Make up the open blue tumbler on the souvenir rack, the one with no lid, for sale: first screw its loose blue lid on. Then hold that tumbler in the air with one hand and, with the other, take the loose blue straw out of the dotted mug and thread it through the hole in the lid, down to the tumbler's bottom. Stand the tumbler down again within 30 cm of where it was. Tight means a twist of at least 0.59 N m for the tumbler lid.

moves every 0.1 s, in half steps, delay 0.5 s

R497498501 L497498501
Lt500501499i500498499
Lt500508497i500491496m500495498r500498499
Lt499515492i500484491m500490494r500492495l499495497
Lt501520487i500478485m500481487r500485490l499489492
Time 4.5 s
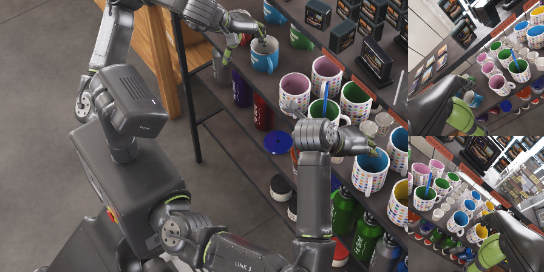C554 R550805443499600499583501555096t515488623i521606624m504606625r487607622l472604602e522798367 L498801524500600500416500445096t515512623i521394624m504394625r487393622l472396602e423777561

Lt501517486m500481486r500483488l498482484
Lt499510491i500490490m500487490l499487487
Lt499504495i500495494m500493494r500492494
Lr500494495l499496495
Rt500501500i500499500m500499500r500499500l500499500 Lt500499500i500501501m500501501r500498498l500499499
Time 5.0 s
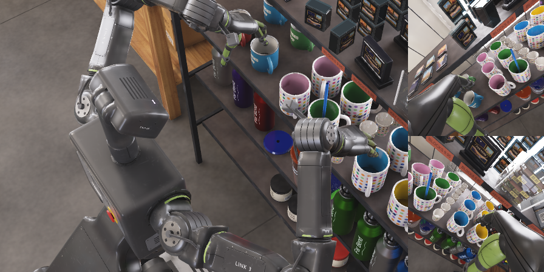C554 R550805443499600499583501555096t515488623i521606624m504606625r487607622l472604602e523798367 L498801524500600500417500445096t515519620i521389622m504389623r487391620l472395602e423777561

R495502501501502503500t500511501i500489501m500488500r500488500l500491504 L495502501496496500500t500492508i500512510m500512510r500512509l501512511
R493508503503506507500t500511503i500494502m500496501r500494500l500496502 L493506503490490501500t500488510r500512510l502512511
R490520505503514514500t500507501i500494501m500496500l500499501 L493516508482480503500t500489509i500514510m500513510r500512509l501511509
R485534510506520520500i500499500r500496500l500497502 L491526511472468504500t500491505i500507504m500508505
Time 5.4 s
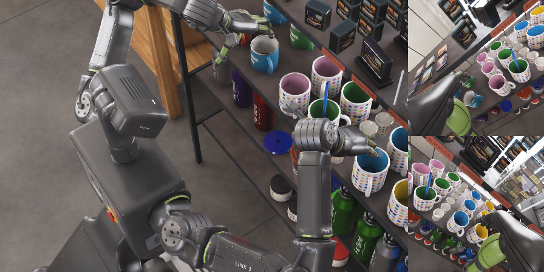C554 R550805443499600499583501555096t515488623i521606624m504606625r487607622l472604602e523798367 L498801524500600500417500445096t515536607i521371608m504371609r487374608l471379589e423777561

R481546512508526528500t501518501i500490501m500494500r500495500 L487536513462458505500i500506504m500506504r500505503
R481552512512532535500t500501499i500498499m500496500l500498501 L485542514455450505500t500496502i500505503m500505503r500504503
R478558513512534538500t500498500i500502500m500500499l501499500 L483546516450446505500t500496502m500503502
R476560513513534536500t500511499i500495500m500496499 L482548515449444507500i500504502m500504501r500502501
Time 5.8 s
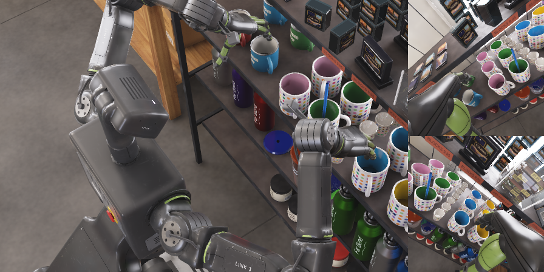C554 R549806443497600500584502553087t515496625i521598626m504599626r487598622l472598605e523798367 L498801524500600496418498442096t515530613i521379615m504379616r487380613l471388597e423777562

R477560512513534536500t500498500i500501500m500499500 L482548515449444507500t501488503i500510503m500506501
R477560512512534538500t500510500i500494500m500496500 L480548514449444507500t500499501i500499500m500500499e459542529
R477560512512534538500t500490499i500504499m500500501l499503499 L479548511449446507500t500501500i500497499m500498500l499496497e453542528
R475560511511534537500t500492499 L479548511449446507500e449546526
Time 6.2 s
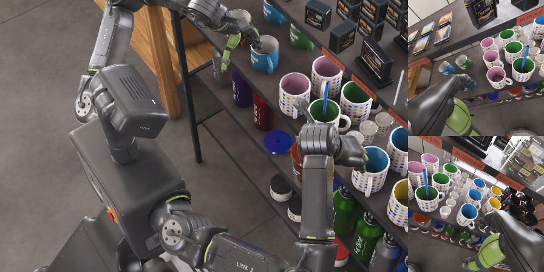C554 R545816446478597509591518537071t516507626i521592627m504596626r488595622l472596607e523801366 L496809525501595470439477424096t515520619i521388621m504387622r487387618l472395602e421782566

R475562511511536537500m500501500 L479550511449444507500
R474564512512536538500 L479550508449444507500
R475562511513534536500 L480550506449446507500
R476562509513534536500 L478550505449446507500
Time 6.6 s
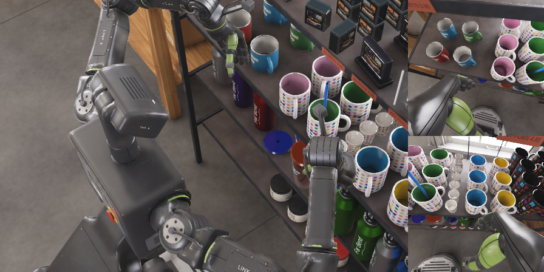C554 R540829449456586526590541516071t515507626i521592626m504594625r488595622l473592608e523807363 L493819527516578440474444421096t515512622i521395624m504393623r487389619l472395602e414792572

R477564512513536536500 L481550505451444508500
R477564514513536536500 L486552501450446509500
R481566519517534534500 L490558497447448510500l499496497
R490568524519536530500 L497562493446450512500
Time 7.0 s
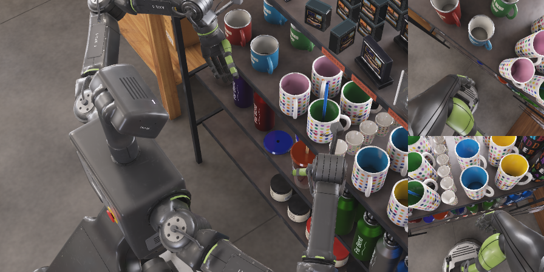C554 R534844453443566549575566497080t515500625i521594626m504594625r487595622l472596607e521815358 L490830529545550426509415449096t515516621i521390622m504389623r487389619l472394601e400805578

R496570530522536530500e492512493 L502566489447450515500e471526494
R500570535523536528500 L507568488446452516500
R502570536524538526500 L510568487444452515500
R501574538523538528500 L509570485445452514500
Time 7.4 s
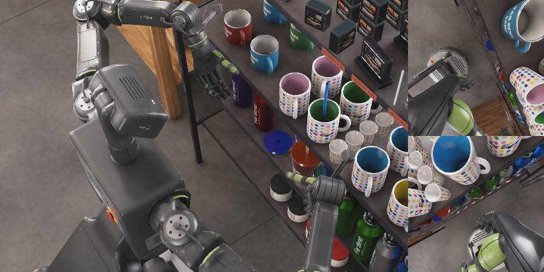C554 R529857457444545570552585488080t515499625i521594626m504594625r487595622l472596607e517820354 L488841530572526435528404492096t515516621i521390622m504389623r487389619l472394601e387815579

R501572538523538528500 L509568485447452515500
R500572539522538525500 L512566484446452516500
R501572540522538525500 L514566485444452515500
R500570542524538526500 L514566485445452514500
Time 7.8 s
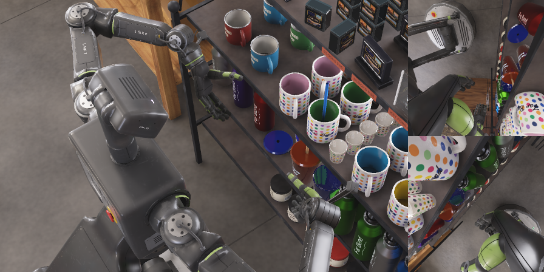C554 R529869464456523587532594491080t515499625i521594626m504594625r487595622l472596607e517822353 L489853529588514455532412536096t515516621i521390622m504389623r487389619l472393601e382820578

R500570539523538528500 L514566485447452515500
R501568538523536528500 L513564487446452516500
R500564531522532530500 L512562488447452515500
R500556523523530535500 L508560491448450513500
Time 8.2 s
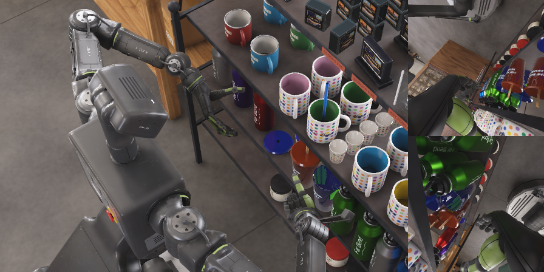C554 R530886473484498599508600503080t515499625i521594626m504594625r487595622l472596607e523829361 L493870527599512488517444581096t515516621i521390622m504389623r487389619l472393600e384828578

R501546514523526540500 L501554494452446513500
R500540504523520540500 L497548498454444514500
R500536500524518542500 L493546500456442515500
R498536499522516544500 L491544504458440515500
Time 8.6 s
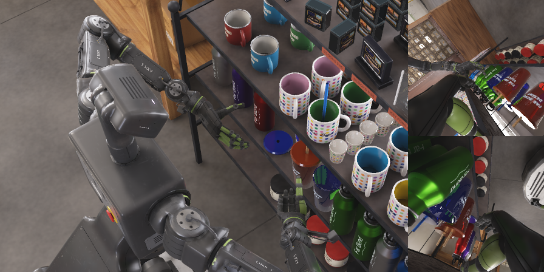C554 R531901482514481597490597521080t515499625i521594626m504594625r487595622l472596607e529841373 L496885525595525516488482598096t515516621i521390622m504389623r487389619l472393600e390838578

R500534500524516545500 L490544505458440515500
R501534498522518544500 L490542508458440515500
R501534498522518544500 L490542508457440516500
R501532498524518542500 L490542508459440517500
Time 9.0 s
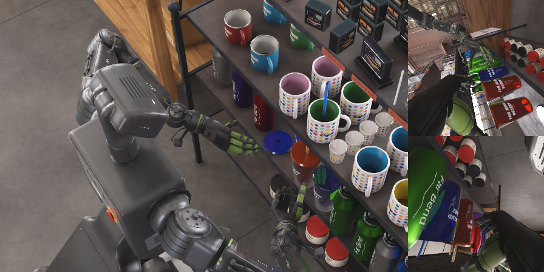C554 R532911484538472588469586540080t515499625i521594626m504594625r487595622l472596607e527853377 L495898525580545540450514586096t515516621i521390622m504389623r487389619l472393600e395850576

R500532500525518543500 L491544511460440516500
R500534500524518545500 L491544511458440515500e523538474
R501532498522516544500 L490544513458440515500e522532476
R501532498522516544500 L492544514458440515500e516530477
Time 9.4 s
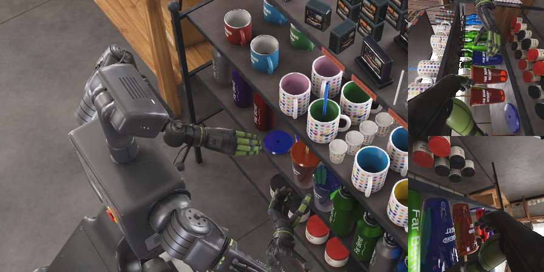C554 R533918483558474577451564559080t515499625i521594626m504594625r487595622l472596607e525860382 L492909527552568551417528548096t515516621i521390622m504389623r487389619l472393600e400862570

R503528499523516540500 L490542513461446514500e511526478
R501524498519516535500 L493536512467452513500
R501518498514512527500 L494528510475462511500
R500512500510508518500 L494518506482476506500
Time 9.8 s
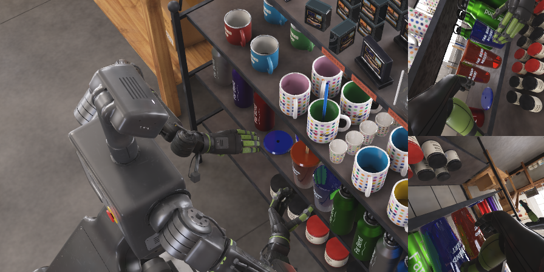C554 R534925482573481566444538574080t515499625i521594626m504594625r487595622l472596607e523866385 L490918528524586545403525504096t515516621i521390622m504389623r487389619l472393600e404869566

R500506500504504509500 L496508502491488504500
L499502502497496501500
R500498500500500500500
hold
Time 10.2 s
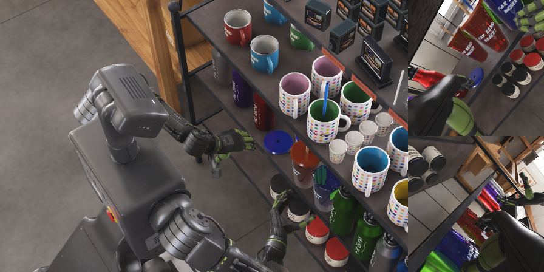C554 R535932482584495554446509584080t515499625i521594626m504594625r487595622l472596607e519872388 L487928530500598522409509459096t515516621i521390622m504389623r487389619l472392600e407874561

L497498501500500500500
hold
R498498499
hold
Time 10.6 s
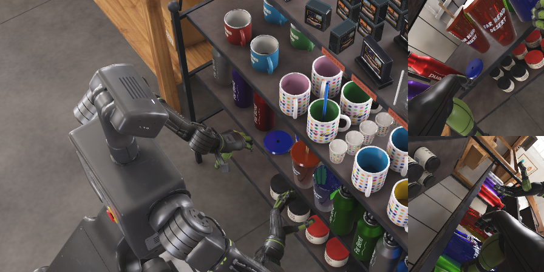C554 R535934482586500551449500586080t515499625i521594626m504594625r487595622l472596607e518874389 L486931530495599513415502448096t515516621i521390622m504389623r487389619l472392600e407876560

hold
R507498504 L515500507
R520498510 L532502517
R535498519e513494522 L554506530
R545498522 L571510541
R547500523 L585510549e556490496
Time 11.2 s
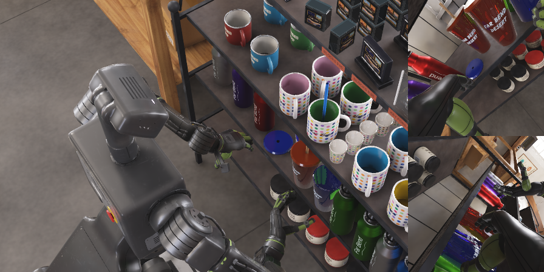C554 R535934482586500551449500586080t515499625i521594626m504594625r487595622l472596607e518874389 L486931531495599513415502448096t515516621i521390622m504389623r487389619l472392600e407876560

R540500522 L589510549e561488492
R537496520 L587508550l500499499e561490488
R531496519 L580508546e556492485
R526498516 L565510539e547494484
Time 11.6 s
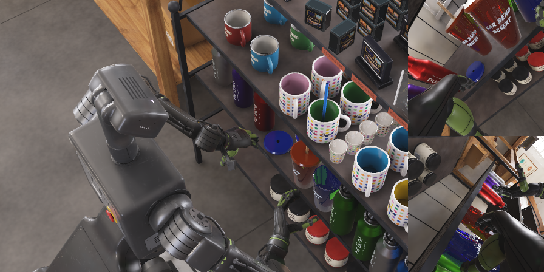C554 R541934484586499551449500586080t515499625i521594626m504594625r487595622l472596607e520873393 L494932535495599513415502448096t515516621i521390622m504389623r487389619l472392600e413875559

R524496514 L549514532l499497498e538496483
R517498510 L528518519
R509498508 L512518507
R505498503 L502514501l500499499
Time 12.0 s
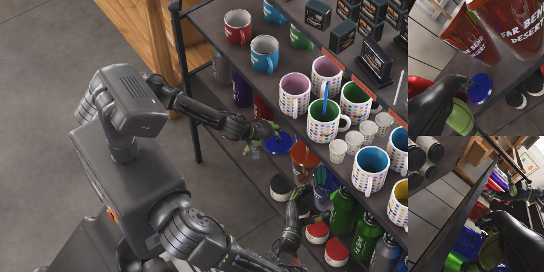C554 R549935488586500551449500586080t515499625i521594626m504594625r487595622l472596607e521873397 L511935545494599513415502448096t515516621i521390622m504389623r487389619l472392600e423873558

L498508499
hold
Ll499497498
hold
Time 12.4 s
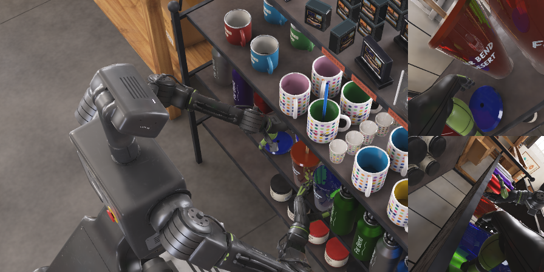C554 R554935492586500551449500586080t515499625i521594626m504594625r487595622l472596607e522873400 L523938551494599513415502448096t515516621i521390622m504389623r487389619l472392600e431872555

L499498502
Ll500500499
L497502501
L498506499
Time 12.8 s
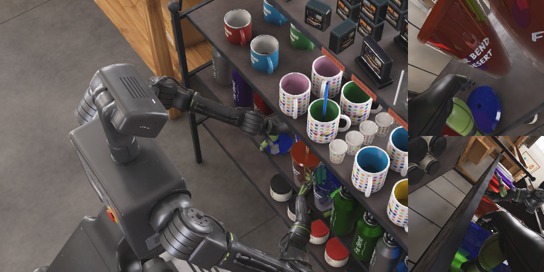C554 R555935492586500551449500586080t515499625i521594626m504594625r487595622l472596607e522873401 L523941552495599513414502448096t515516621i521390622m504389623r487389619l472394601e432873554

L498508499l499497498
L500506500
L498498499
Ll500499499
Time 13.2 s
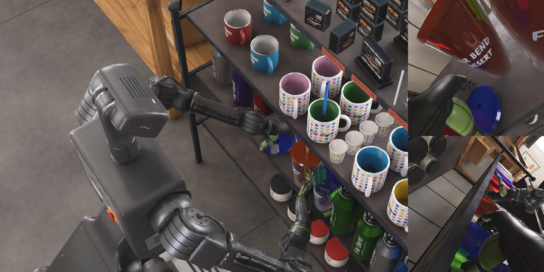C554 R555935492586500551449500586080t515499625i521594626m504594625r487595622l472596607e522873401 L523941552495599513415502448096t515516621i521390622m504389623r487389619l471391599e432873554

hold
hold
Lt501499501l500499499
hold
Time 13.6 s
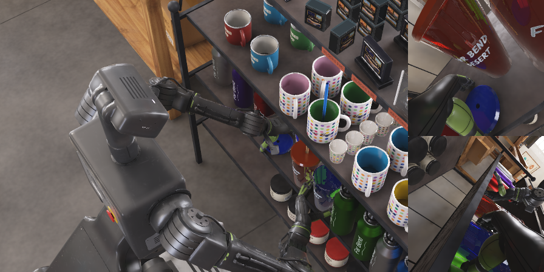C554 R555935492586500551449500586080t515499625i521594626m504594625r487595622l472596607e522873401 L523942552495599513415502448096t514517620i521390622m504390623r487389619l471391599e432874553

L499498502
Ll500498499
L499496502t501498500
hold
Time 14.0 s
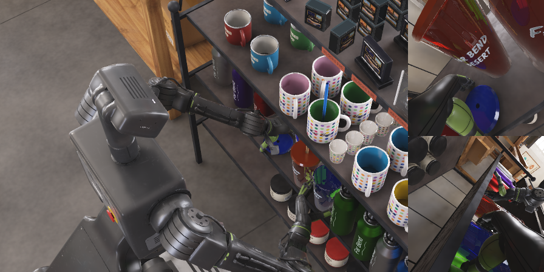C554 R555935492586500551449500586080t515499625i521594626m504594625r487595622l472596607e522873401 L523942552495599513414502448096t515517621i521390622m504389623r487389619l473395602e432874553

Ll499498498
hold
L498498499l499498498
Ll500498499
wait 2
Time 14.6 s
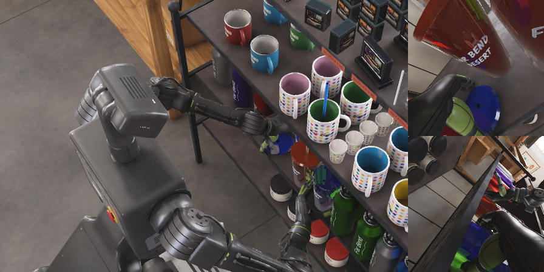C554 R555935492586500551449500586080t515499625i521594626m504594625r487595622l472596607e522873401 L523942552494599513415502448096t516516621i521390622m504389623r487389619l472393600e432874553

L498496499l499498499
Lt500501500
L497498501
hold
hold
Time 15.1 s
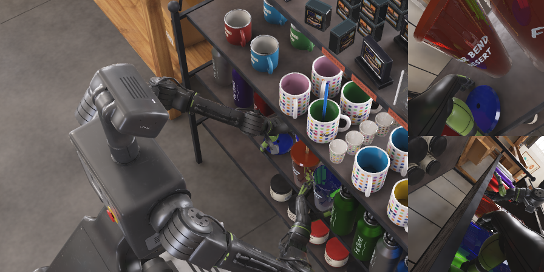C554 R555935492586500551449500586080t515499625i521594626m504594625r487595622l472596607e522873401 L523942552495599513415502448096t516516621i521390622m504389623r487389619l472392600e432874553

Rt500504500i500496500m500495500r500495500l500496502 Lt500495503i500506503m500506502r500505502l501507504
hold
Ri500496500m500495500r500495500 Lt500494502r500504502
Rt500503500i500496500m500495500r500495500l500494501 Lt500493502i500504501m500504500r500503501l500505503
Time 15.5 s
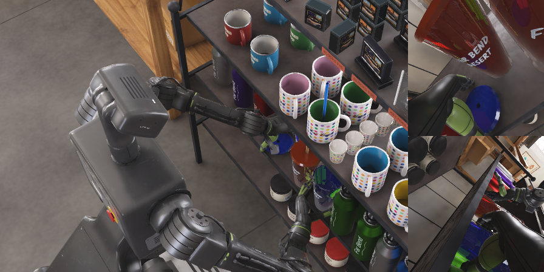C554 R555935492586500551449500586080t515499625i521594626m504594625r487595622l472596607e522873401 L523941552495599513415502448096t516516621i521390622m504389623r487389619l472391599e432874553

Rt500503500i500496500m500495500r500495500l500493501 Lt500495502i500503501m500505500r500506501l499505503
Rt500503500i500496500m500495500r500495500l500494500 Lt500497501i500507500m500505500l499505502
Rt500499500i500496500m500495500r500501500l500497500 Li500506500m500506500r500505500l500504502
Ri500495500m500501500r500501500l500501500 Lt500497501i500505500m500505500r500504500l500506501
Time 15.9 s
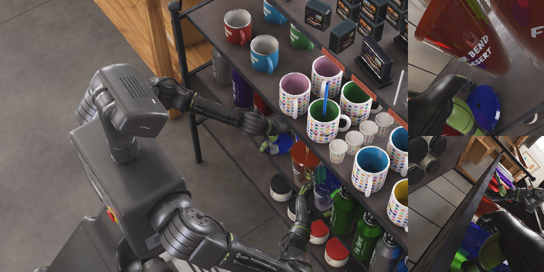C554 R555935492586500551449500586073t515503625i521591626m504590625r488590622l472592608e522873401 L523941552495599513415502448096t515514622i521395624m504394625r488393621l473400605e432874553

Ri500495500m500501500 Lt500491501i500506500m500505500r500504500l500505501
Rt500499500i500495500 L498500499t500493501i500502500m500505500r500504500l500506500
Rt500505500i500498500m500498500l500499500 Lt500502499m500505500r500504500l500505500
Rt501522499i500491499m500494499r500498500 Lt501492502i500505501m500501500r500507500l500497500
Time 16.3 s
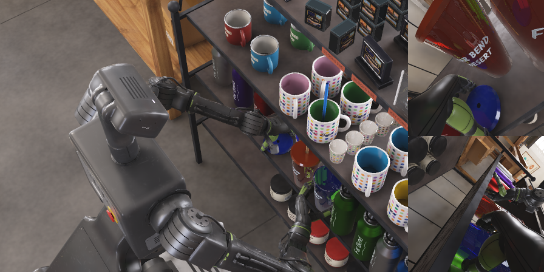C554 R555935492586500551449500586067t515504625i521586626m504585625r487586622l472585609e522873401 L523941552495599513415502448096t515511623i521401625m504400625r488399622l473408608e432874553

Rt502539495i500483497m500490498r500495500l500497501 Lt501474504i500514502m500505500l500493499
Rt503543493i499478497m500488498r500495500l500497501 Lt502456502i500522501m500508500
Rt503543491i499475495m500485497r500494500 Lt502451499i500526501m500512500
Rl501498500 Li499527500m501513499
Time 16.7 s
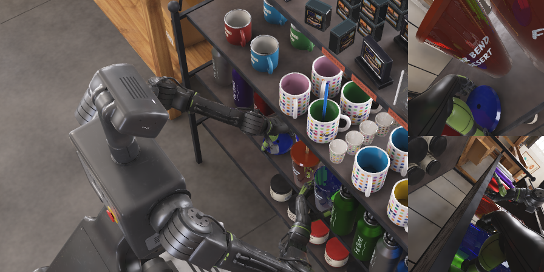C554 R555935492586500551449500586067t515502625i521583626m504586625r487587622l472587609e522873401 L523941552495599513415502448091t515510623i521403625m504405625r488403622l473414609e432874553

Rt501542491
Lt503454498
hold
R498498499 L499500502
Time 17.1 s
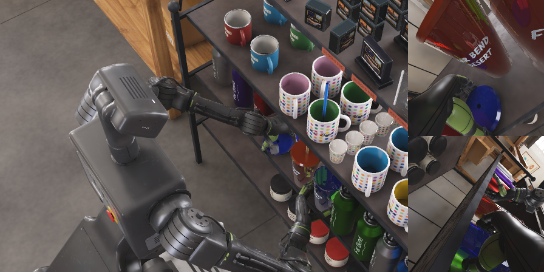C554 R555935492586500551449500586062t516506625i521582625m504584625r487586622l472586609e522873401 L523941552495599513415502448088t514507624i521403625m504405625r488410622l473410609e432874553

R498494499 L499494502
R493490496 L496486500
R479484488 L488476493
R464484478 L473472483
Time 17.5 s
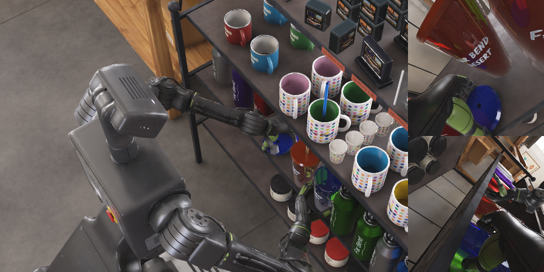C554 R555935492586500551449500586062t516506625i520582625m503584625r487585622l472585609e522873401 L523941551494599513415502448086t514506624i521403625m504406625r488410622l473409608e432874553

R447488468t500542491l500498500 L452476471
R437492462 L435484461
R433494460 L424490452e450508514
R431498468500498500500t499542491r501495499l500497501 L421490452e452506513
R426504483500494500500 L423488453e453506509
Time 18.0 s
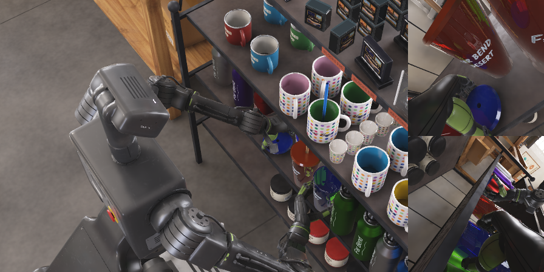C554 R552933490586500551449500586062t517506625i520582625m503584625r487585622l473585609e522872396 L521938551495599513415502448086t514505624i521403625m504405625r488410622l473409608e429873555

R422512502501490498500 L427478458e458502507
R417520522499486497500t498543491m501486498r501495500l500499500 L441458467e467494513
R413526536499482497500 L452436478e478486517
R411528542498480499500 L467414489e492478521
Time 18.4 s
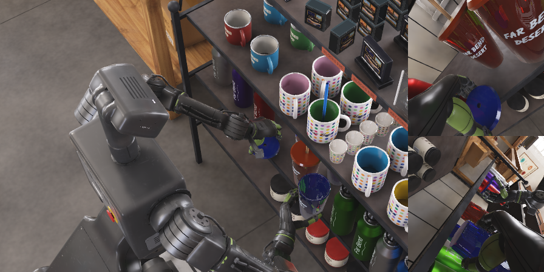C554 R539932482586500551449500586062t517506625i520582625m503584625r487585622l472584609e520872388 L507935542495599513415503448086t514505624i521403625m504405625r488410622l473409608e418875558

R412530545500480500500 L475402494e501472522
R410532544500480500500 L480398495e509470520
R416528543498482499500 L485408486t503456498i498528500m501514499e523476512
R427524535498484499500 L497432466
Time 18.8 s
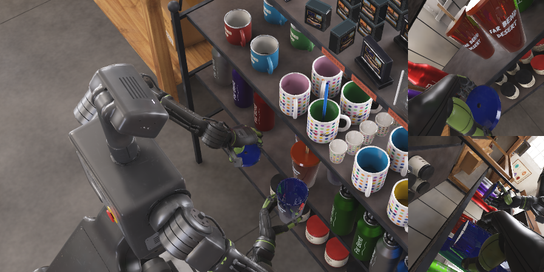C554 R522935484581499558442501581062t516506625i520582625m504584625r488585622l472584609e516878392 L493928534495599513415503448086t514505624i521403625m504405625r488410622l473409608e410874561

R447516526500488500500 L510458441501500503500
R469510516500492500500 L521484419500500504500
R485504505 L526500411
R495500501 L525506419498500503500e571522445
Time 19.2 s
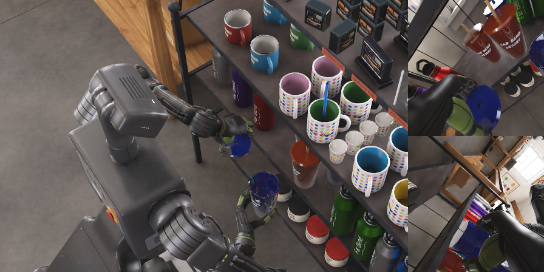C554 R505941493573499568432501573062t516506625i521582625m504584625r488585622l472585609e511883399 L488910533495599513415503448086t514505624i521403625m504405625r488410622l473409608e410869565

L519504437e552512457
L510502464
L502500485
hold
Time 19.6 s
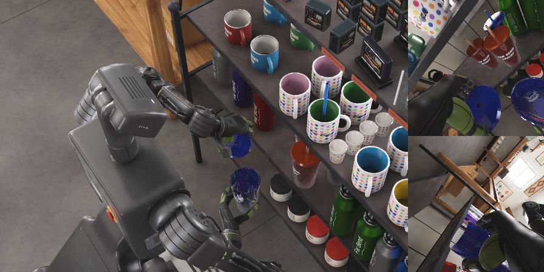C554 R492946500567499575425502567062t516506625i521582625m504584625r488585622l472585609e507888406 L490901519494599513415501448086t515505625i521403625m504405625r488410622l473409608e427873557

Ri500476496l501497500
hold
Lt501456499i498529500m502514500
L500502496
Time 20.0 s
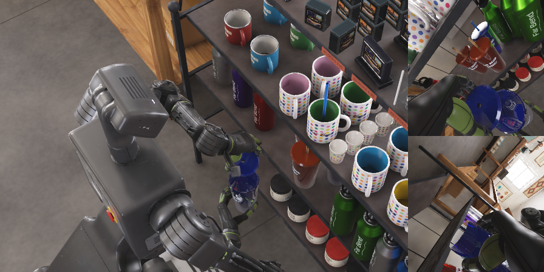C554 R492946500567499575425502567062t516506625i521582625m504584625r488585622l472585609e507888406 L493902508492599512415500448086t515505625i521403625m504405625r488410622l473409608e434875551

L499506490
Rr500495500l500496501 L498514480499500502500
L499524471
L498532468497500501500
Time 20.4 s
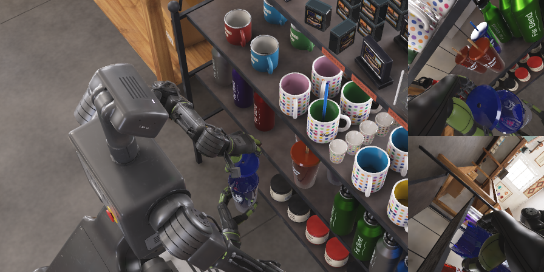C554 R492946500566499575425502567062t516506625i521582625m504584625r488585622l473585609e507888406 L493902507492599512415500448086t515505625i521403625m504405625r488410622l473409608e434875550

L499532474497500501500
Rt498543491l500498500 L498526485
L498514492
L499506497
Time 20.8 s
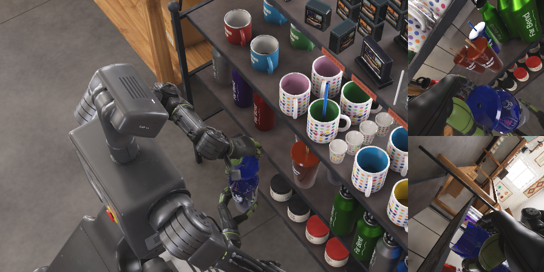C554 R492946500567499575425502567062t516506625i521582625m504584625r488585622l473585609e507888406 L493904505492599512414499448086t515505625i521403625m504405625r488410622l473409608e435876549

Rl500496501 Lt500457498
hold
hold
L497500501
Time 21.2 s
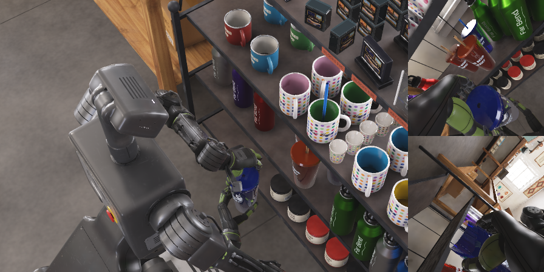C554 R492946500567499575425502567062t515506625i521582625m504584625r488585622l473585609e507888406 L493911500491599510415497448086t515505625i521403625m504405625r488410622l473409608e434880544

Rl500498500 L497504501
L500508500
L500510500
Rl500496501 L498510499
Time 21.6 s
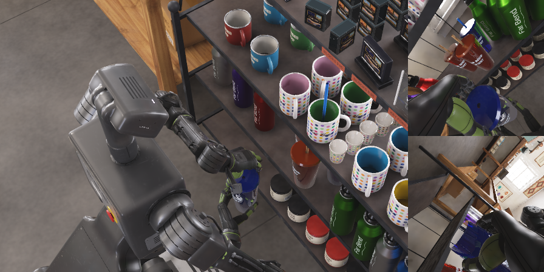C554 R492946500567499575425502567062t515506625i521582625m504584625r488585622l472585609e507888406 L493911499491599510415498448086t514505624i521403625m504405626r488410622l473409608e434880544

R500498500 L498498499
hold
Rl500498500 L498496499
Lt503458499m502515499
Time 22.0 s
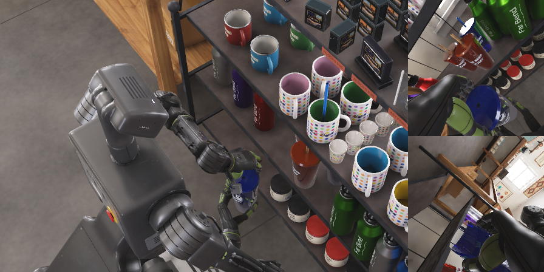C554 R492946500567499575425502567062t515506625i521582625m504584625r488585622l473585609e507888406 L493912500491599510415498448086t514505624i521403625m504405626r488410622l473409608e434880544

hold
hold
Lt502462500i499527501m502514500
Lt500483502i499512501m501506500
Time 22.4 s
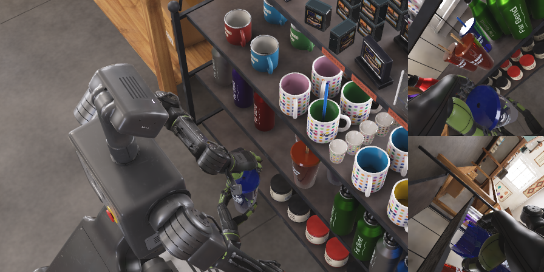C554 R492946500566499575425502566062t516506625i521582625m504584625r488585622l472584609e507888406 L493913500492599511415499448086t514505624i521402625m504404626r488410622l473409608e434880544

Rm501486497l501497501 Lt500501500i500499500m500499500
Lt500502500i500498500m500497500r500497500l500498500
Lt500504499i500496500m500496500r500495500
Rl500498500 L498498499t500509497i500488497m500486498r500480498l500488494
L498498499499500502500t501511495i500489496m500486497l500486493
Lt501507497i500494497m500491497
Li500500499m500498499
L499498497502500497500l499496497
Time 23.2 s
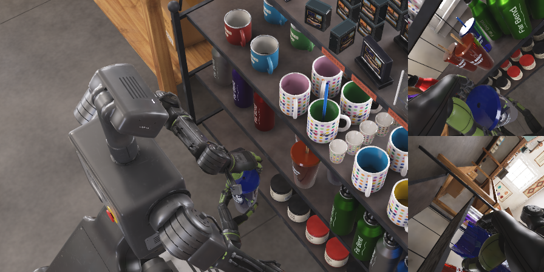C554 R492946500567499575425502567062t516506625i521582625m504584625r488585622l473585609e507888406 L493913500492599511415498448091t514507624i521400624m504402625r488410622l473408608e434880544

L500498493506500490500r500499499l499496498
L500504493l499497498
L499508497502500497500
L498506499
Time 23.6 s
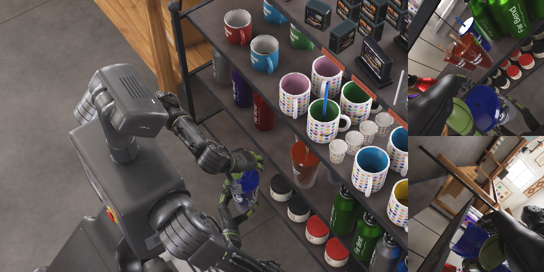C554 R492946500567499575425502567062t515506625i521582625m504584625r488585622l473585609e507888406 L493913499491599510415497448096t515517620i521389621m504388623r488390620l473395602e434880544

L497502501
hold
Lt500496502i500502502m500505502r500504502l500506504
hold
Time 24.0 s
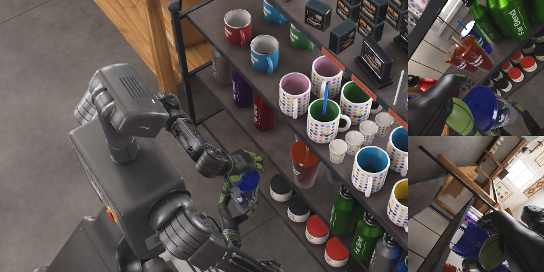C554 R492946500567499575425502567062t515506625i521582625m504584625r488585622l473585609e507888406 L493913498495599513415502448096t515517620i521390621m504389623r488389619l472392600e434881543

Lt500496502i500504502m500505502r500504502
Lt500497502i500506503m500504501r500504501l501503502
Rr500495499l499497501 Lt500497501m500505500r500505501l501503502
Lt500496501m500505500r500506500l500503502
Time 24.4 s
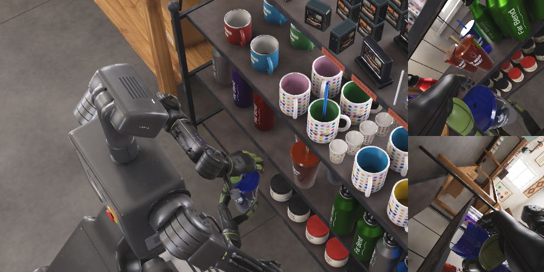C554 R492946500567499575425502567062t515506625i521582625m504584625r488585622l473585609e507888406 L493914498495599513415503448096t515517621i521390621m504389623r488389619l472391599e433881543

Lt500493501i500504501m500505500r500505500l500504502
Lt500493501i500507500m500501500r500505500l500504502
Lt500498501i500506500r500505500
Lt500496502i500501500m500502500
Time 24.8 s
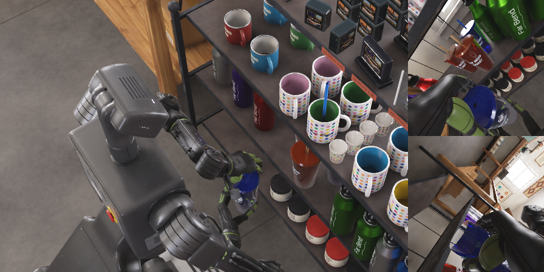C554 R492946500567499575425502567062t515506625i521582625m504584625r488585622l473585609e507888406 L493914498495599513415503448096t515512623i521395624m504396625r488395621l472398603e433881543

Lt500479505i500508503m500507501
Lt501463503i499517503m501511501
Lt501455501i499524503m501515501
Rt500542491l500498500 L500500500t500458500i499525502m501516500r500501500
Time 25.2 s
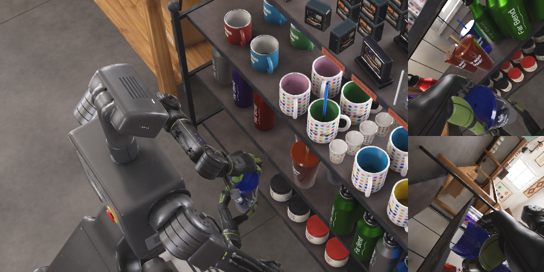C554 R492946500567499575425502567062t515506625i521582625m504584625r488585621l472585609e507888406 L493914498495599513415503448095t515510623i521401625m504398625r488402622l472403606e433881543

Lr500508501
hold
hold
R497496498500496500500l500497501 L496500500501510498500r501505500
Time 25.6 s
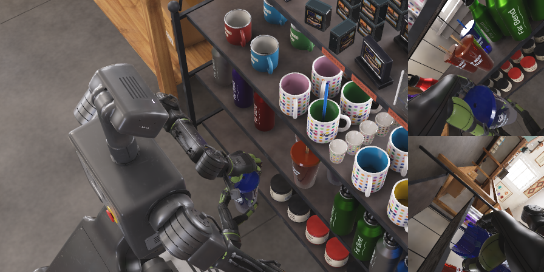C554 R492946500567499575425502567062t515506625i521582625m504584625r488585621l472585609e507888406 L493914498495599513415503448089t516503626i521400626m503398625r488404621l472404606e433881543

R495498497500492500500 L494502499501524498500
R494498494500488500500 L490502497500546500500
R494496491500482500500 L486500496500566500500t499459500r500503500e466462564
R494496491500478500500t500543491l500499500 L483500494501574498500e464450572
R492496493500478500500 L481500496501576498500
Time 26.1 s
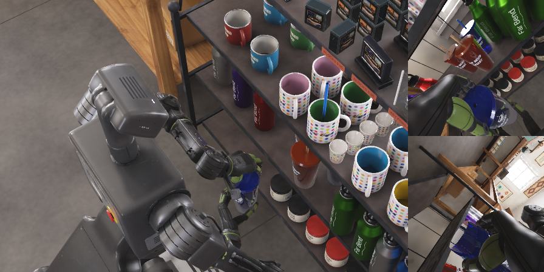C554 R492946500567499575425502567062t515506625i521582625m504584625r488585621l473585609e507888406 L493914498495599513414503449088t516504625i522401626m503399625r487406622l472404606e433881543

R494498491500480500500 L483500497500578500500
R494498491500480500500 L483500497500576500500t498460500m502516500r501503501
R494498491500478500500 L483500497500576500500
R494496491500478500500 L485500498500576500500i498524502r501505501e489428545
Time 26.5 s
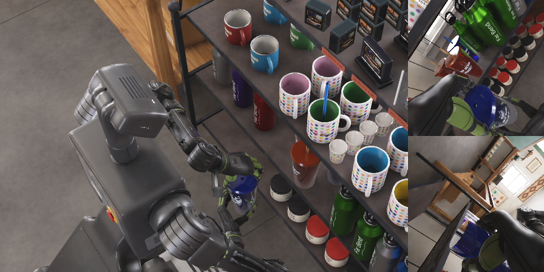C554 R491946498558500581419502558062t515506625i521582625m505584625r488585621l473585609e509886406 L492914498501599514401503483088t516504625i522401626m503399625r487405621l472404607e429877552

R495498490500480500500 L485500498500576500500e507420539
R495498490500480500500 L485500498499576502500
R495498492498480499500l499497501e509490501 L487500499501572503500
R495496492500482500500e507492500 L490500501502568501500
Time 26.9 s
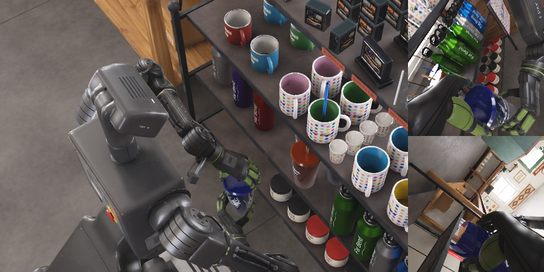C554 R488946497543500590410502543062t515506625i521582625m505584625r488585621l473585609e514881408 L488914497510599512411504545088t515504625i522401626m503399625r488405622l472404607e420862567

R496498491500482500500 L492500502502564501500e555418498
R495498492500482500500 L493500503502558501500
R495498492500484500500l500499500e507494504 L493500503503558499500e521496492
R494498491500484500500e505498499 L492500502504564500500
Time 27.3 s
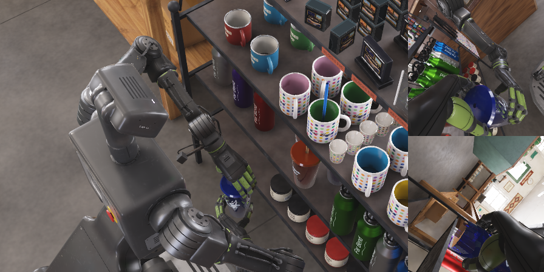C554 R486946496530500596404502529062t515506625i521582625m505584625r488585621l473586609e517879410 L486915496515599506447503585088t515504625i522401626m503399625r488405622l472404607e424845573

R492498490498480499500e506494506 L490500501503572502500
R495496490500478500500 L493500500503578499500t498461500r501506500
R495498490500480500500 L496500500503576499500
R495498492500482500500 L497500501504564500500
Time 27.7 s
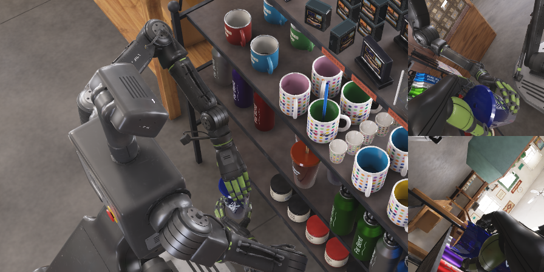C554 R485946494518500598402502518062t515506625i521582625m505584625r488585621l472585610e519877411 L485915496517599499489503599088t515503625i521401626m503399625r488405622l472404607e433835572

R498498496500486500500 L499498502504550500500
R499498497500488500500 L501500503504544500500
R499496497500488500500 L502498504503542499500
R499496497500488500500 L503498502503542499500
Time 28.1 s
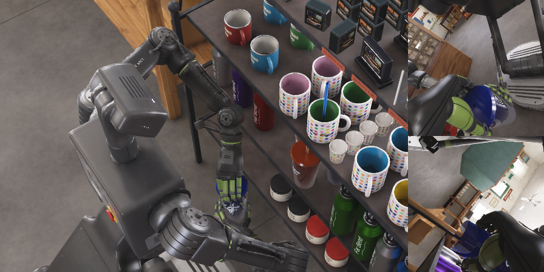C554 R484946493505501600400502505062t515506625i521582625m505584625r488585621l473586609e520876413 L483915495515598491535503594088t515503625i521401626m503399625r488405622l472404607e436839570

R499498497500488500500 L503500502504542498500e537492473
R498498499500488500500 L503500502504542498500
R500498500500488500500 L503500502504540498500
R498496499500488500500 L503498499503540499500t499462500
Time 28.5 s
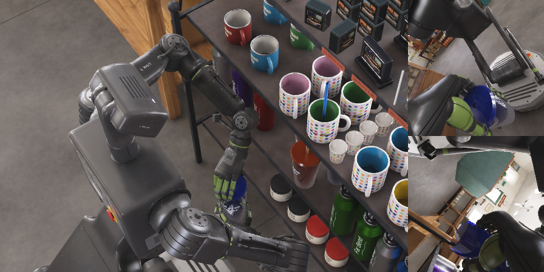C554 R483946492494501600400502494062t515506625i521582625m505584625r488585621l473586609e521874417 L483915495510599487570502572088t515503625i521401626m503399625r488405622l472404607e446841563

R499496497500488500500 L503498499503542499500
R501498498500488500500 L503500499502542497500e532490470
R500498500500488500500 L502500501502542497500
R500496500500488500500 L502498501503542499500r501504501
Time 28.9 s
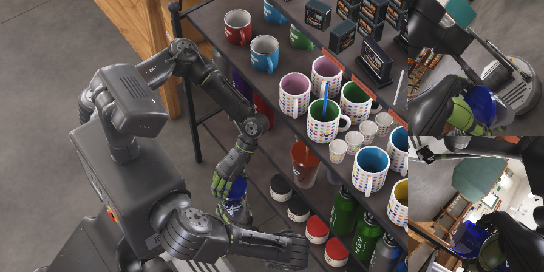C554 R483946492486502599401502486062t515506625i521582625m505584625r488585621l473586609e521873421 L484915496507599485588501548088t514503625i521401626m503399625r488405622l472404607e453841558

R500496500501488498500 L503498499503542499500
R498496499503486499500 L501500498501544498500t492462500i499525502r501501500
R498496499502484501500 L501500498501544498500t489462500m504516501r501504500
R497498501500502500500 L498498499500490500500t486463499
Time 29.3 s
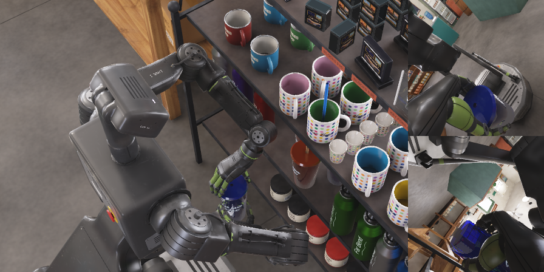C554 R484946492478502598402502478062t515506625i521582625m505584625r488585621l472586609e521873424 L484915496503599484598500519088t518503626i521401626m503399625r487406622l472404607e459839552

Lt484463499i501526502r502501500
Lr502504500
Rt502543491m499487498r500495500l500497501 Lt497463500i499524502r501508501
hold
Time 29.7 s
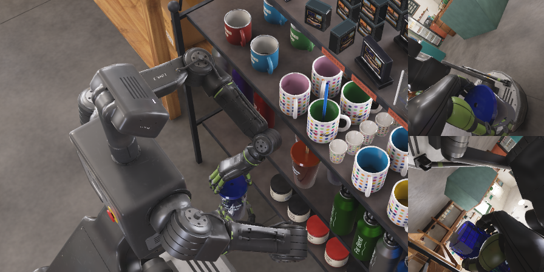C554 R484946492473501596404502472062t515506625i521582626m505583626r488585621l472586609e521873425 L485915495499599485600500494088t523503626i518401626m501399625r487406622l472404607e462839548

L501498498499504497500
Rt503543491l500498500 L500498500499510497500t498463501i498523502r500506501
L501500498499520497500e513490487
L501500498500528496500t498463501m502516500
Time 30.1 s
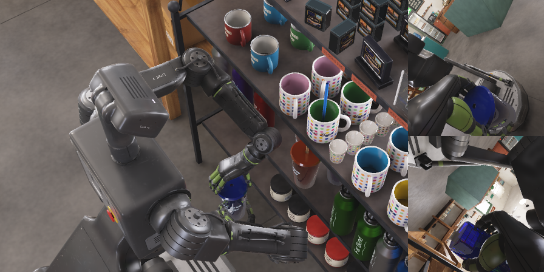C554 R484946492475501597403502475061t514506625i521581626m505583625r488585621l473586609e521873425 L485915496499599485600501503088t511504625i521402626m504399626r488404622l472404607e461840549

L501498498502534497500
R498496499 L499498497501536498500
L499498497501532498500t488462500i500524502r501503500
L498500499499522497500
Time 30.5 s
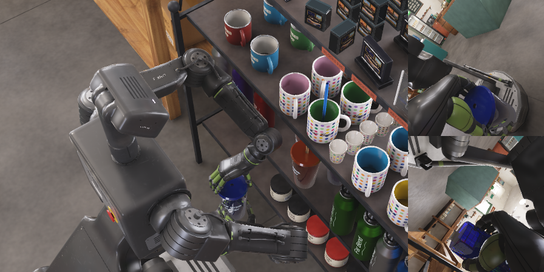C554 R484947492475501597403502475061t515506625i521581626m504583626r487585621l472586609e521873425 L485915496498599484600502497089t515504625i521402626m503399626r488406622l472404607e463839547

Lt485462500m505515500
hold
Lt484461499r502503500
hold
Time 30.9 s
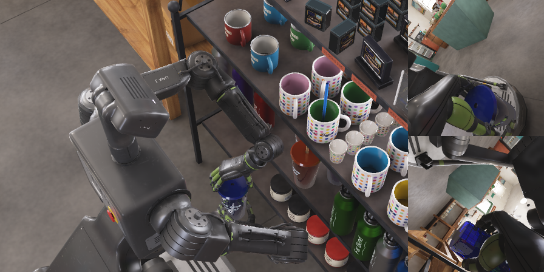C554 R484946492477502597403502477062t516506625i521582626m504583626r487585622l472586609e521873424 L485915495496599486597501477088t522504625i520402626m502400626r487407623l472404607e465838543

Lt483461499m506515500
R496494500
Lt482461499
hold
L500500500501508498500
R496496500
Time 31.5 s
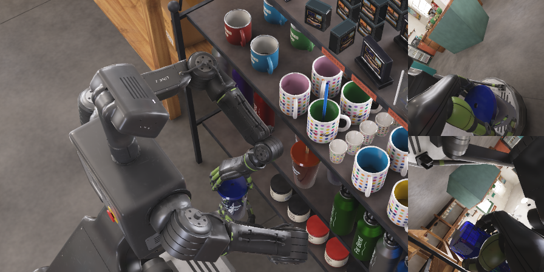C554 R484947492477502597403502477062t515506625i521582626m504583626r487585622l472586609e521873424 L485915495496599485597500475088t522504625i520402626m502400626r488407622l472404607e466838543

Lt489464500i500522502m503515500
Lt493485502i500510502m502507501r501502500
Lt500501500i500499500m500499500r500499500
Lt499502499i500498500m501497500r500497500l500498499
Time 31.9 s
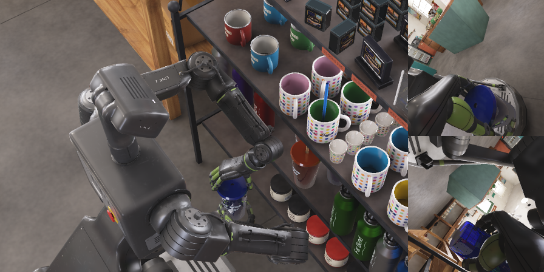C554 R484946492478502597403503477062t516506625i521582626m504583626r487585622l473586609e521873424 L485915495496599485597501475088t519504625i521402626m503400626r488407622l472404607e466838543

Lt498503499i500497499m501495499r500495500l500496498
L498498499t495508496i500491496m501491497r500487498l500489493
Lt494511495i501490495m501493497r500485497
Rt499542491m501487497r501495500l500498500 Lt495508496i501489494m501496498r500489497
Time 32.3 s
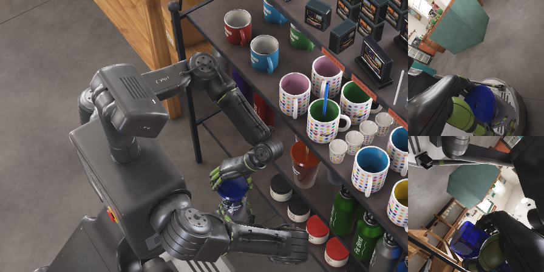C554 R484946492477502597403502477062t516506625i521582626m504583626r487585622l473586609e521873424 L485915495495599486597501474090t521505625i521401626m502399626r488406622l472404607e466838543

R500498500498500499500 Lt497504499l499494496
L497492501t499500500i500498498l498494496
Rt499543491l500497500 L497484501t500499501i500502501m500502501r500502501l499499499
L498470499498498499500t500488504i500509505m500511502r500511502l500510506
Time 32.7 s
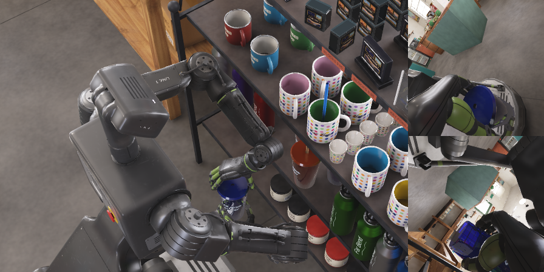C554 R483946492475501597403502475061t517506625i521582626m504583626r487584621l473585609e521873425 L485915495496599486596500472096t520509624i520398625m503394625r488400622l473401605e466838543

L500454500498494496500i500510505r500511502
R499496502l500496501 L503436499496486491500t500490503i500511503m500510501r500510501l500511505e488458528
R499496502500504500500 L508420495493476484500t500495501i500510501m500513501r500514501l500512503e479448539
R499490506500510500500 L511410493488466477500t500497500i500512500m500513501r500513500l500512502e465450551
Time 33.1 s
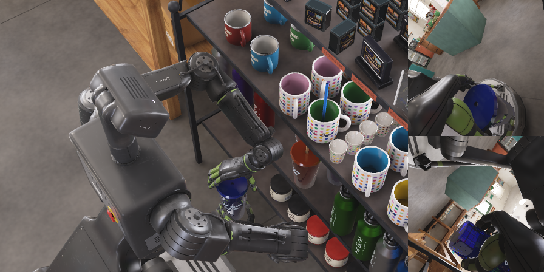C554 R483946492475502597403502475061t517506625i521582626m505583626r488584622l472585609e521872425 L485914495496599486596500471096t515517621i521388620m504390623r488389619l472393601e466837543

R501484510500518500500t498543491l501498500 L517402491484456469500t500495500i500511500m500512501r500512500l499510500
R504476516501528498500 L519400488482448464500t500489500i500511500m500512500r500512500
R504472521501536498500 L520400486481446463500t500489500i500511500m500512500r500512500l499506499
R503466525503542499500 L523398486479446462500t500490500i500511500m500512500r500511500l500504500e442452546
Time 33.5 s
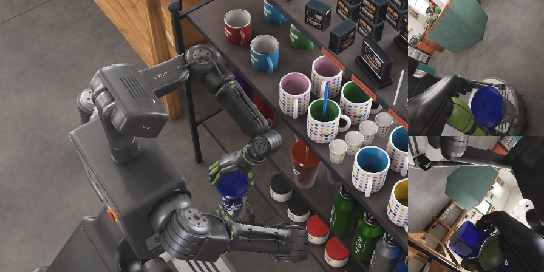C554 R483946492475502597403502475061t517506625i521582626m505583626r488584622l472584609e521872425 L486905495500599484597496476092t515506624i521399626m504400625r488400621l473406607e464832547

R504464528502546501500 L526400488478446463500t500490500i500511500m500506500r500505500e444454539
R506462529502548501500 L532402489476448462500t500489500i500505500m500503500r500503500e444462534
R506460529502548501500 L539404493473448460500t500489500i500504500e447470529
R506462529501546498500 L544408496472450462500t500495499i500505499m500503499e456476522
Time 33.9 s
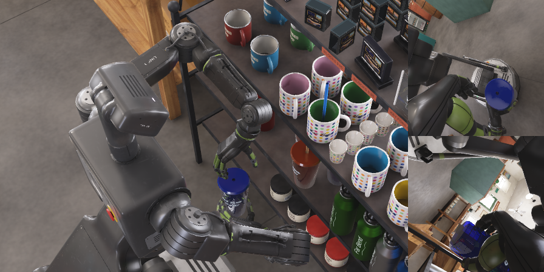C554 R485943495488502599401502488061t516506625i521582626m505583626r488584622l473584609e522871421 L491885493527594478596474509070t515499625i521413626m504416626r488416621l472421610e455822558

R506462532501546498500 L550410498469450463500t500499500i500502500m500501500e465480516
R506464532503548499500 L557410499468450460500t500499500e474480508
R506464532502548501500 L558410497468452460500t500498500m500499500e481476505
R506464529502544501500 L554416500468454460500t500498500e492488502
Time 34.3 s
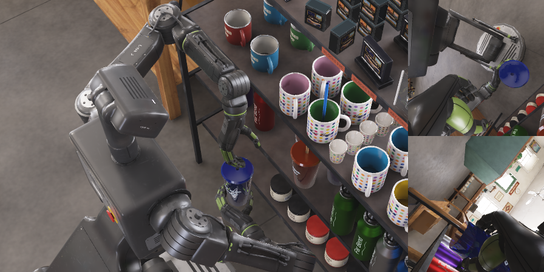C554 R487936501521501598402502521061t516506625i521582626m505583626r488584622l473584609e523873409 L498863490560578482574454550045t515486625i521426626m504426626r488426622l472425609e443813567

R506468525501538498500 L550426507468456460500
R504476521501530498500 L547440519466462456500
R503484514500522500500 L542454530466466452500
R500490507500512500500 L537470539468472453500
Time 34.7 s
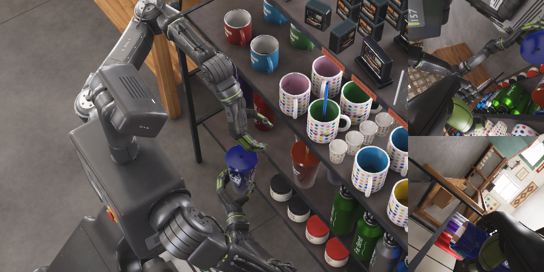C554 R490928508557500582418502557061t516506625i521582626m505583626r488584622l473584609e510884398 L512840490586550498529454584037t515481624i521428626m504428626r488427622l472425609e435806570

L530482539472478457500
L522492534480484467500
L513496522487490478500
L505500510495494490500
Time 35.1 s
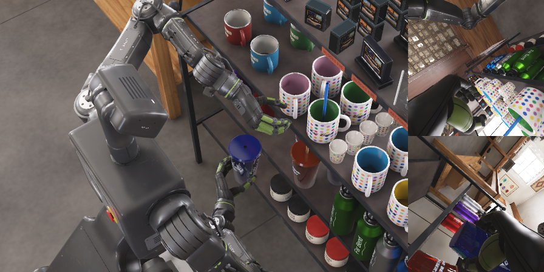C554 R492922512574500567433502574061t516506625i521582626m505583626r488584622l473584609e502890399 L522826493595528514494471595036t515479624i521428626m504427625r488427622l472425609e435809571

Rt497543491l500496501 L501500503
R500498500
hold
Rr501495500l501497500
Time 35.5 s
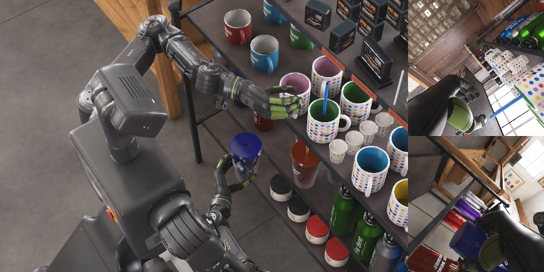C554 R493921513578500563437502578061t516506625i521582626m505583626r488584622l473584609e499892400 L529820502596501528472498596036t515479624i521428626m504427625r488427622l472425609e434834572

hold
hold
R501498498
hold
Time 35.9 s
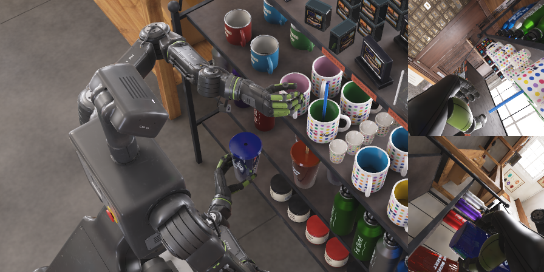C554 R493921513578500563437502578061t515506625i521581626m505583626r488584622l472584609e499892400 L530820503596499530470500596036t515479624i521428626m504427625r488427622l472425609e434835572

hold
Rt500543491l500496501
hold
L501498498t500495500i500506500m500505500r500505500l500504500
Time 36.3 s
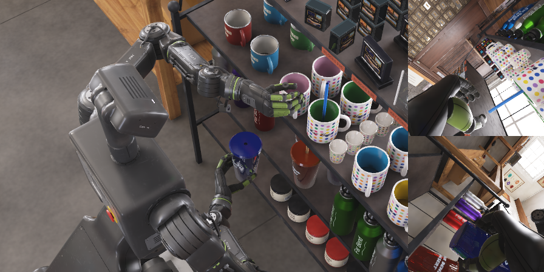C554 R493921513578500563437502578061t514506625i521581626m505583626r488585622l473584609e500892400 L530820503595499530470500595036t515479624i521428626m504427625r488427622l472425609e434835572

L509498501
L520500505t500495500m500505500r500505500l500504500
L534502509t500497499i500503499m500501499l500503500
L545504511t500499500i500500499m500501500l500501500
L548502513m500501500l500501500
L546502514i500499500
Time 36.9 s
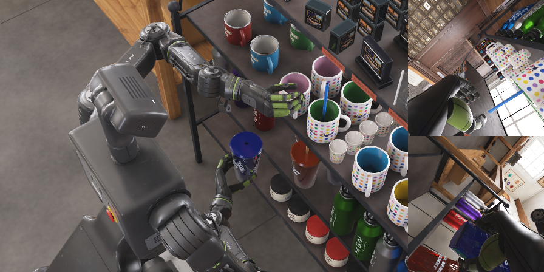C554 R493921513578500563437502578061t515506625i521581626m505583626r488585622l473584609e500892400 L530820503595499530470500596034t515478624i521429626m504428625r488428622l472426610e434835572

L538500511
L531498507i500500501
Rt501543491m500486496l500497500 L525498506
L517498503
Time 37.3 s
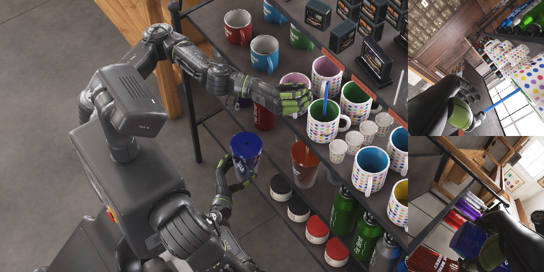C554 R493921513578500563437502578061t515506625i521581626m505583626r488585622l473584609e500892400 L537821505595499530470500595024t515473624i521435625m504433625r488433622l472430610e437835570

L510498503
hold
Rm500487497l500496501 L500498500
Lt500498500i500504500m500502500r500502500l500503500
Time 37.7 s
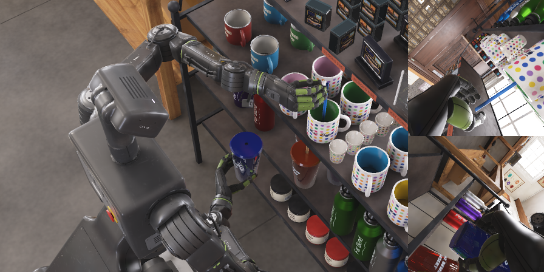C554 R493921513578500563437502578061t515506625i521581626m505583626r488585622l473584609e500892400 L547821508596499530470500596025t515473624i521433625m504434625r488433622l472430610e441834568

Lt500495500i500506500m500505500r500505500l500505500
Li500506500l500506500
Rl501498500 Lt500495500i500507500m500505500r500505500l500506500
Lt500496500i500506500m500505500r500505500l500506500
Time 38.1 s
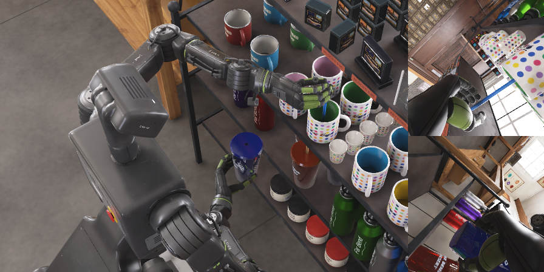C554 R493921513578500563437502578061t516506625i521581626m505583625r488584622l473584609e500892400 L549821508596499530470500596025t515473624i521434626m504434625r488433622l472430610e441834568

Lt500496500i500507499m500505500r500505500l501506500
Lt500496500i500507499m500505500r500505500l501506500
Lt500495500m500505500r500505500l500506500
Lt499500500i500501500m500505500r500505500
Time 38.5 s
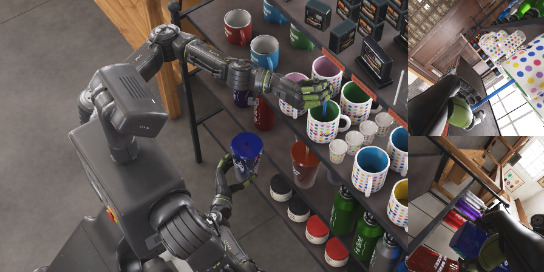C554 R493921513578500563437502578061t516506625i521581626m504583625r488584622l472583609e500892400 L549821508596499530470500596015t515469624i521439626m504438625r488437622l472436610e442834568

Lt500498500i500501500m500501500r500507500l500505500
Lt500493498i500504499m500500499r500506500
Lt501491497
Li499505499m500502499r500503500l500503499
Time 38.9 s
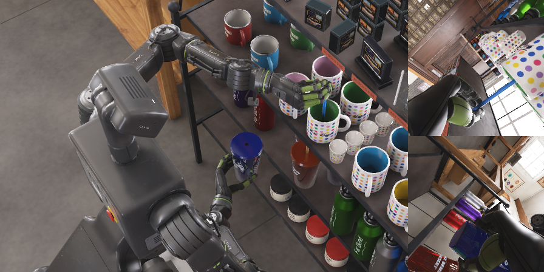C554 R493921513578500563437502578061t516506625i521581626m504583625r488584622l473584609e500892400 L549821508596499530470500596006t515466625i521446626m504443625r488443622l473442610e442834568

Lt500494498i499505498m500503499
Li499506498
Li500504499
hold
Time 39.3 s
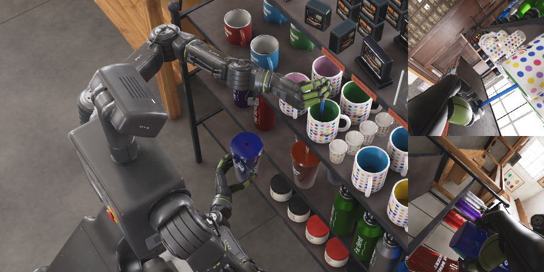C554 R493921513578500563437502578061t516506625i521581626m504583625r488584622l473584609e500892400 L549821508596499530470500596002t515464625i521448626m504445625r488451622l472449610e441834568

hold
L497494498t501496499
Rl500497501 L493488496
L489478496
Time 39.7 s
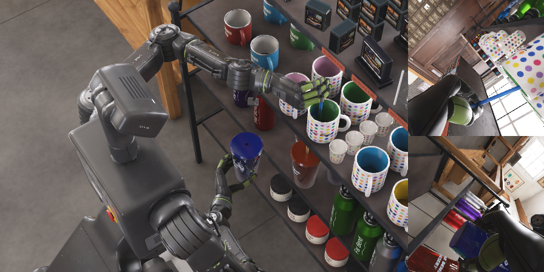C554 R493921513578500563437502578061t516506625i521581626m504583625r488584622l473584609e500892400 L549821508596499530470500596000t515460623i521450625m504447624r488453622l472451609e441834568

L484470495
L481466493
Rr500495500l500498500 L479464492
L482466491
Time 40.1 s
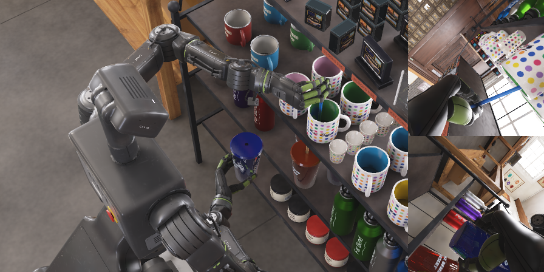C554 R493921513578500563437502578061t516506625i521581626m504583625r488584622l473584609e500892400 L549821508596499530470500596000t515461623i521449626m504448624r488453622l472451609e441834568

L485472493
L491482495
L495490497
L497496498
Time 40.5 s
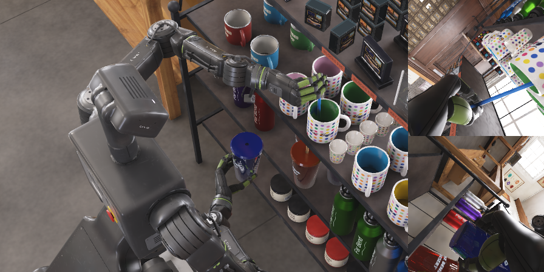C554 R493921513578500563437502578061t516506625i521581626m504583625r488584622l473584609e500892400 L545815507596499530470500596000t515460623i521449626m504448624r488453622l472451609e441828569

hold
hold
L498486499
L497474498
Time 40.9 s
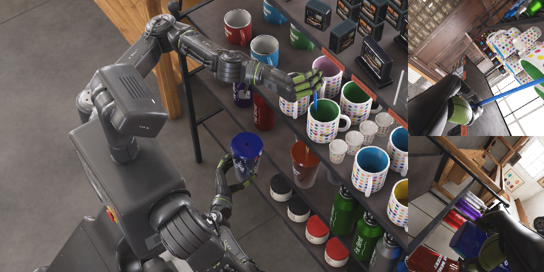C554 R493921513578500563437502578061t516506625i521581626m504583625r488584622l473584609e500892400 L543810506596499530470500596000t515460623i521449626m504448624r488453622l472451609e440826569

L496456495
L492444493
L484440488
L471446482
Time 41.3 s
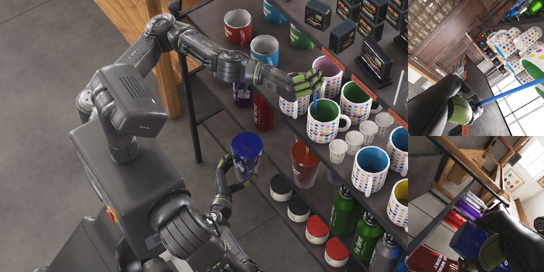C554 R493921513578500563437502578061t516506625i521581626m504583625r488584622l473584609e500892400 L543809506596499530470500596000t515460623i521449626m504448624r488453622l472451609e440825569

L449460472
L430476465
L420492463499500502500
L419506472496502502500
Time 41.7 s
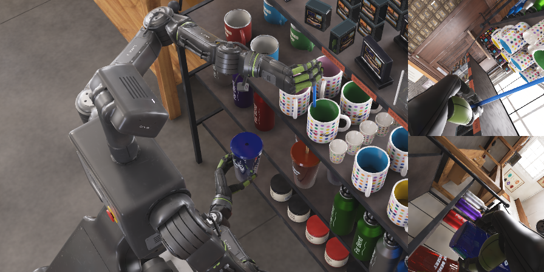C554 R493921513578500563437502578061t516506625i521581626m504583625r488584622l473584609e500892400 L542800506596499530470500596000t515460623i521449626m504448624r488453622l472451609e441819569

L427530493494508506500
L439554517490512508500
L446572535489516510500
L451582545488518512500
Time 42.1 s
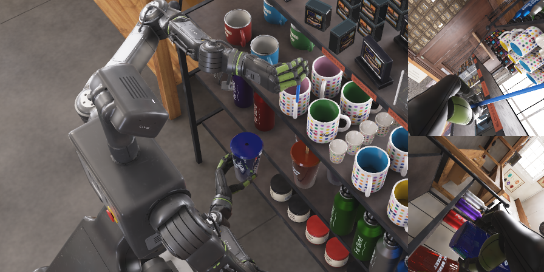C554 R493921513578500563437502578061t516506625i521581626m504583625r488584622l473584609e500892400 L528793499596500529471500596000t515460623i521449626m504448624r488453622l472451609e438812570

L454586549487518513500
L455584548487518513500
L462572540488516512500
L469560532490514508500
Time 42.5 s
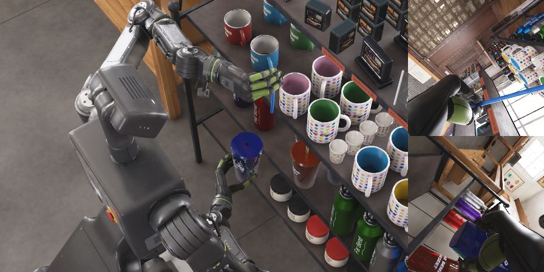C554 R493921513578500563437502578061t516506625i521581626m504583625r488584622l473584609e500892400 L516802499597505523477504597000t515460623i521449626m504448624r488453622l472451609e430816574

L475556527491512506500
L479554523491508506500
L485550517494506506500
L490542508
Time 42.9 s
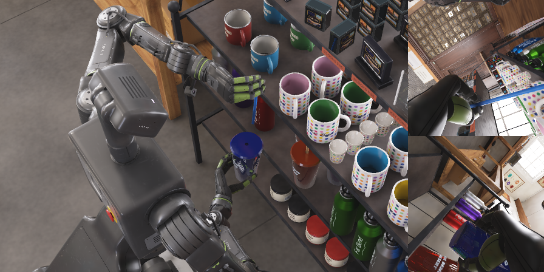C554 R493921513578500563437503578061t516506625i521581626m504583625r488584622l473584609e500892400 L505823511598517507490512599000t515460623i521449626m504448624r488453622l472451609e400825580

L497530501499502502500
L499518497
L501508498
Rt499543491l501497500
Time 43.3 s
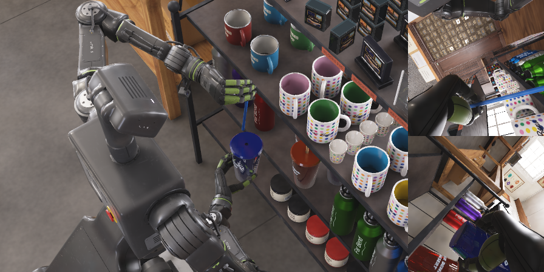C554 R493921513578500563437502578061t516506625i521581626m504583625r488584622l473584609e500892400 L500835516598521499497518598000t515460623i521449626m504448624r488453622l472451609e389816579

hold
L500498496
hold
hold
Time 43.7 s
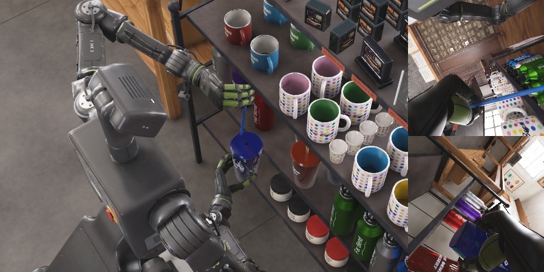C554 R493921513578500563437502578061t516506625i521581626m504583625r488584622l473584609e500892400 L500839516598521498498518598000t515460623i521449626m504448624r488453622l472451609e389817579

hold
hold
hold
Rl500496501 L502498497
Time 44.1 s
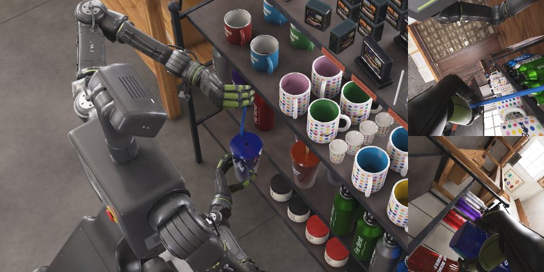C554 R493921513578500563437502578061t516506625i521581626m504583625r488584622l473584609e500892400 L500839516598521498498518598000t515460623i521449626m504448624r488453622l472451609e389818579

hold
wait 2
Rl501498500 L501500498497500498500
L505504499491498495500
L507506500487498494500
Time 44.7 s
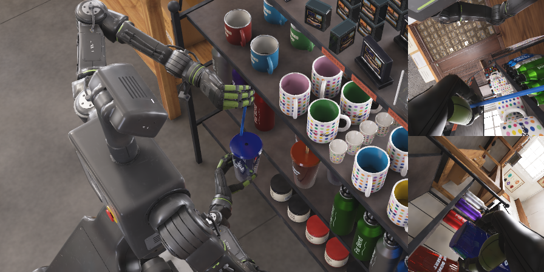C554 R493921513578500563437502578061t516506625i521581626m504583625r488584622l473583609e500892400 L500839516598521498498518598000t515460623i521449626m504448624r488453622l472451609e389818579

L506508501485500493500
L506506501490500494500
hold
hold
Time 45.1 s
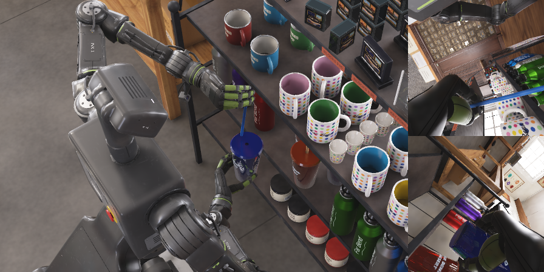C554 R493921513578500563437502578061t516506625i521581626m504583625r488584622l473584609e500892400 L500840516598520498498520598000t515460623i521449626m504448624r488453622l472451609e390821580

hold
Rt498543491r501495499l500497501 L498500496
L497504493
L496506491
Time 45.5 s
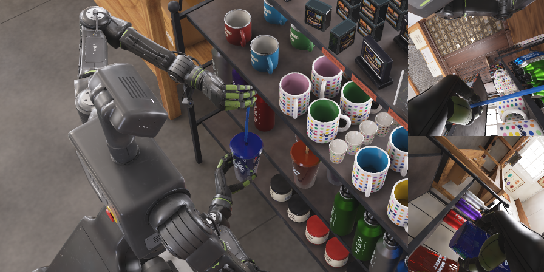C554 R493921513578500563437502578061t516506625i521581626m504583625r488584622l473584609e500892400 L502841517599516497498529596000t515460623i521449626m504448624r488453622l472451609e390825580

L496506491
Rt499543491l500498500 L499506495
L503508499
L504508500
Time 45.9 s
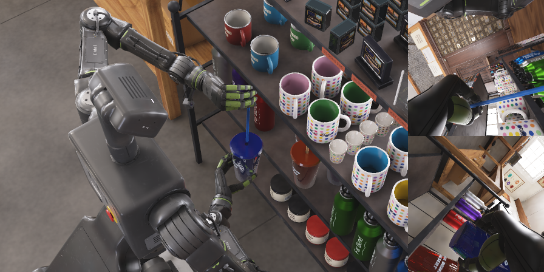C554 R493921513578500563437502578061t516506625i521581626m504583625r488584622l473584609e500892400 L501841516599516497498528596000t515460623i521449626m504448624r488453622l472451609e390825580

L504510500
L504510500
L503508499
L501508498r500496500l500496500
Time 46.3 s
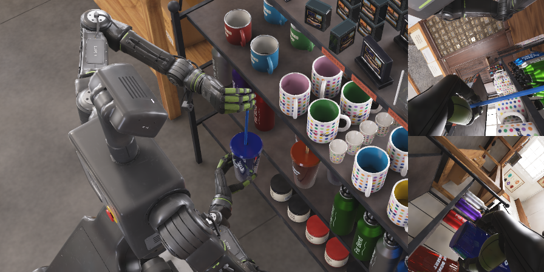C554 R493921513578500563437502578061t515506625i521581626m504583625r488584622l473584609e500892400 L501843515599516497498529596000t515460623i521449626m504448624r488453622l472451609e390827580

L499508497
L499508497
L499504497
hold
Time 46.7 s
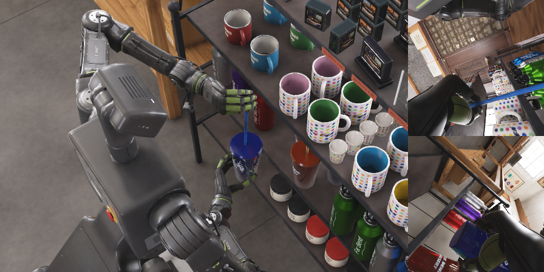C554 R493921513578500563437502578061t515506625i521581626m504583625r488584622l473584609e500892400 L502846516599516497498528596000t515460623i521450626m504448624r488453622l472451609e391828580

hold
L500496500
L501492498
L504492498
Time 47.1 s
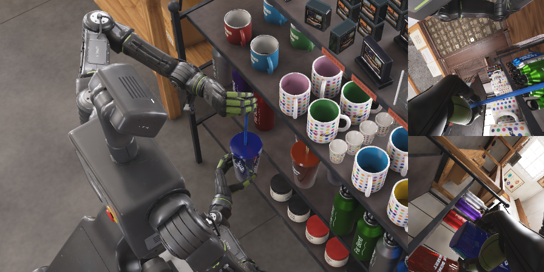C554 R493921513578500563437502578061t515506625i521581626m504583625r488584622l473584609e500892400 L502848516599516497498529596000t515460623i521450626m504448624r488449622l472447609e391829580

L505494496
hold
hold
L501498498
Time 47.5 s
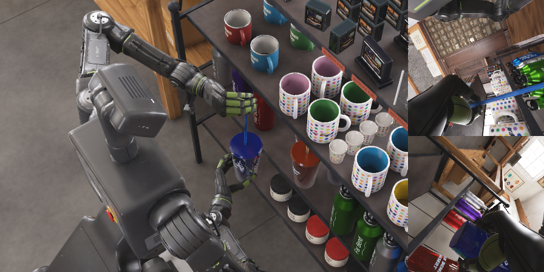C554 R493921513578500563437502578061t515506625i521581626m504583625r488584622l473584609e500892400 L502847516599516497498529596000t515460623i521450626m504448624r488449622l472447609e391829580

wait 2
L499498497502500501500
Rt500543491r500495500l500497501 L499498495505500503500
L498498492509500505500
L497498489510500506500
L496498488511502504500
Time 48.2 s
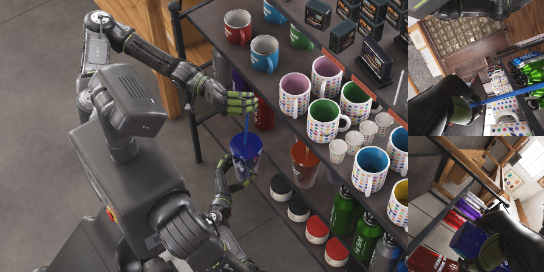C554 R493921513578500563437502578061t515506625i521581626m504583625r488584622l473584609e500892400 L502847516599516497498529596000t515460623i521450626m504448624r488449622l472447609e392829580

Rl500499500 L497498489509502505500
L500498493505500503500
L500498496503500502500
L499498497t500498500i499501499m500499500r500499500l500498500
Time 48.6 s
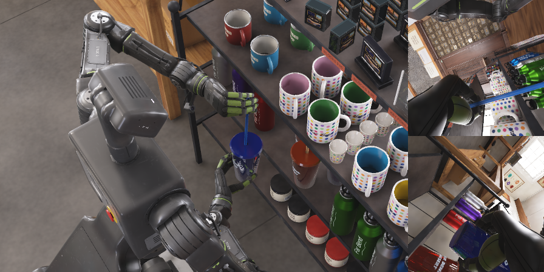C554 R493921513578500563437502578061t515506625i521581626m504583625r488584622l473584609e500892400 L502847515598518498498525597000t515460623i521450626m504448624r488449622l472447609e392829580

Lt500501501i500494501m500498501r500496500l500496500
Lt500503501i500492501m500496501r500495500l500495500
Li500495500
Li500499499
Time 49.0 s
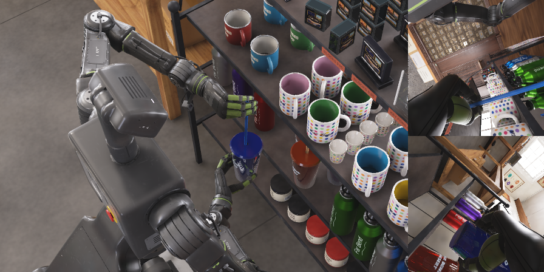C554 R493921513578500563437502578061t515506625i521581626m504583625r488584622l473584609e500892400 L502847513598522498497519598000t515460623i521450626m504448624r488449622l472447609e392829580

Lr500499500
hold
Ll501499500
hold
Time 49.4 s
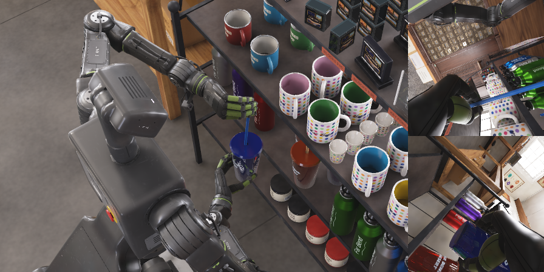C554 R493921513578500563437502578061t515506625i521581626m504583625r488584622l473584609e500892400 L501847513598522498498518598002t515461624i521444626m504445625r488445622l472443609e392828580

hold
Lt500495500i500505500m500505500r500505500l500504500
hold
Lt500495500i500505500m500505500r500505500l500504500
Lt500495499i500503499m500502499l500503500
hold
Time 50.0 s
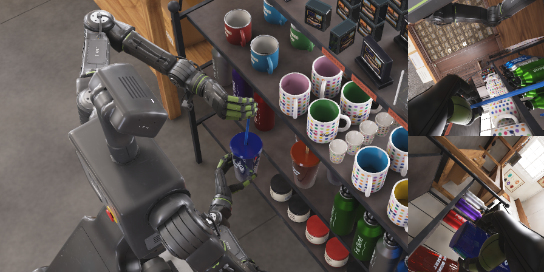C554 R493921513578500563437502578061t515506625i521581626m504583625r488584622l473584609e500892400 L501847513598522498498518598003t515462624i521444625m504444625r488444622l473441609e392828580

Li500503499
Lt501496499m500501500
Lr500504500l500503500
Li499503499l500504500
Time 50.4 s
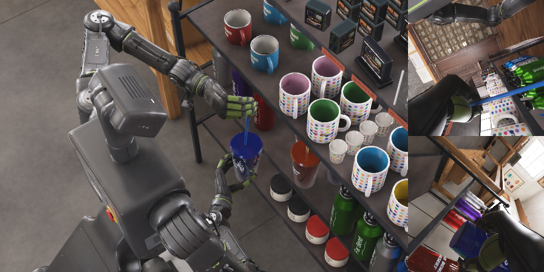C554 R493921513578500563437502578061t515506625i521581626m504583625r488584622l473584609e500892400 L501847513598522498498518598000t515459625i521448626m504449625r488449622l473445609e392828580

hold
L499494497r500502499
L501494498r500502499
L505496499
L507498500r500497500l500498500
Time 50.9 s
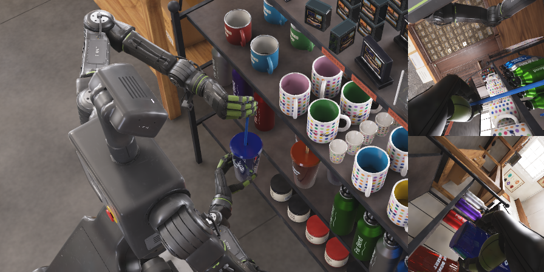C554 R493921513578500563437502578061t515506625i521581626m504583625r488584622l473584609e500892400 L501847513598522498498518598000t515458625i522448626m504449625r487450622l472448609e392828580

Ll500496500
hold
hold
L491500499
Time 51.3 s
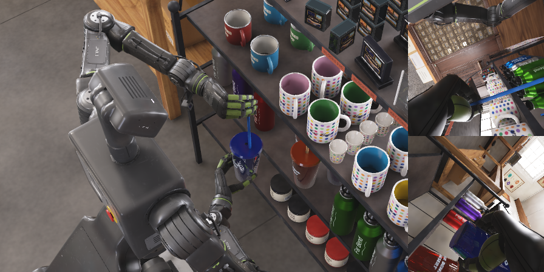C554 R493921513578500563437502578061t515506625i521581626m504583625r488584622l473584609e500892400 L501846513598522498497518598000t515458625i521448626m504449625r487453622l472451609e392828580

L483500501
L481498500
L482496499
Rt501543491l499498500 L489498498
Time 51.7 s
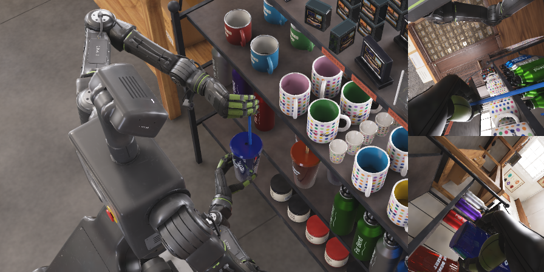C554 R493921513578500563437502578061t515506625i521581626m504583625r488584622l473584609e500892400 L502846514598522498497518598000t515458625i521448626m504449625r487450622l472447609e393828580

hold
hold
Rl500497501
hold
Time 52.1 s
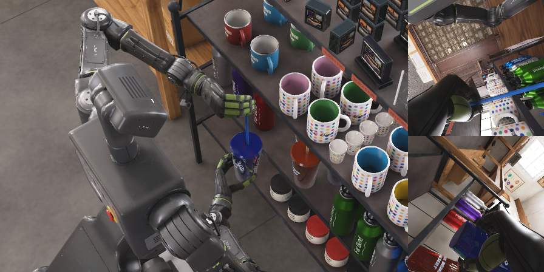C554 R493921513578500563437502578061t515506625i521581626m504583625r488584622l473584609e500892400 L499846514598522498498518598000t515458625i521448626m504449625r487450622l472447609e389825580

L503498495
L504498493
Rl500499500 L503500495
L502500497
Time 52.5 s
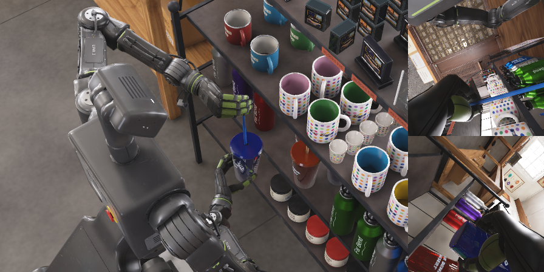C554 R493921513578500563437502578061t516506625i521581626m504583625r488584622l472584609e500892400 L498846514598522498497518598000t515458625i521448626m504449625r487450622l472447609e389825580

L501504498
L501506498
hold
hold
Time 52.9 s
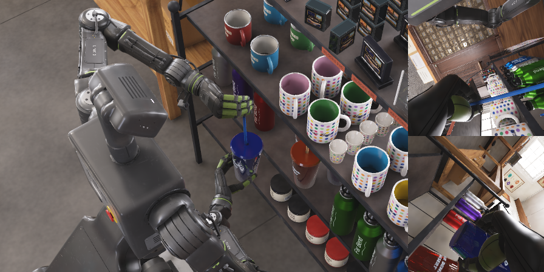C554 R493921513578500563437502578061t516506625i521581626m504583625r488584622l472584610e500892400 L499846513598522498498518598000t515458625i521448626m504449625r487450622l472447609e390827580

hold
L501502498
L501508498
L500518500499500502500
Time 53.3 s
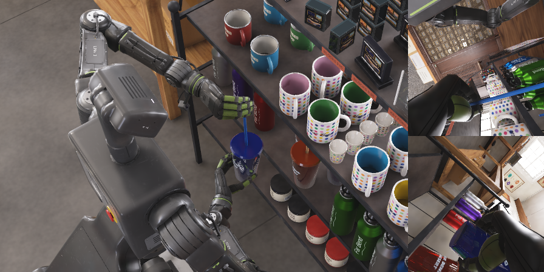C554 R493921513578500563437502578061t516506625i521581626m504583625r488584622l473584609e500892400 L499847513598522498497518598000t515458625i521448626m504449625r487450622l472447609e390828580

L502528501
L503542502498500503500
L503552502496500502500
L503560502496500502500
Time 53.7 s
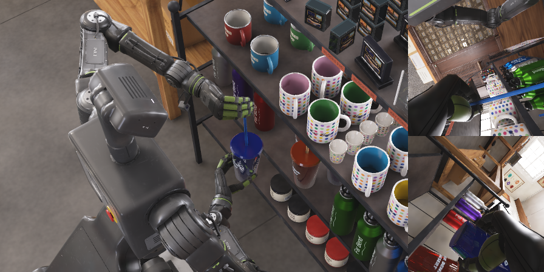C554 R493921513578500563437502578061t516506625i521581626m504583625r488584622l473584609e500892400 L499847513598522498498518598000t515458625i521448626m504449625r487450622l472447609e390828580

L502564501495500504500e516514500
L502568501
L502568501498500503500
L498568499
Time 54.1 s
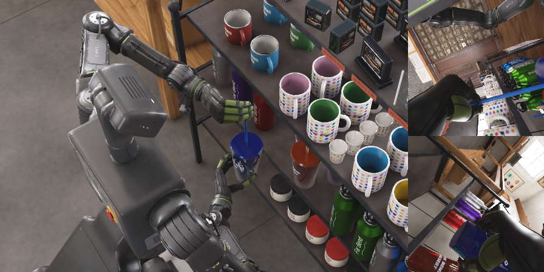C554 R493921513578500563437502578061t516506625i521581626m504583625r488584622l473584609e500892400 L499855514597523498497520598000t515458625i521448626m504449625r487450622l472447609e391831579

Rt499543491l501498500 L498560499499500502500
L498550499
L499536497
L499524497
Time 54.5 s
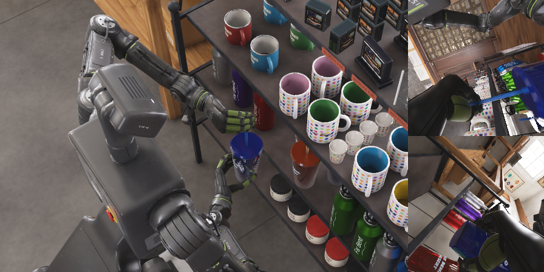C554 R493921513578500563437502578061t516506625i521581626m504583625r488584622l473584609e500892400 L500868515597525497497522597000t515458625i521448626m504449625r487450622l472447609e394834579

L499516497
L499510497
hold
hold
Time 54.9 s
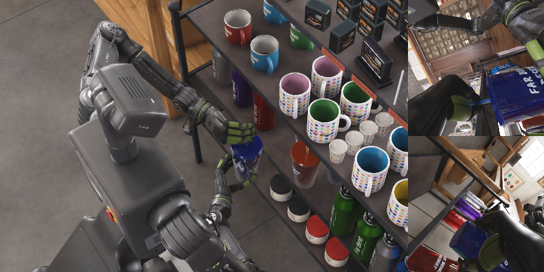C554 R493921513578500563437502578061t516506625i521581626m504583625r488584622l473584609e500892400 L500882515596526497497524597000t515458625i521448626m504449625r487450622l472447609e397840578

hold
Lt501498499i500501499m500499500r500498500l500499500
Lt500505500i500494501m500492501r500492500l499492501
Lt500513500i500487500m500487500r500488500l499488501
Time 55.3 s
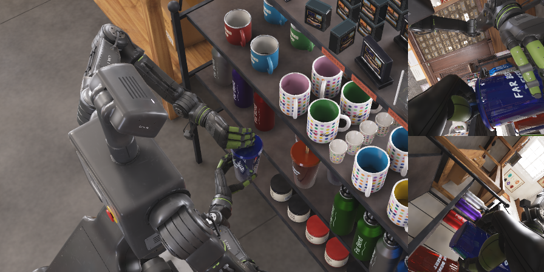C554 R493921513578500563437502578061t516506625i521581626m504583625r488584622l473584609e500892400 L500886515596526497497524597000t515458625i521448626m504449625r487450622l472447609e398842578

Rl499497501 Lt500516500i500486500m500488500r500485500l500486500
Li500489499m500489500r500489500
Ll501494499
Rl500499500
Lr500499500
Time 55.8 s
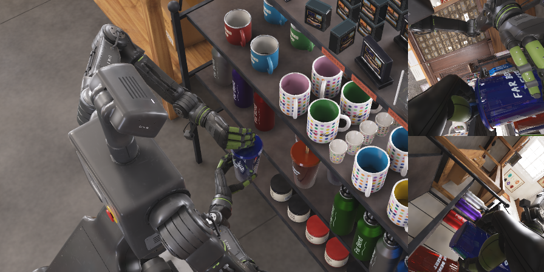C554 R493921513578500563437502578061t516506625i521581626m504583625r488584622l473584609e500892400 L500886515596526497497524597000t515459625i521447626m504447625r487447622l472445609e398842578

hold
hold
L494496499
L485492498
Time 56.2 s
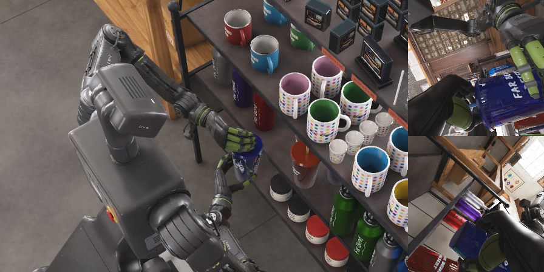C554 R493921513578500563437502578061t516506625i521581626m504583625r488584622l472584610e500892400 L500886515596526497497523597027t515474624i521432625m504432626r487432622l472431609e398842578

L471484499
L454476498e457474502
L443470505
Rt498543491l501497500 L438466518
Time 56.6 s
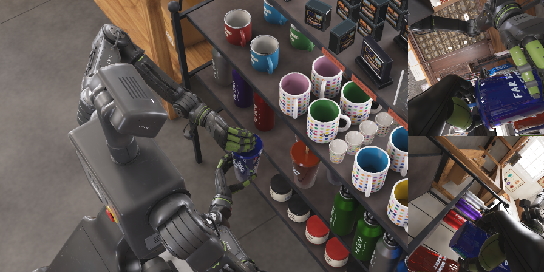C554 R493921513578500563437502578061t516506625i521581626m504583625r488584622l472584609e500892400 L499886515596526497497524597028t515475624i521432625m504432626r487432622l472430609e397841578

R500500500 L438466537
R501500505 L440466560
R503506518501504498500 L443464575498500499500
R506514536502506497500 L443466582
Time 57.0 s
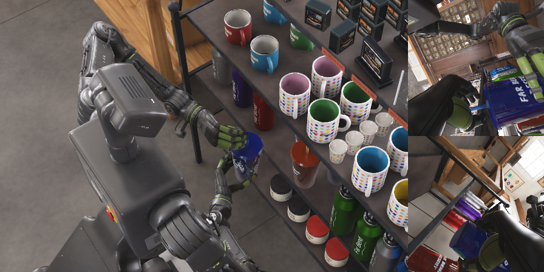C554 R493921513578500563437502578061t516506625i521581626m504583625r488584622l472584609e500892400 L492882515596526497497523597028t515475624i521432625m504432626r487432622l472430609e391839578

R507524554502508497500 L443468587
R512530568503508495500 L442470589
R512528566502508497500 L444470585501500503500
R508520549501506498500 L450472579
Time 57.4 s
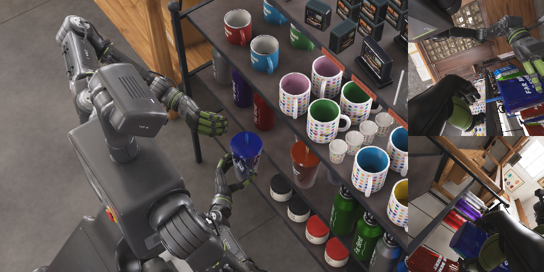C554 R493922515578499562438503578061t515506625i521581626m504583625r488584622l473584609e499892402 L477874527597526497496523597028t515475624i521432625m504432626r487432622l472430609e369827574

R504512528501504498500 L459476564
R503506511t500543491l499497501 L472482542
L488490521
L498496508
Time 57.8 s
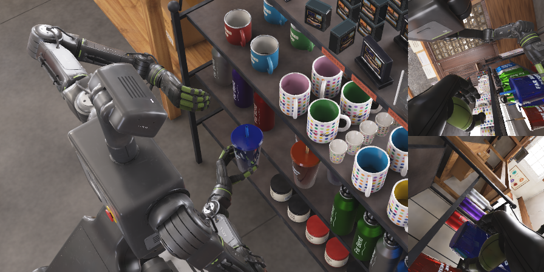C554 R495928528582495557443503582061t515506625i521581626m504583625r488584622l473584609e493895416 L464867546597526497496524597028t515475624i521432625m504432626r487432622l472430609e351826563

hold
hold
hold
hold
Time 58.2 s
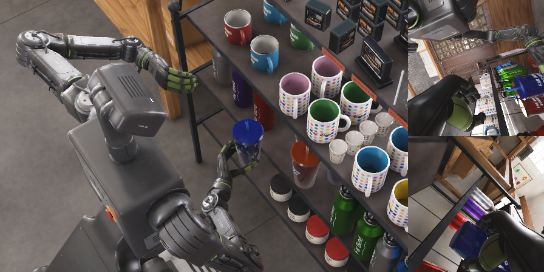C554 R496930532583494556444503583061t515506625i521581626m504583625r488584622l473584609e491895421 L458864556596527497496524597028t515475625i521432625m504432626r487432622l472430609e347825560

hold
R503498499 L503498499
hold
L503498499
hold
Rl501498500
R503498499
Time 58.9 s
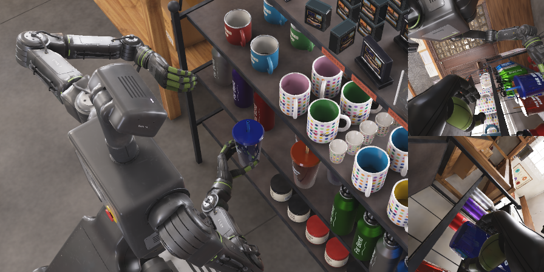C554 R496930532583494556444503583061t515506625i521581626m504583625r488584622l472584609e491895421 L457864556596527497496524597028t515475625i521432625m504432626r487432622l472430609e347825560

R510498503
R520500510
R534500521
R548498529503502499500
R558498532
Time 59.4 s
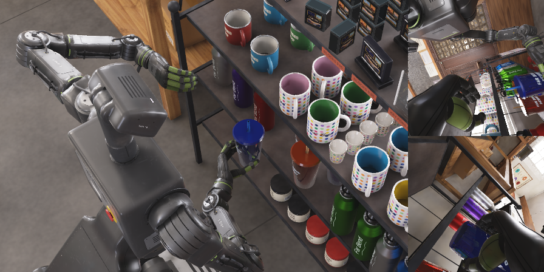C554 R496930532583494556444503583061t515506625i521581626m504583625r488584622l473584609e491895421 L458864557596527497496524597028t515475625i521432625m504432626r487432622l472430609e347825560

R558500532501500498500
R552502529
R544502524
R534502521
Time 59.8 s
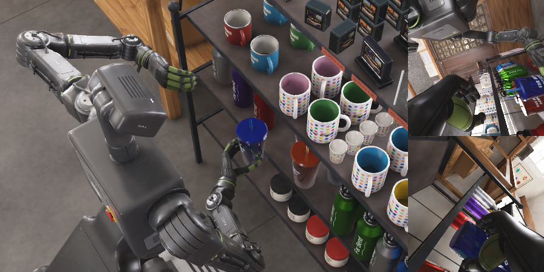C554 R500930534583494556444503583061t515506625i521581626m504583625r488584622l473584609e493894423 L458864556596527497496524597028t515475625i521432625m504432626r487432622l472430609e347825560

R527502517
R519502511
R513502506
R505500503
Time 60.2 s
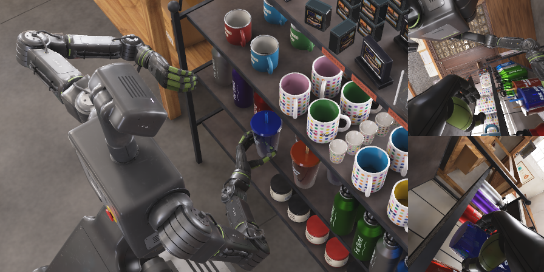C554 R512931541583493555445503583061t515506625i521581626m504583625r488584622l473584609e496891431 L458864557596527497496524597028t515475625i521432625m504432626r487432622l472430609e347825560

hold
Rl499497501
hold
hold
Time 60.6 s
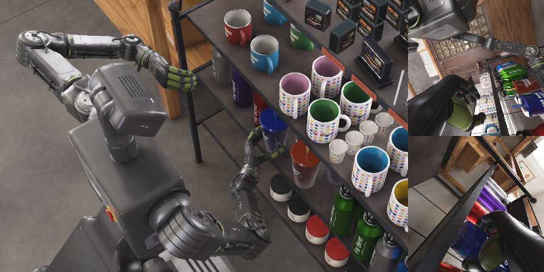C554 R518932545583493555445503583061t515506625i521581626m504583625r488584622l473584609e497888437 L458864557596527497496524597028t515475624i521432625m504432626r487432622l472430609e347825560

R501500498l500498500
R501504498
R501506498
R500508500
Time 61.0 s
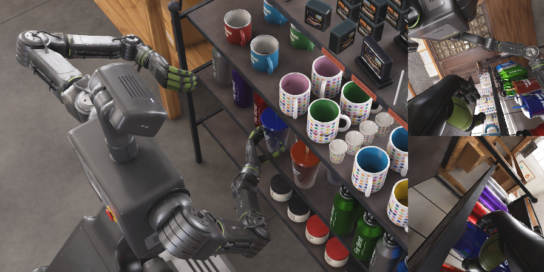C554 R519932546583493555445503583061t515506625i521581626m504583625r488584622l472584609e497888438 L458864557596527497496524597028t515475625i521432625m504432626r487432622l472430609e347825560

R500508500
R498508499
R499508497
R501508498
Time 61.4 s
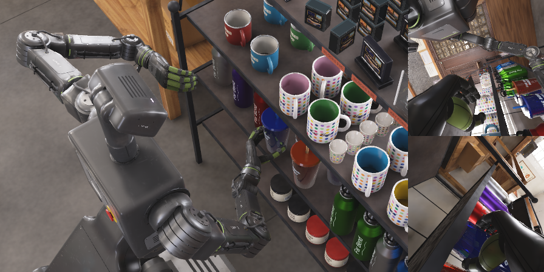C554 R519933546583493555445503583061t515506625i521581626m504583625r488584622l472584609e496888438 L458864557596527497496524597028t515475625i521432625m504432626r487432622l472430609e347825560

R501498498
hold
hold
hold
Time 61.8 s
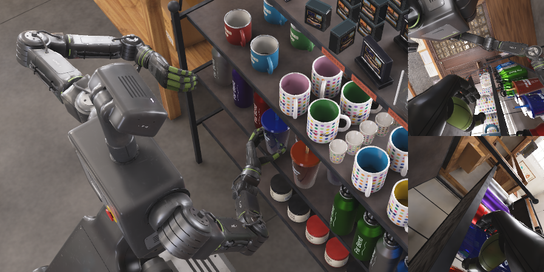C554 R519935546583493555445503583061t515506625i521581626m504583625r488584622l472584609e495888440 L458864557596527497496524597028t515475625i521432625m504432626r487432622l472430609e347825560

hold
hold
Rt501537494i500480497m500489498r500496499
Rt500516499i500492499m500495499r500498500l500499500
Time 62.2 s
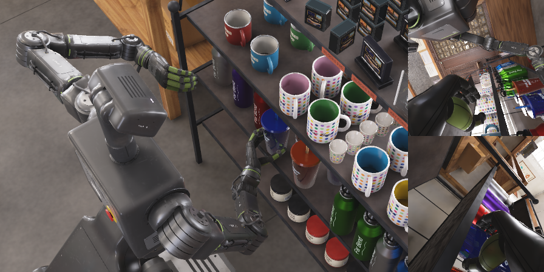C554 R519935546583493555445503583061t515506625i521581625m504583625r488584622l472584609e495888440 L458864557596527497496524597028t515475625i521432625m504432626r487432622l472430609e347825560

Rt500499500i500501500m500501500r500501500l500501500
Rt500497500i500503500m500503500r500503500
Rt500496500i500505500m500505500r500505500l500506500
Rt500489500i500515500m500514500r500513500l500513497
Ri500515500m500514500r500512500l500513496
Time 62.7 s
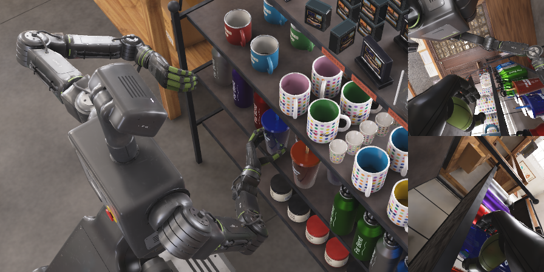C554 R519935546583493555445503583062t515506625i521581626m504583626r488585622l472584609e495888440 L458864557596527497496524597028t515475625i521432625m504432626r487432622l472430609e347825560

Rt500495500m500509500
hold
R496498495
R492498490t500501500
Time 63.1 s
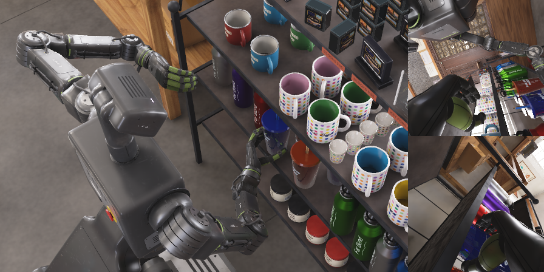C554 R519935546583493555445503583075t515499625i521589626m504590626r488591622l472592608e495888440 L458864557596527497496524597028t515475625i521432625m504432626r487432622l472430609e347825560

R483500482
R472500476
R458500470
R448500462
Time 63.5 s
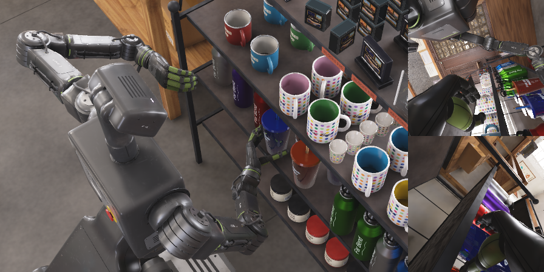C554 R519935546583493555445503583091t515494625i521600625m504599626r488599622l472599605e495888440 L458864557596527497496524597028t515475625i521432625m504432626r487432622l472430609e347825560

R440500457
R436500455
R446500462
R458500472
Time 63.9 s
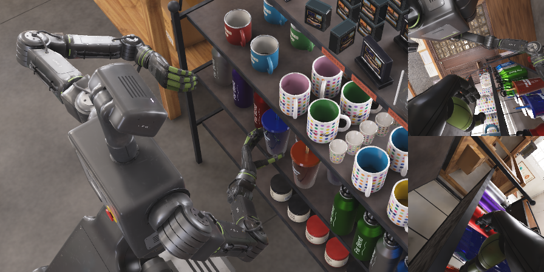C554 R513936541583493555445503583090t515494625i521600625m504599626r488599622l472600605e494891434 L458864557596527497496524597028t515475625i521432625m504432626r487432622l472430609e347825560

R477500484
R491498492
R499498497
hold
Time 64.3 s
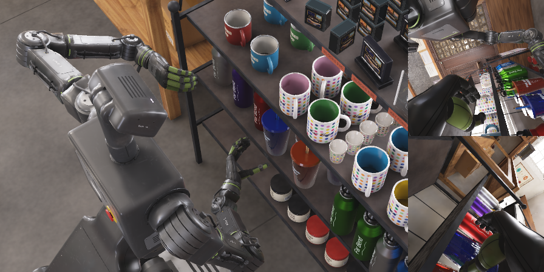C554 R500936532583493555445503583090t515494625i521600625m504599626r488599622l472600605e491895424 L458864556596526497496524597028t515475625i521432625m504432626r487432622l472430609e347825560

hold
hold
hold
hold
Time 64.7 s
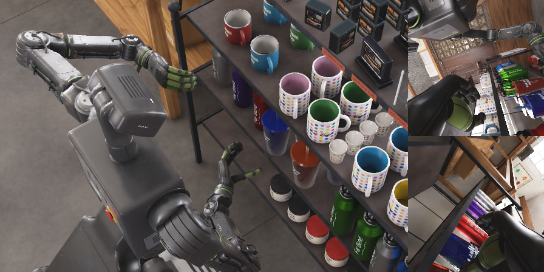C554 R497936530583493555445503583090t515494625i521600625m504599626r488599622l472600605e490896422 L458864557596527497496524597028t515475625i521432625m504432626r487432622l472430609e347825560

hold
hold
hold
hold
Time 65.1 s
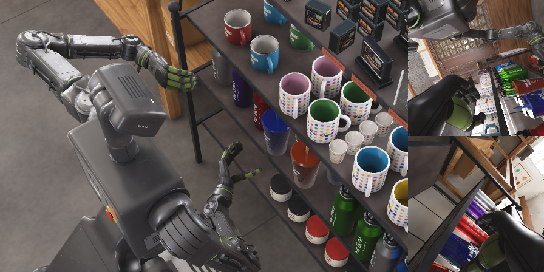C554 R497936530583493555445503583090t515494625i521600625m504599626r488599622l472600605e490896422 L458864557596527497496524597028t515475625i521432625m504432626r487432622l472430609e347825560

hold
hold
hold
hold
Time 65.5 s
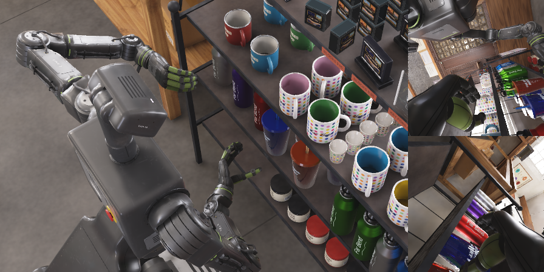C554 R497936530583493555445503583090t515494625i521600625m504599626r488599622l472600605e490896422 L458864557596527497496524597028t515475624i521432625m504432626r487432622l472430609e347825560

done
